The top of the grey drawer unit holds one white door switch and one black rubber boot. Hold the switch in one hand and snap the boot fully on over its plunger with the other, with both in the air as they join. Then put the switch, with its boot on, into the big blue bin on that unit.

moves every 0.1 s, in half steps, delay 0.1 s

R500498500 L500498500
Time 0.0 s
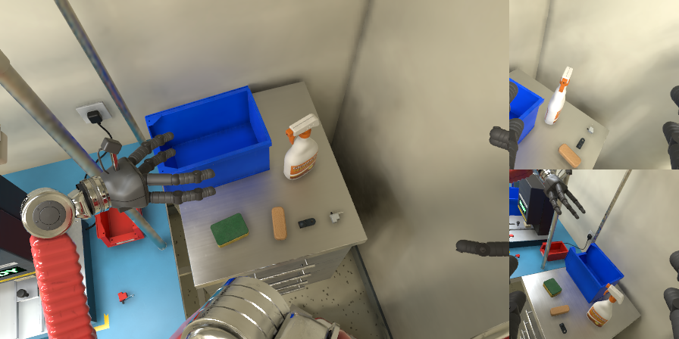C564 R571623303416532545531460586126t518426647i518574647m482574647r482426647e617685259 L465662335580533550560464429126t518574647i518426647m482426647r482574647e433683236

R491520502504498493500t500504500i500496500m500496500r500504500e520512480 L508512500499502504500t500496500i500504500m500504500r500496500
R476556506510494484500t500507500i500493500m500493500r500507500e552524452 L520534501497504512500t500493500i500508500m500508500r500492500
R466582510514492477500t500510500i500490500m500490500r500510500e549532439 L529548501496506515500t500490500i500510500m500510500r500490500
R504494499502500501500t500510500i500490500m500490500r500510500 L502492499501500498500t500490500i500510500m500510500r500490500
Rt500509500i500490500m500490500r500510500 Lt500491500i500510500m500510500r500490500
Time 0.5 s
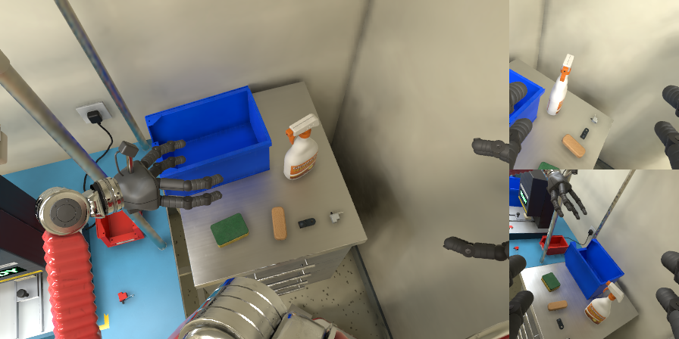C564 R569628303417534544528456585114t518435647i518565647m482565647r482435647e621686256 L468669335579539547560466427114t518565647i518435647m482435647r482565647e433683235

R499500502t500507500i500490500m500490500r500510500 Lt500493500i500511500m500511500r500489500
Rt500505500i500489500m500489500r500511500 Lt500495500i500511500m500511500r500489500
Rt500505500i500489500m500489500r500511500 Lt500495500i500511500m500511500r500489500
Rt500506500i500489500m500489500r500511500 Lt500494500i500511500m500511500r500489500
Rt500507500i500489500m500489500r500511500 Lt500493500i500511500m500511500r500489500
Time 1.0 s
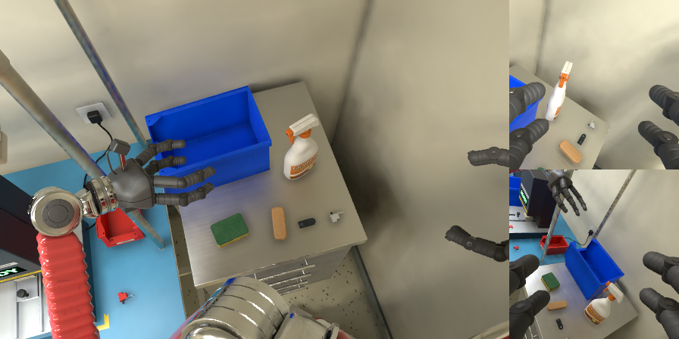C564 R568628303417534544527455585084t518447647i518547647m482547647r482453647e621687256 L467665335580535549560465428084t518553647i518453647m482453647r482547647e433683236

R498500501t500508500i500489500m500489500r500511500 Lt500492500i500512500m500512500r500488500
R492506508501500498500t500508500i500489500m500489500r500511500e505500497 Lt500491500i500512500m500512500r500488500
R481514516502500494500t500509500i500488500m500488500r500512500e508502494 Lt500491500i500511500m500511500r500489500
R475524522504500491500t500509500i500495500m500495500r500505500e513502491 Lt500491500i500505500m500505500r500495500
R473534530505498489500t500509500i500495500m500495500r500505500e513504491 Lt500491500i500504500m500504500r500496500
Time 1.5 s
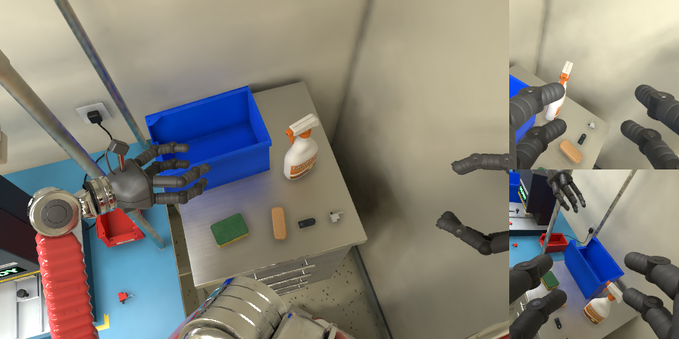C564 R565630306418536544526454585058t518458647i518533647m482533647r482467647e622687255 L466665335580535549560465428057t518541647i518468647m482468647r482532647e433683236

R472548536506498485500t500510500e516504488 Lt500490500
R470558536509498482500t500505500e519504484 Lt500495500
R472570534511500480500t500505500e522506481
R475584533512498476500e526508480 Lt500496499i500507499m500507499r500493499
R544468483495500511500e495498505 Lt500492498i500512497m500512497r500488497
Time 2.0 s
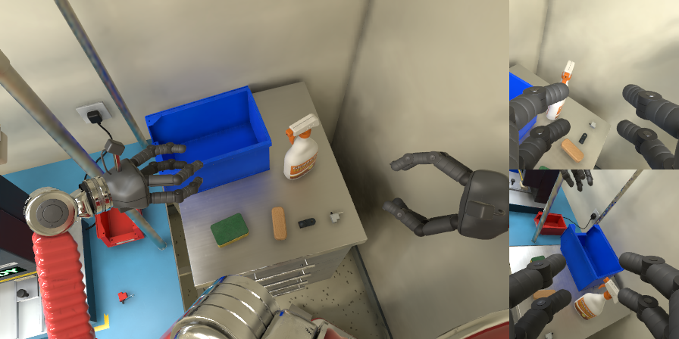C564 R551645315423545545516445582045t518469647i518530647m482530647r482470647e624688252 L464666336580535549559464428045t518532647i518470647m482470647r482530647e433683236

Lt500492498i500512497m500512497r500488497
R548466482493502511500e494496507 Lt500493499
Li500503499m500503499r500497499
hold
Lt500503502i500492503m500492503r500508503
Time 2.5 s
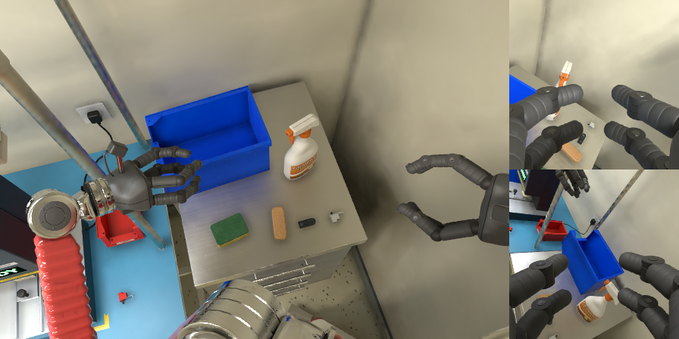C564 R555639311421542544519448583043t518471647i518530647m482530647r482470647e623687253 L465665334580535549560465428023t518521645i518483644m482483644r482517644e433683235

Lt500507502i500488503m500488503r500512503
R515498504499500502500 Lt500507501
R515500506
hold
R509516504502500501500 L515506504499502504500
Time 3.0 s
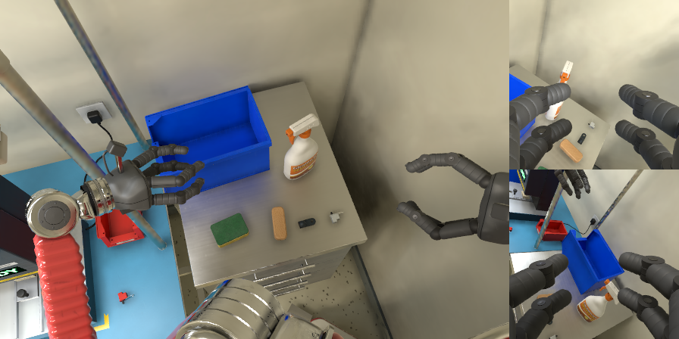C564 R555639311420541544519448583043t518471647i518530647m482530647r482470647e623687253 L465665334580535549560465428041t518529647i518471647m482471647r482529647e433683235

R495550503504498501500 L530530506495504511500
R478580498508496502500 L538552504493506517500
R458592493513496499500 L534566497491506518500
R447592490516500494500 L527576493490506516500
R444594492519502491500e467544423 L531582492488506515500
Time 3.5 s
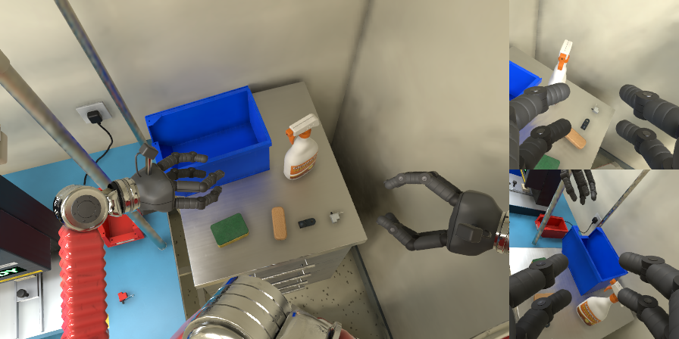C564 R550657311420539545517442579043t518471647i518530647m482530647r482470647e620697241 L473678335577547543560468427042t518529647i518471647m482471647r482529647e433683235

R453592496520502487500e471536430 L536580495485504517500
R452596500519502482500e476528436 L538586496485504517500
R452594500521502477500e480522443 L536588495485506517500
R455596496522502473500 L536590495485508519500
R466592497522502471500 L538584498487510519500
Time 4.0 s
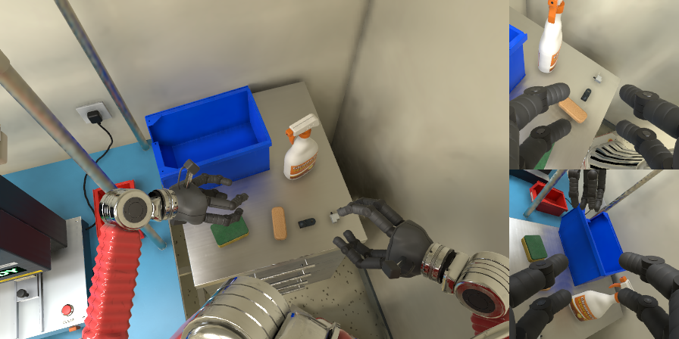C564 R537683311427542554507426567043t518471647i518530647m482530647r482470647e613706223 L483702333571563532561467428042t518529647i518471647m482471647r482529647e434684235

R475592500521500468500 L541582501489512520500
R485584502517498467500 L542574505490512522500
R491582502515498467500 L544568507492514523500
R499580502515496467500 L543564509494516523500
R508578502513494466500 L544558512496516524500
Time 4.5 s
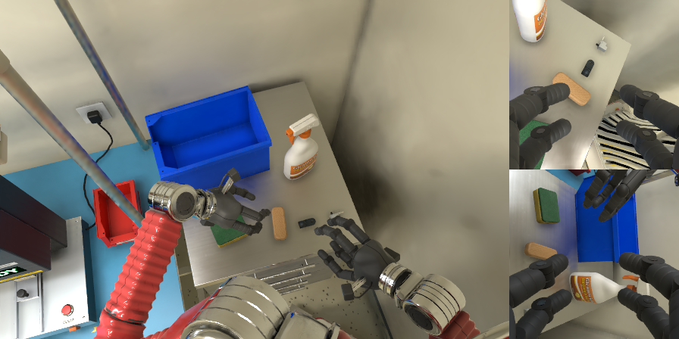C564 R532707311440551562482417552043t518471647i518530647m482530647r482470647e612708215 L494724334560578517558472424042t518529647i518471647m482471647r482529647e432686245

R514576502511494466500 L546556512497516526500
R518574503511492466500 L548552515497518526500
R522572504512490464500 L547550517499518527500
R526570505509490465500 L547546519501518527500
R528570503509490467500 L547546517501520529500
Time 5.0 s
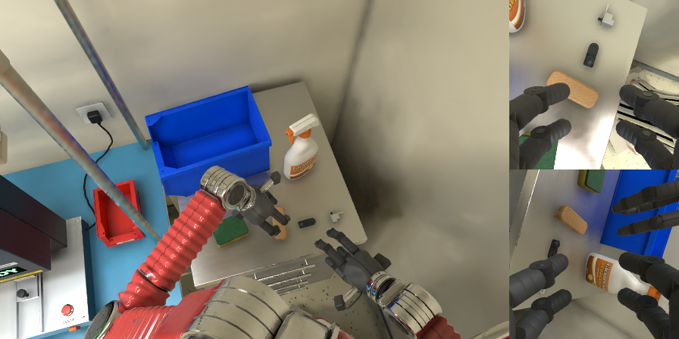C564 R537728312454562564452422540043t518471647i518530647m482530647r482470647e616708214 L506740338541591507551483415042t518529647i518471647m482471647r482529647e435690264

R528572503509488465500 L549546519501520529500
R528572503509488465500 L551546520501518527500
R526572503511488468500 L551548518501518527500
R522572502511488468500 L550548515501518529500
R516568500510488472500 L544546514499514527500
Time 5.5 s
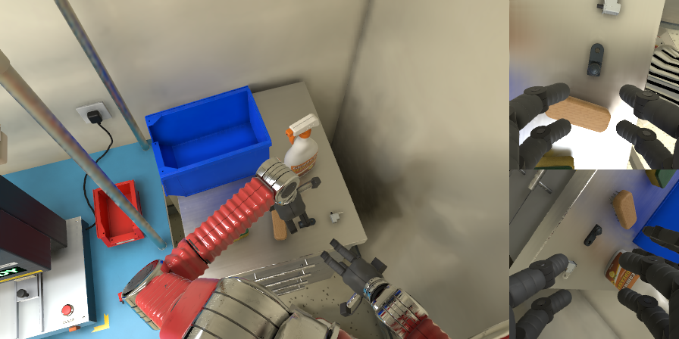C564 R545749314467568566426438527043t518471647i518530647m482530647r482470647e620707215 L518754343516599502537496407042t518529647i518471647m482471647r482529647e448695283

R508562500509490475500 L539542510498512522500
R504550501509494482500 L530536506498510516500
R499534498505496489500 L520524503499506510500
R499514498 L510510501
R500502500501500498500
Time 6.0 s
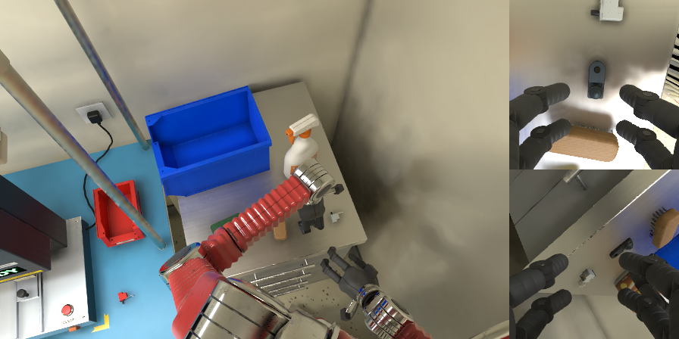C564 R547763314475569568415451518043t518471647i518530647m482530647r482470647e617707215 L526764345500600500529500404042t518529647i518471647m482471647r482529647e463699292

hold
hold
hold
hold
R500494500 L499498498
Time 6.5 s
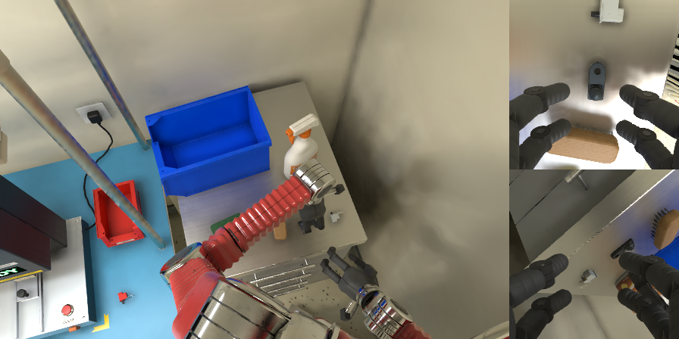C564 R547763314475569568415451518043t518471647i518530647m482530647r482470647e616707215 L526764345500600500529500404042t518529647i518471647m482471647r482529647e464700292

hold
L498496499
hold
hold
L502510499500502500500
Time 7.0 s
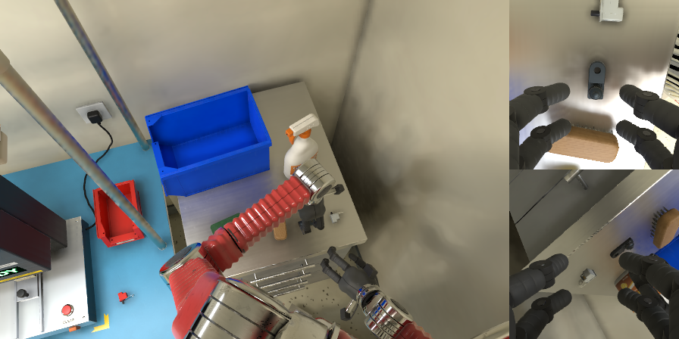C564 R547763314475569568415451518043t518471647i518530647m482530647r482470647e617707215 L526764345500600500529500404042t518529647i518471647m482471647r482529647e463699292

L504524499
L509534498500504500500
L511540499500506500500
L506536500
L502526501502502501500
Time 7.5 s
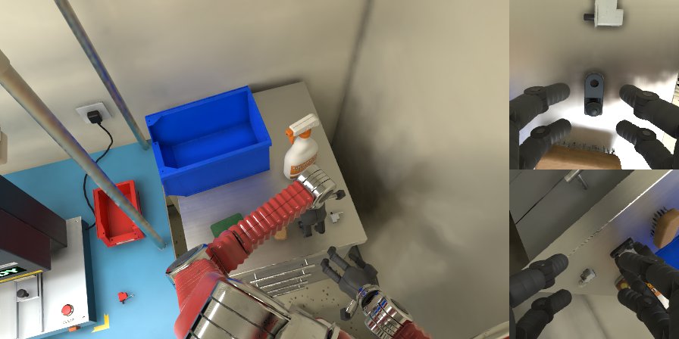C564 R547763314475569568415451518043t518471647i518530647m482530647r482470647e617707215 L528772345500600499526500403042t518529647i518471647m482471647r482529647e466701292

L502518499
L501510498
L501502498
hold
Lt500498500i500502500m500502500r500498500
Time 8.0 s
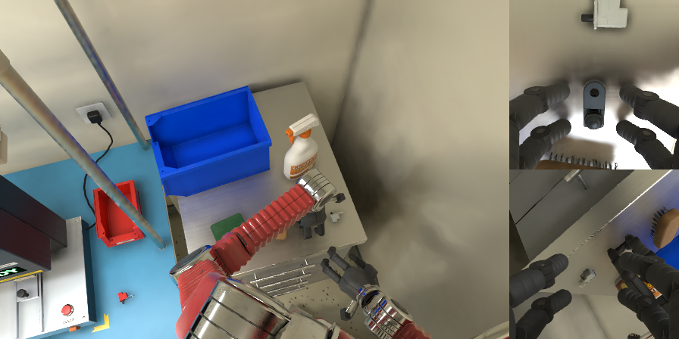C564 R547763314475569568415451518043t518471647i518530647m482530647r482470647e617707215 L528776345500600500525500403042t518529647i518471647m482471647r482529647e468701292

L498498499t500495500i500506500m500506500r500494500
Lt500492500i500509500m500509500r500491500
Lt500490500i500511500m500511500r500489500
L500498500t500489500i500511500m500511500r500489500
Lt500497499i500505498m500505498r500495498
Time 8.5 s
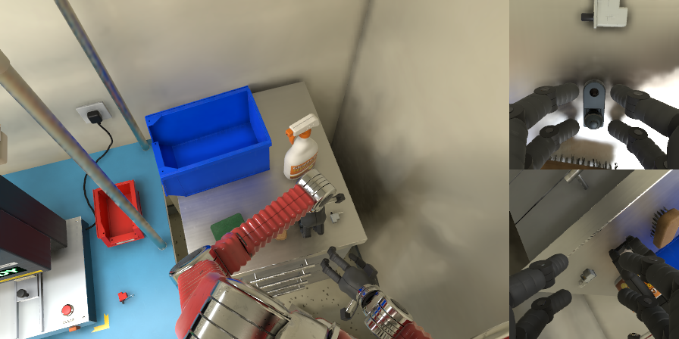C564 R547763314475569568415451518043t518471647i518530647m482530647r482470647e617707215 L528776345500600500526500403019t518518647i518482647m482482647r482518647e468701291

Lt500487495i500519492m500519492r500481492
Lt500498500i500502500m500502500r500498500
Lt500498501i500496502m500496502r500504502
Lt500497499i500508497m500509497r500490497
Lt500496498i500511495m500512495r500487494
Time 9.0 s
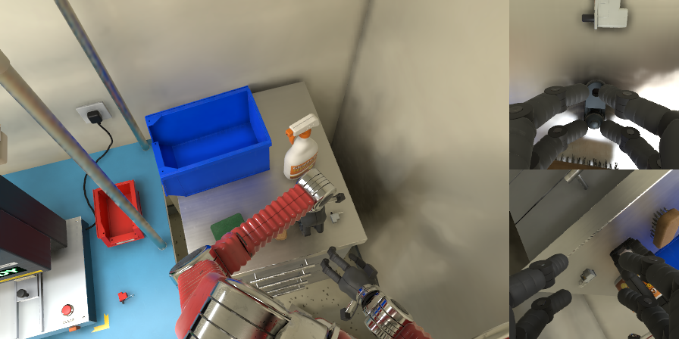C564 R547763314475569568415451518043t518471647i518530647m482530647r482470647e617707215 L528776345500600500526500403008t518511645i518487646m482486646r482514646e468701292

Lt500493497i500515494m500516494r500484494
L500498500t500492497i500515494m500516493r500484493
Lt500491497m500517493r500483493
L501496498t500490496i500517493m500518492r500481492
Lt500489495i500518492m500519491r500480491
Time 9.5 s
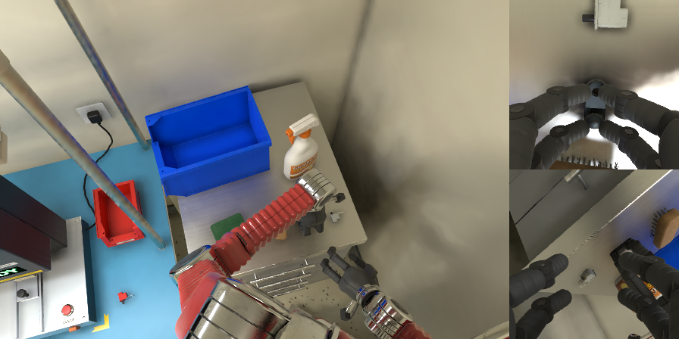C564 R547763314475569568415451518043t518471647i518530647m482530647r482470647e617707215 L528775345500600500525500403005t519511645i518490645m482489646r482512646e468701292

L498496499t500488494i500519490m500520490r500479490
hold
Lt500490495i500517491m500518491r500481491
Lt500491495i500515492m500516492r500483492
Lt500492496i500514493m500515493r500484493
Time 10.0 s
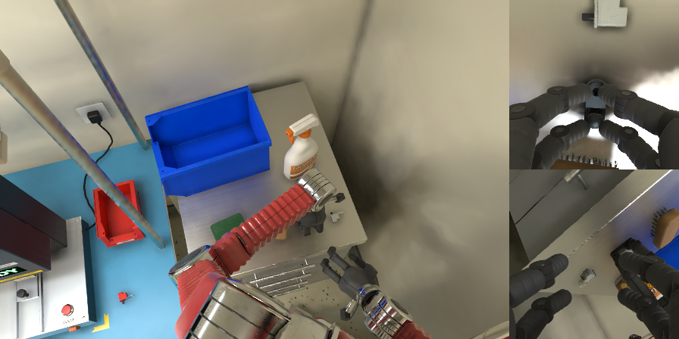C564 R547763314475569568415451518043t518471647i518530647m482530647r482470647e617707215 L528775345500600500526500403005t519511645i518490645m482489646r482512646e468701292

L500494500i500513494m500514493
R502498509505496495500 L500482500501502498500
R503500519509492488500 L496468499500502494500i500514493m500515493
R504502530513488483500 L492460498501504488500
R505502536514486479500 L488456497503506482500
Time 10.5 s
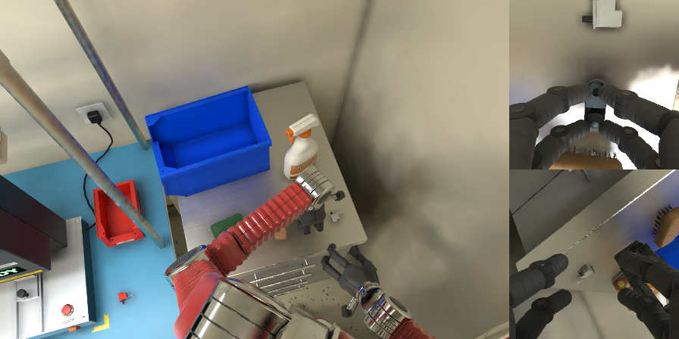C564 R547763318476566571410457510043t518471647i518530647m482530647r482470647e616707218 L528770345504600501524500403005t518511645i518490645m482489646r482512646e464700291

R506504539517484475500 L485456496504508478500
R504502538517484475500 L485458496503508474500
R506502539516484477500 L485456494503508472500
R506502539514484477500 L485456494504510470500
R506502541514484477500 L487454494504510470500
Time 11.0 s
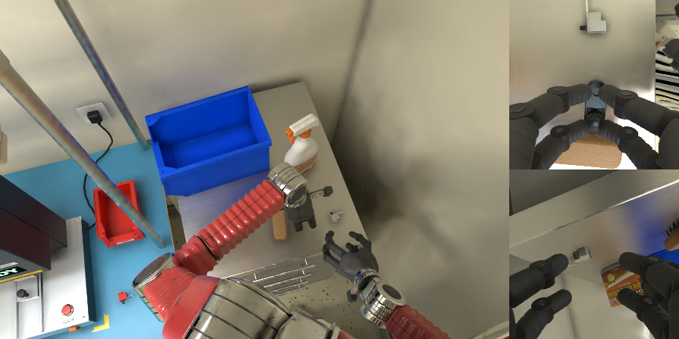C564 R549764328479560577403475493043t518471647i518530647m482530647r482470647e615705224 L525759344526597503517498401005t518511645i518490645m482489646r482512646e452696287

R506502541516486477500 L487452494504510470500
R504502538516486479500 L489454493505510472500
R504502532513488483500 L491458494504508476500
R504500524510490486500 L493468496503506482500
R504498518507494489500 L494476498501504488500
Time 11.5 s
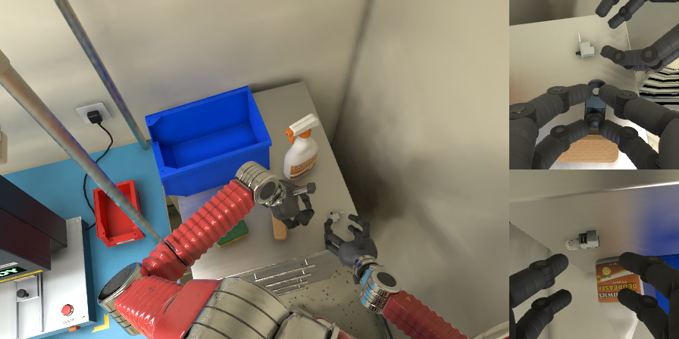C564 R550765339480553582403497478043t518471647i518530647m482530647r482470647e612703233 L522747342550587503508499400005t519511645i518490645m482489646r482512646e438689280

R502498509503496495500 L498486499
hold
hold
hold
R498506506
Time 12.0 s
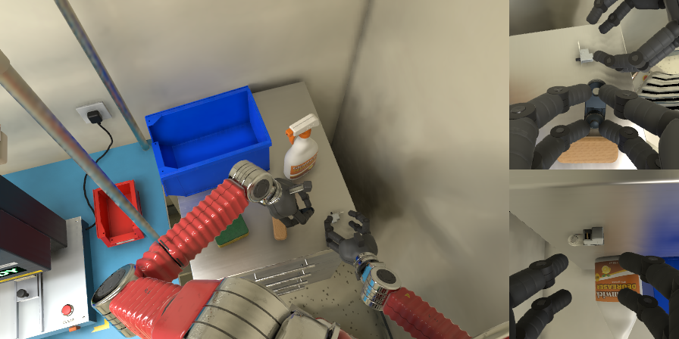C564 R551765340480552583403500476043t518471647i518530647m482530647r482470647e612702234 L522745342552585503507499400005t519511645i518490645m482489646r482512646e437689279

R496514515
R494522523500498500500 L498498499501500498500
R493526527498496499500
R494522523 L501498498
R495516517
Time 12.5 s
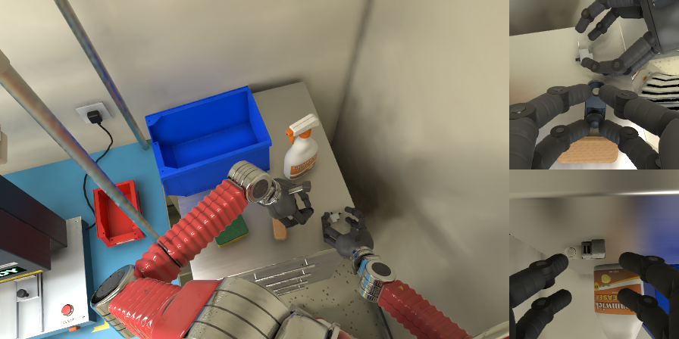C564 R549771345478553582403500474043t518471647i518530647m482530647r482470647e606702238 L522746342552585503507499400005t519511645i518490645m482489646r482512646e437689279

R497510510e486494515
R498506506e496492515
hold
hold
hold
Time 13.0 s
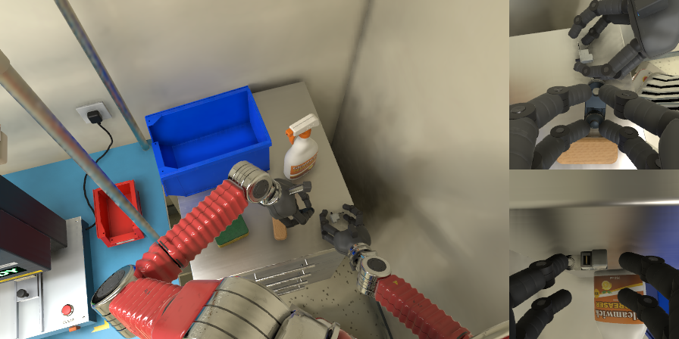C564 R549773348478553582403500474043t518471647i518530647m482530647r482470647e602700241 L522746342552585503507499400005t519511645i518490645m482489646r482512646e437689279

Rt500503500i500497500m500497500r500503500
Rt500506500i500494500m500494500r500506500
Rt500506500
Rt500506500i500494500m500494500r500506500
Rt500506500i500494500m500494500r500506500
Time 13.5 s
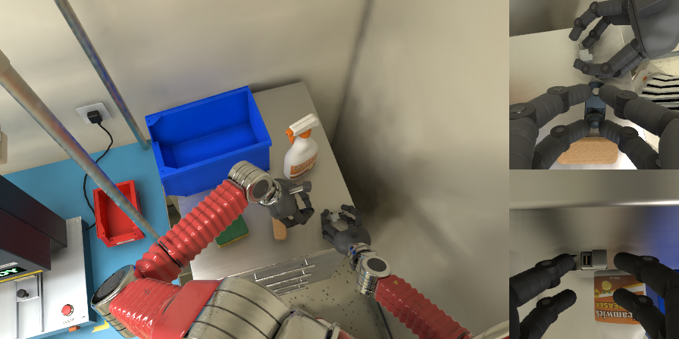C564 R549773348478553582403500474032t518476647i518524647m482524647r482476647e602700241 L522746342552585503507499400005t519511645i518490645m482489646r482512646e437689279

Rt500506500i500494500m500494500r500506500
Rt500506500i500494500m500494500r500506500
Rt500506499i500494499m500494499r500506499
Rt500501499i500498499m500494499r500506499
Rm500494499r500506499
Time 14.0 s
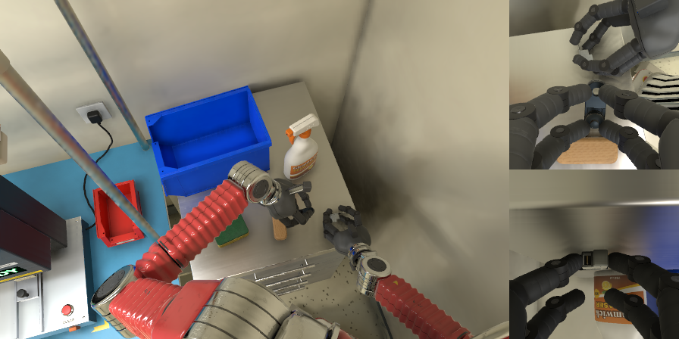C564 R549773348478553582403500474019t518483647i518519647m482516647r482484647e602700241 L522746342552585503507499400005t519511645i518490645m482489646r482512646e437689279

Rm500495500r500505500
Ri500498499m500501500r500499500
Rt500513495i500482493m500486493r500514493
Rt500524489i500467483m500471483r500529483
Rt500531483i500458474m500463474r500537474
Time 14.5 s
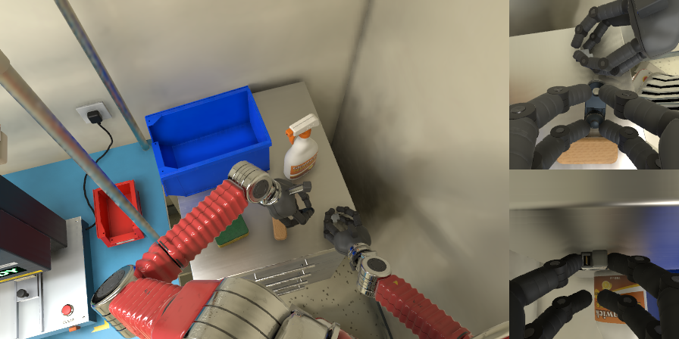C564 R549773348478553582403500474017t518484646i518517646m482506644r482494644e602700241 L522746342552585503507499400005t519511645i518490645m482489646r482512646e437689279

Rm500468478r500532478
Ri500458474
hold
hold
R497474495507496496500 L498488499493502496500
R493450488516492494500 L498478499486502492500
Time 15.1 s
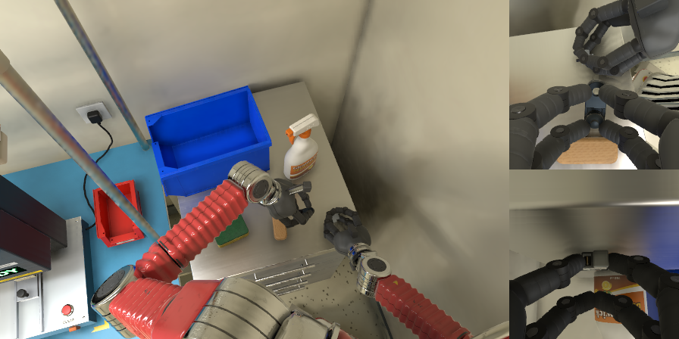C564 R549773348478553582403500474016t518485646i518517646m482505643r482495643e602700241 L522746342552585503507499400005t519511645i518490645m482489646r482512646e437689279

R489440479523490492500 L496474501484502490500
R485436471528488487500 L496474501485504488500
R481440470533486486500 L494476500486504490500
R481444470533486486500 L494478500486502490500
R481450470532486488500 L496480499487502493500
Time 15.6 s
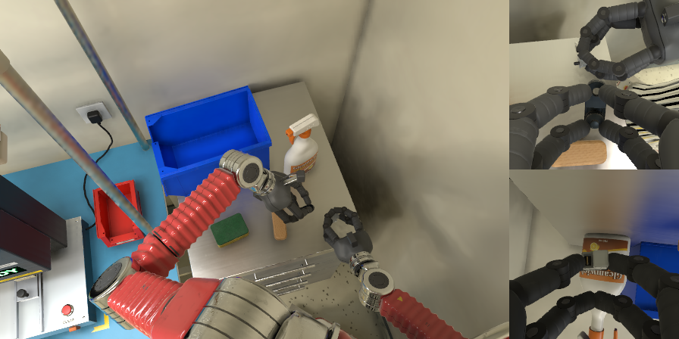C564 R546758342474537589407516467016t518485646i518517646m482505643r482495643e610704232 L522740342560580491504486401005t519511645i518490645m482489646r482512646e436687283

R481452470532486488500e515506475 L498482499487502493500
R482456473532486488500e518500488 L500482500487502493500
R482458475532486488500e519498497 L501482498490502491500
R482462475533486486500e522494504 L501482496490502491500
R481462476533486486500 L503482495489502493500
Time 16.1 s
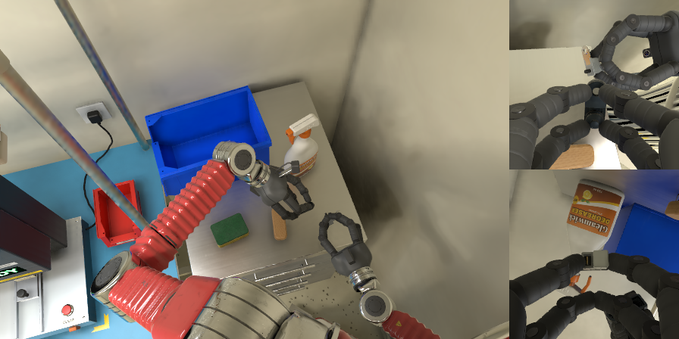C564 R540746335465514593415537463016t518485646i518517646m482505643r482495643e614705226 L521735342565573481500475403005t519511645i518490645m482489646r482512646e437687285

R483462479530486487500 L503482495489504493500
R484466481530486487500 L503484495487504493500
R483468485532486488500 L506482493486502490500
R483468487532486488500 L508482492486502490500
R484472490528488489500 L507482489486502490500
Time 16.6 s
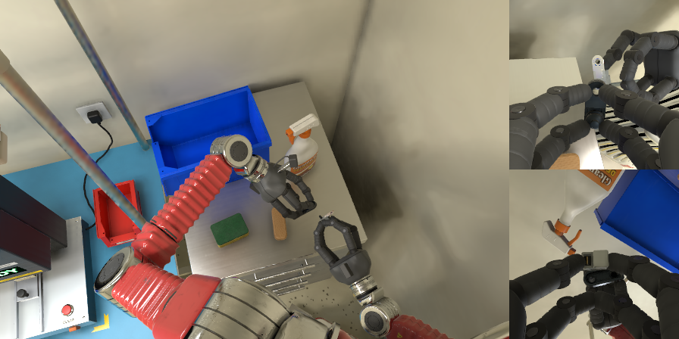C564 R535736330454492588426558467016t518485646i518517646m482505643r482495643e618702231 L523730340570565472496464407005t519511645i518490645m482489646r482512646e438687287

R485478494523490490500 L506480491488502491500
R486482498519492491500 L506480493488502491500
R487484503514494493500 L505482495489502493500
R491490502507496498500 L501490496493502496500
hold
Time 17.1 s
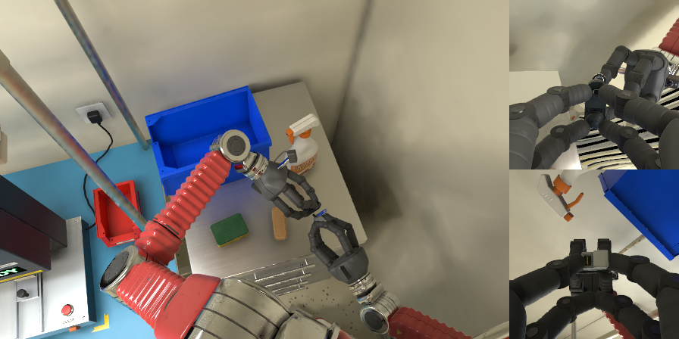C564 R531730328445479581434570473016t518485646i518517646m482505643r482495643e619700237 L525726338574556463491454412005t519511645i518490645m482489646r482512646e440688289

hold
L501496498
L501498498
L505504497497504497500
L509508496493508494500
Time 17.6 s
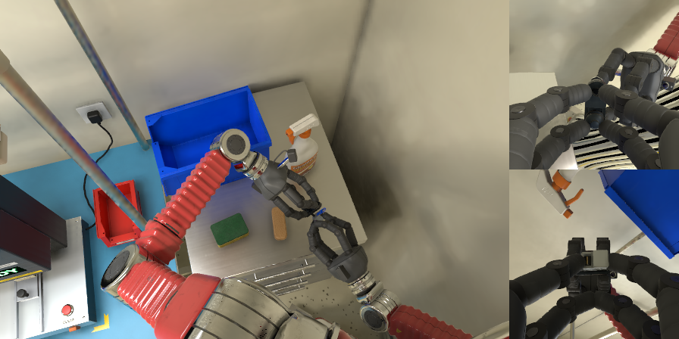C564 R531730328445479581434571474016t518485646i518517646m482505643r482495643e619699237 L525725338575555462490453412005t519511645i518490645m482489646r482512646e440688289

L511508497489512493500
L511510499489512493500
L509508498493506496500
L507504496
hold
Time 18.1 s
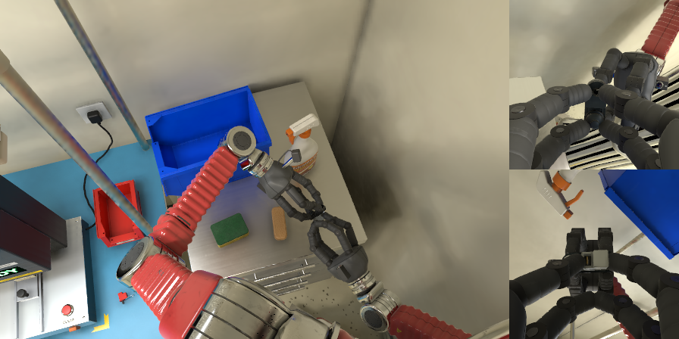C564 R531730328445479581434571473016t518485646i518517646m482505643r482495643e619699237 L527728337574547452480447417005t519511645i518490645m482489646r482512646e446690293

hold
hold
hold
L501500498
L503500497
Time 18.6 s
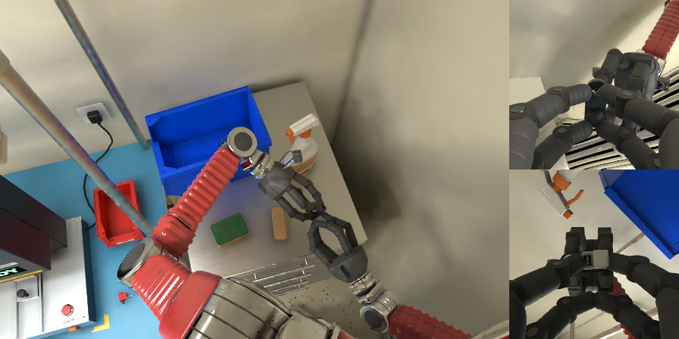C564 R531730328445479581434571473015t519485646i518517646m482505643r482495643e619699237 L528728337574548452480447417005t519511645i518490645m482492645r482510645e446690293

hold
Li500513494m500511495r500488494
hold
hold
hold
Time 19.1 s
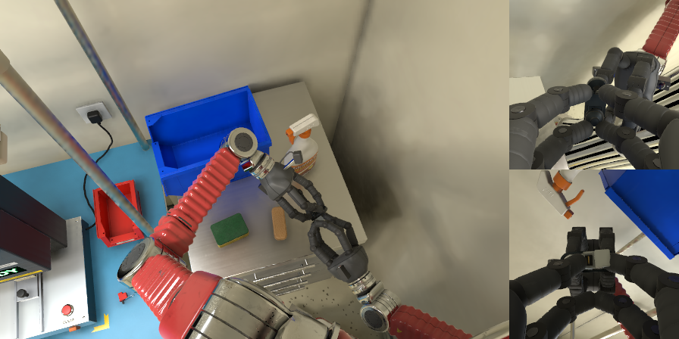C564 R531730328445479581434571474012t519487645i518515646m482505643r482495643e619699237 L528729336574548452480447417005t518511645i518490645m482492644r482509645e446690293

L504494499
L506494500
L507494498t500496498r500488495
L505494495t500499500i500510495m500508496r500489495
L504492493t500500501i500509496m500507497r500490496
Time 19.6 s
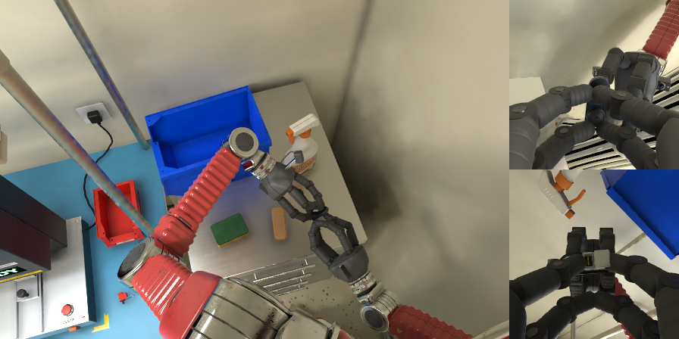C564 R532730328445479581434571474013t518486645i518515646m482505643r482495643e619699237 L528728336574548452481447417000t518505643i518492645m482494644r482510645e446690293

Lt500501500i500508496m500506497
L503496495501500498500t500507503i500496502m500494503r500502502
Lt500506503m500493503
Li500495503m500492504r500503503
Li500498501m500493503
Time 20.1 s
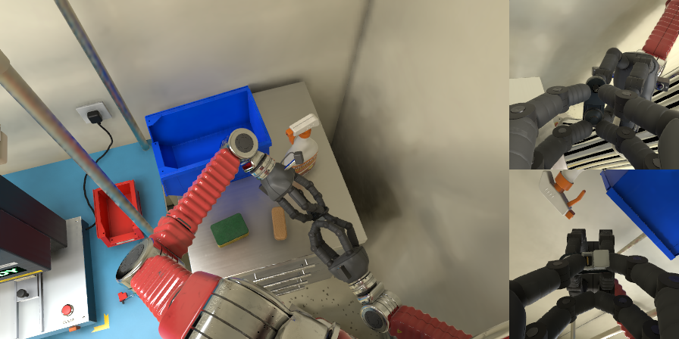C564 R532730328445479581434571474014t519486645i518516646m482505643r482495643e619699237 L528728336574548453481447417007t518511646i518489646m482491645r482509645e446690292

R500498500500500500500 L500498500500500500500m500493503r500505502
R500496500 Li500501500r500502501
R498496499 Lm500495502r500500499
Lm500496502
Rt500528485i500458472
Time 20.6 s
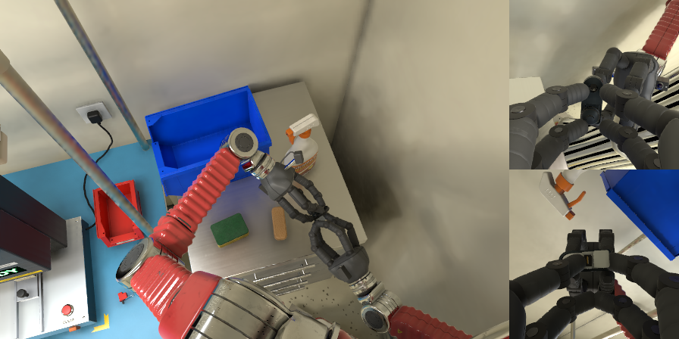C564 R532730328446479581434571474015t519486645i518517646m482505643r482495643e619699237 L528728336574548453481447417008t518512646i518488647m482487647r482512647e446690292

Lt500503500i500497500m500493502r500503500
Lt500507500i500494499m500489501r500507500
Lm500488501r500506500
Lm500495499
Lt500501500i500498500m500502499
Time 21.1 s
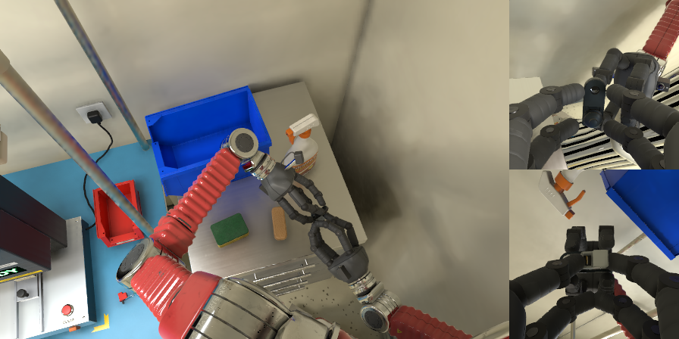C564 R532730328445479581434571474015t519485646i518517646m482505643r482495643e619699237 L528728336574548453481447417019t518518646i518483646m482477648r482518646e446690292

Lm500504499
L501498498500502500500m500504499
L502498501502506499500
L503496503505510497500
L503496503504510499500
L501498502502508499500
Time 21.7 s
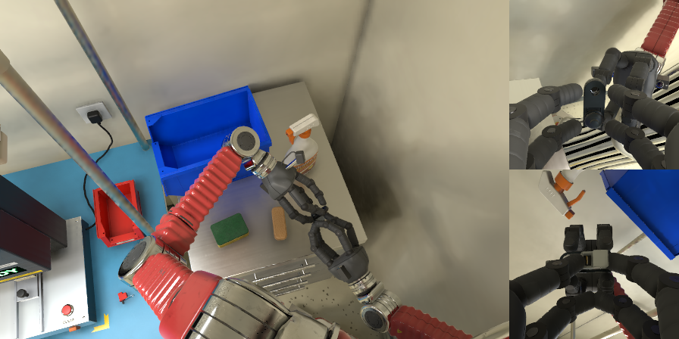C564 R532730328445479581434571474015t519485646i518517646m482505643r482495643e619699237 L529728336572548451477449417021t518519646i518482646m482481646r482518647e447690294

hold
L500498500500502500500
L501498498
hold
L501498496502496501500
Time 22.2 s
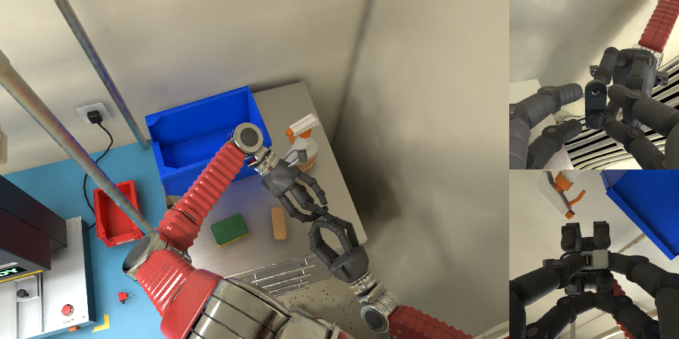C564 R532730328445479581434571474015t519485646i518517646m482505643r482495643e619699237 L529728337570548448474450418021t518519646i518482646m482481646r482518647e448690296

L500498494507488504500
L498496493507486506500
L499496496503490503500
L501498498502496501500
hold
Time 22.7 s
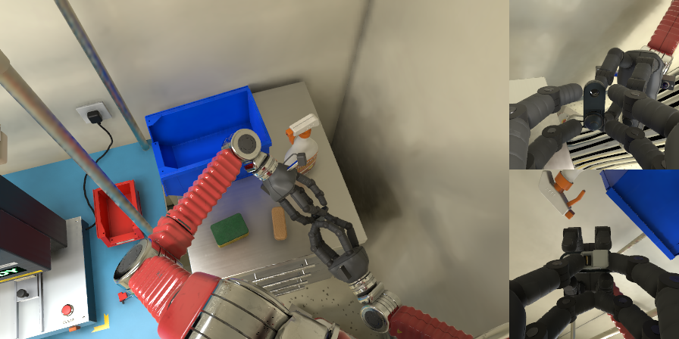C564 R532730328445479581434571474015t519485646i518517646m482505643r482495643e619699237 L529728336573552456482453414021t518519646i518482646m482481646r482518647e445690291

hold
Lt500499500m500501500r500499500
Lt500495500i500504500m500505500r500495500
hold
Lt500495500i500504500m500505500r500495500
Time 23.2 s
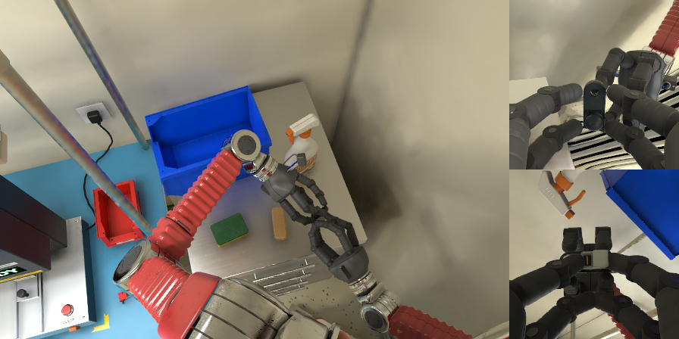C564 R532730328445479581434571474015t519485646i518517646m482505643r482495643e619699237 L529728336573552456482453414019t518517646i518483646m482483646r482517647e445690291

Lt500496498i500505498m500505498r500495498
Lt500494498i500508497m500508497r500492497
Lt500493498i500509497m500509497r500491497
hold
Lt500497499
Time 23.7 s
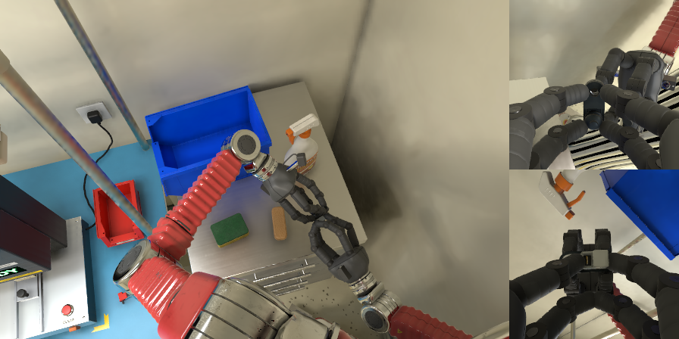C564 R532730328445479581434571474015t519485645i518517646m482505643r482495643e619699237 L529728336573552456482453414006t518511645i518488645m482488646r482513646e445690291

hold
hold
Ri501457471 L502500499
L505502497
L507504496
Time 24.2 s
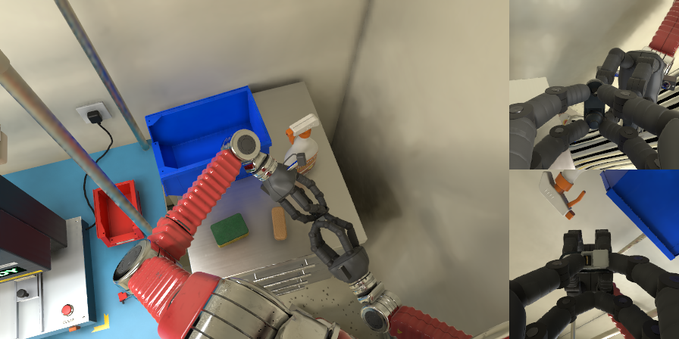C564 R532730328445479581434571474015t519485645i518517646m482505643r482495643e619699237 L529728336573552456482453414005t519510645i518488645m482488646r482512646e445690291

L510504494i500506498r500492497
L510506492t500497499i500507497m500508497r500491496
L510506492t500496498i500508497m500509496r500490496
L512506493t500495498i500510496m500511495r500488495
L515508491t500494498i500511496m500512495r500487495
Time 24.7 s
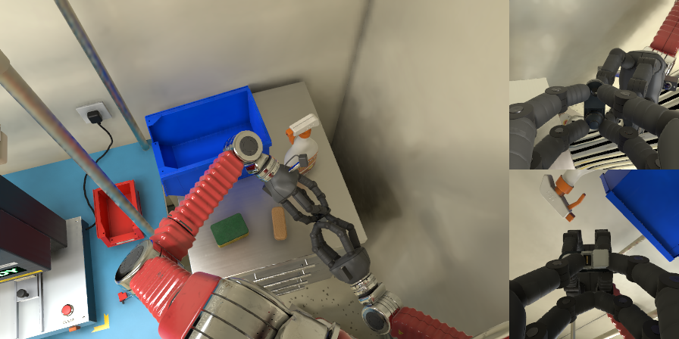C564 R533731328446480582434571474015t519485645i518517646m482505643r482495643e619700236 L530729336573552456482453414005t519510645i518488645m482488646r482512646e445691291

Rt499528485i501457471 L515508490t500493497i500512495m500513494r500486494
Ri501457471 L515508490i500513494m500514494r500484493
Ri501457471 L515510490t500492496i500515493m500516493r500483492
Ri502457471 L518510488
Rt499529484i500458473 L518510486
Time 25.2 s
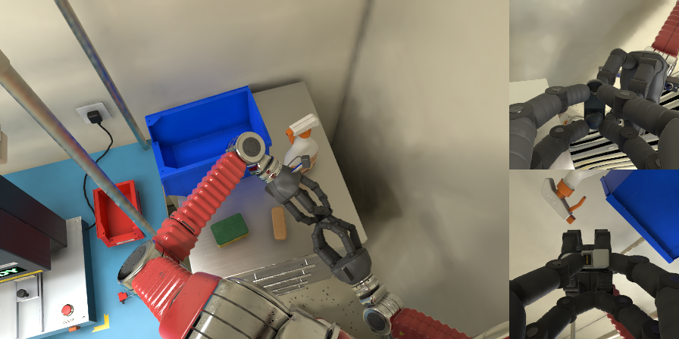C564 R534732328446480582434571474015t519485645i518517646m482505643r482495643e620700236 L532730335573553456482453414005t519510645i518489645m482489646r482512646e446691292

R500498500500500500500 L498498499t500489496i500518492m500519491r500479491
R498496499 L497496497t500489495i500519491m500520490r500479490
hold
hold
hold
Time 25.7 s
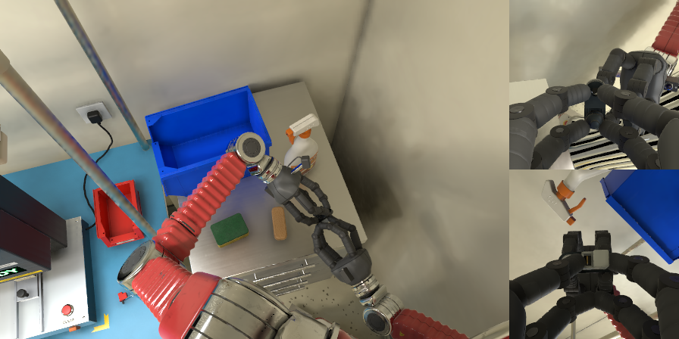C564 R534732328447480582434571474015t519485645i518517646m482505643r482495643e620700235 L532730335573552456482453414005t519510645i518489645m482489646r482513646e446691291

hold
L499496498i500518491m500519491r500479490
L494494498t500490495i500516492m500517492r500481491
L494494500t500491496i500515493m500516493r500482492
L496494501i500514493r500483492
Lt500492496i500514494m500515493r500483493
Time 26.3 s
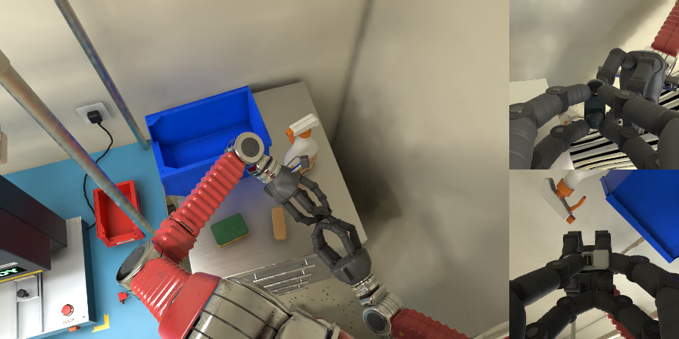C564 R534732328446480582434571474015t518485645i518517646m482505643r482495643e620700236 L531730335573552456482453414005t519510645i518489645m482489646r482512646e446691291

Li500513494m500514493r500484493
Lt500493497m500514494
Li500512495m500513494r500485494
Lr500486494
L498498499i500511495
Rt500523489i499466482m500475485r500525485 L501498498t500495498i500509496m500511495r500488495
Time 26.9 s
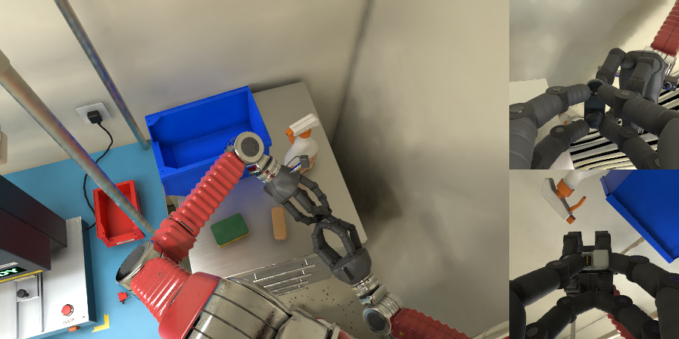C564 R534732328446480582434571474016t518485645i518517646m482505643r482495643e620700236 L531729335573552456482453414005t519510645i518489645m482489646r482512646e446691291

Rt500508497i500487496m500491496r500509496 L501498498i500510496
Rt500499500i500500501m500499500r500501500 Lt500496498i500508497m500509496r500490496
Ri500501500m500500499r500499500 Lt500498499i500506498m500507497r500492497
Rm500500499 Li500505498
Rt500500499i500500499m500500499r500500499 Lm500506497r500493497
Rt500498499i500502499m500502499r500498499
Rt500492500i500506499m500510501r500490501
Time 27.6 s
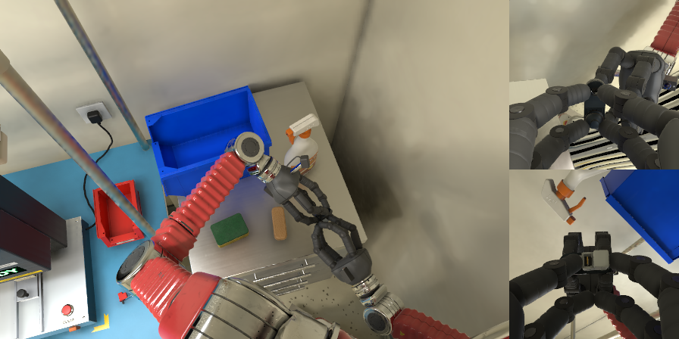C564 R534732328446480582434571474021t518483646i518520647m482507643r482493643e620700236 L531730335573552456482453414005t519510645i518489646m482488646r482512646e446691291

Rt500487501i500509500m500517503r500483503 Lm500507498r500492497
Ri500509500m500518503r500482503 Lt500497499i500506498
Rt500494501i500505500m500513502r500487502
Rt500499500m500508501 Lm500507497
R501498498t500501500r500496500 L498496501t500498499
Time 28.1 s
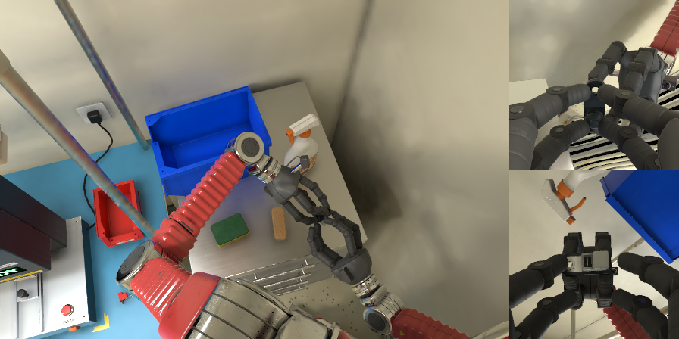C564 R534732328446480582434571474043t518470646i518529647m482525646r482475646e620700236 L531730335573552456482453414005t519510645i518489646m482489646r482512646e446691291

R504500493r500498500 L492482508508496502500i500505498m500506497r500493497
R510504486502500501500 L483464518515490504500i500504498m500505498
R508504484502502501500 L474448528523486506500r500494497
R507504487502502501500 L470438536529484508500
R504502491502502501500 L466436541531482506500i500505498m500506498r500493497
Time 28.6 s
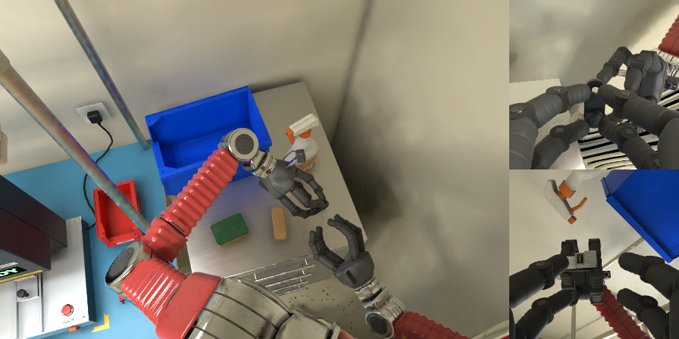C564 R535733326447480582434571475042t518471646i518529647m482529646r482471646e621700234 L528723340574559466489462408005t519510645i518489646m482489646r482512646e440688290

R504502493 L465438547533480507500
R500500494504502499500 L465442547531480506500t500497499i500506497m500507497r500492497
R499500496 L464442549531480506500
R497500497502500501500 L462448550530478504500
R499500498502502501500 L459454553528478503500
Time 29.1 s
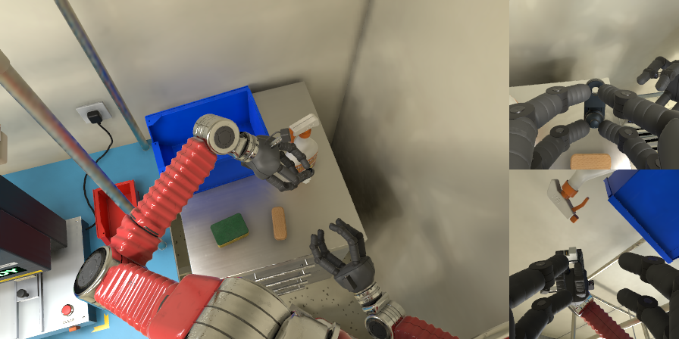C564 R536734324448478582434572478042t518471646i518529647m482529646r482471646e620701233 L518708353573569499508490401005t519510645i518489645m482489646r482512646e431680286

R497500497504502501500 L456458559528476505500e494500484
R497500497504502501500 L455464562528474505500
R496500499504502501500 L451474568524472504500m500508497r500491497
R494500500504502499500 L448486573521470506500
R491500502504502499500 L445502576517468507500t500496498i500508497m500509496r500490496
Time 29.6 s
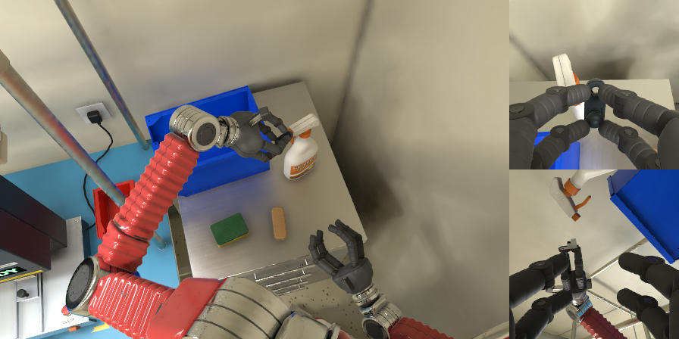C564 R536734324450474583433572481042t518471646i518529647m482529646r482471646e618701233 L506698370566568532530516406005t519510646i518489645m482489646r482512646e429680282

R489500501504504501500 L442518580513468507500t500495497i500509496m500510495r500489495
R489500501506504502500 L445538576504470507500
R489500501 L448556571498472508500t500494497m500510496r500488495
R493500504504502499500 L455570561494476509500t500492496i500512494m500511495r500487494
R493498502504504499500 L461578554490478508500t500491496i500514493m500513494r500485493
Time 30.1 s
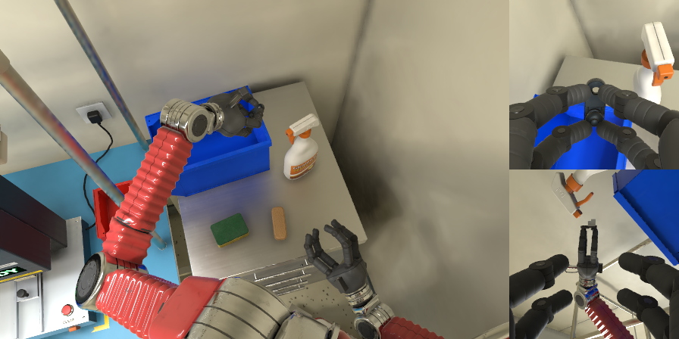C564 R533735324452471583432572486042t518471646i518529647m482529646r482471646e612702234 L489707393548569554554525420005t519510645i518489645m482491645r482510645e433682287

R491498502506504502500 L463586546483480508500
R491500502 L467590539481484509500
R491500502504502501500 L470596534480486511500
R491500502504502499500 L476598529479488511500
R491498502504502499500 L479598523479490511500
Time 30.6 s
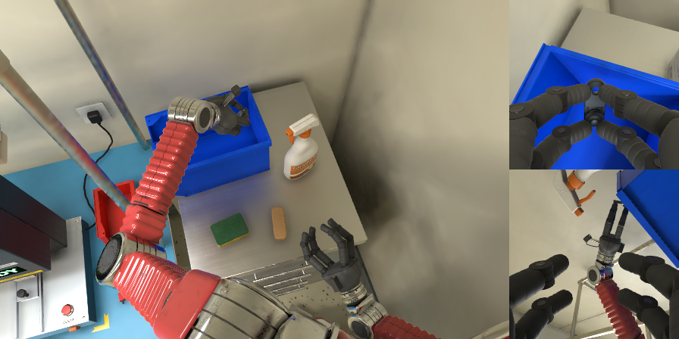C564 R531735325454467583432573491042t518471646i518529647m482529646r482471646e607703235 L481730404534580550564519425005t519510645i518489645m482491645r482510645e439684295

R494498500504502501500 L480598520479492511500
R494500500504504501500 L484600514481492509500
R494500500 L486600507481492509500
R496498501502502501500 L492578500487494509500
R499498498502500501500 L495556497492496506500
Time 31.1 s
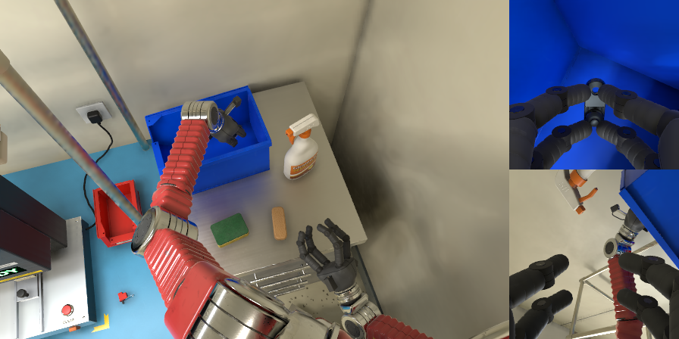C564 R529735326456464582432573495042t518471646i518529647m482529646r482471646e602703236 L475760409523591534569509428005t519510645i518489645m482491645r482510645e456686310

L497536495497498503500
L497520495t500493497i500512495m500511496r500488495
L499508496499500502500t500494498i500510496m500509497r500490496
Lt500495498i500509496m500508497r500491496
Lt500494498m500508496r500490496
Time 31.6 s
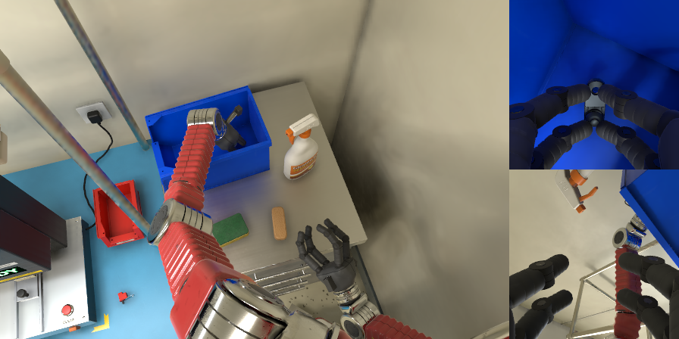C564 R529735325456464582431573496042t518471646i518529647m482529646r482471646e601703236 L475768408520593532569510429005t519510645i518489645m482491645r482510645e459686311

Lt500495498i500508497m500506497r500492497
Lt500496498i500507497
L498500499t500501499i500502498m500500499r500498498
Lt500510501i500492501m500490501r500509501
Lt500515502i500485502m500483502r500516502
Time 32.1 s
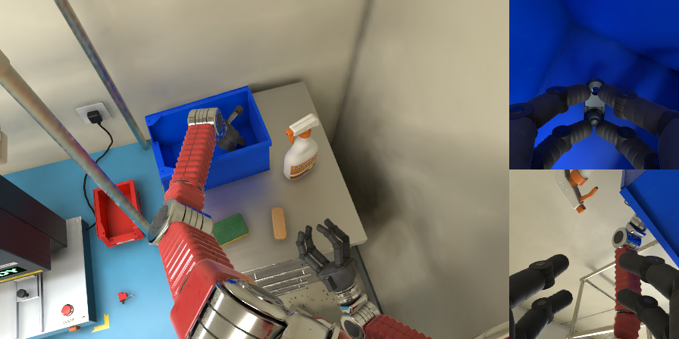C564 R529735325456464582431573496042t518471646i518529647m482529646r482471646e601703236 L475768408520593532569510429005t519510645i518489645m482491645r482510645e459686311

Lt500514502i500485502m500483502r500517502
Lm500490501r500511501
hold
Lr500501500
L501492498
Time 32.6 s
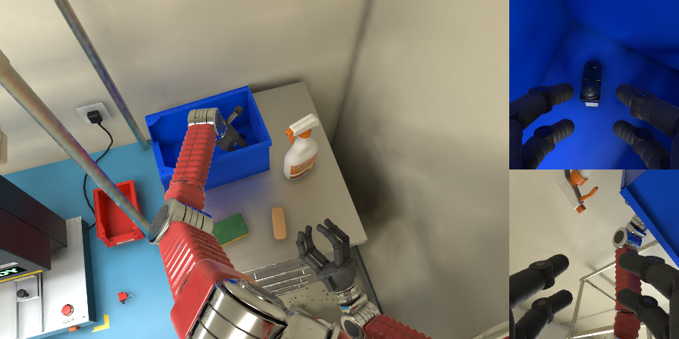C564 R529735325456464582431573496042t518471646i518529647m482529646r482471646e601703236 L474768408520593532569510429036t519526647i518474647m482474647r482526647e459686312

L499474498
L497454495
L497432497
L498418501
L500410508
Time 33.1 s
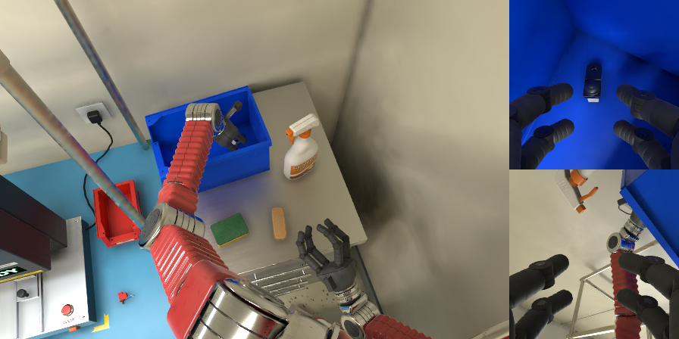C564 R529735325456464582431573496042t518471646i518529647m482529646r482471646e601703236 L474759407520593532569510429037t519526647i518474647m482474647r482527647e454685309

L504414509
L503420511
L502430509
L502446507
L501458504
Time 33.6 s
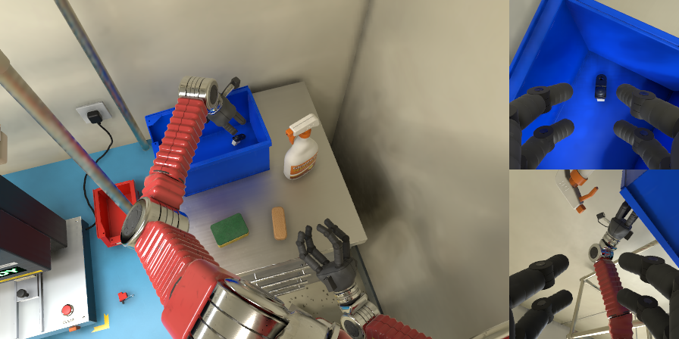C564 R529735325456464582431573496042t518471646i518529647m482529646r482471646e601703236 L475736410520593532569510429037t519526647i518474647m482474647r482527647e447679311

L500478500
hold
hold
hold
L500498500
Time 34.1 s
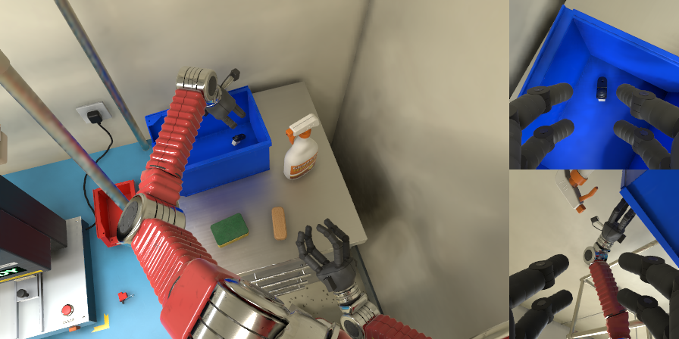C564 R529735325456464582431573496042t518471646i518529647m482529646r482471646e601703236 L475732410520593532569510429037t519526647i518474647m482474647r482527647e447679311

hold
hold
hold
hold
hold
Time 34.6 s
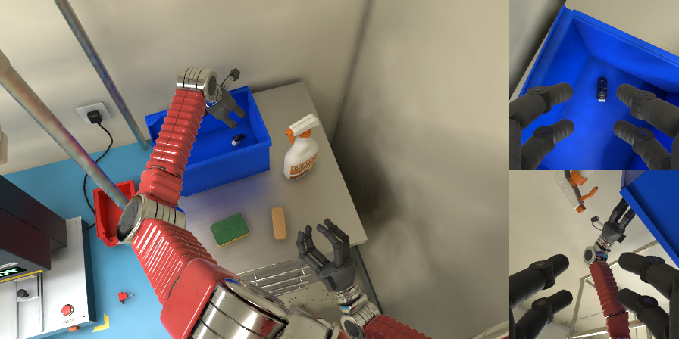C564 R529735325456464582431573496042t518471646i518529647m482529646r482471646e601703236 L475732410520593532569510429037t519526647i518474647m482474647r482527647e447679311

done
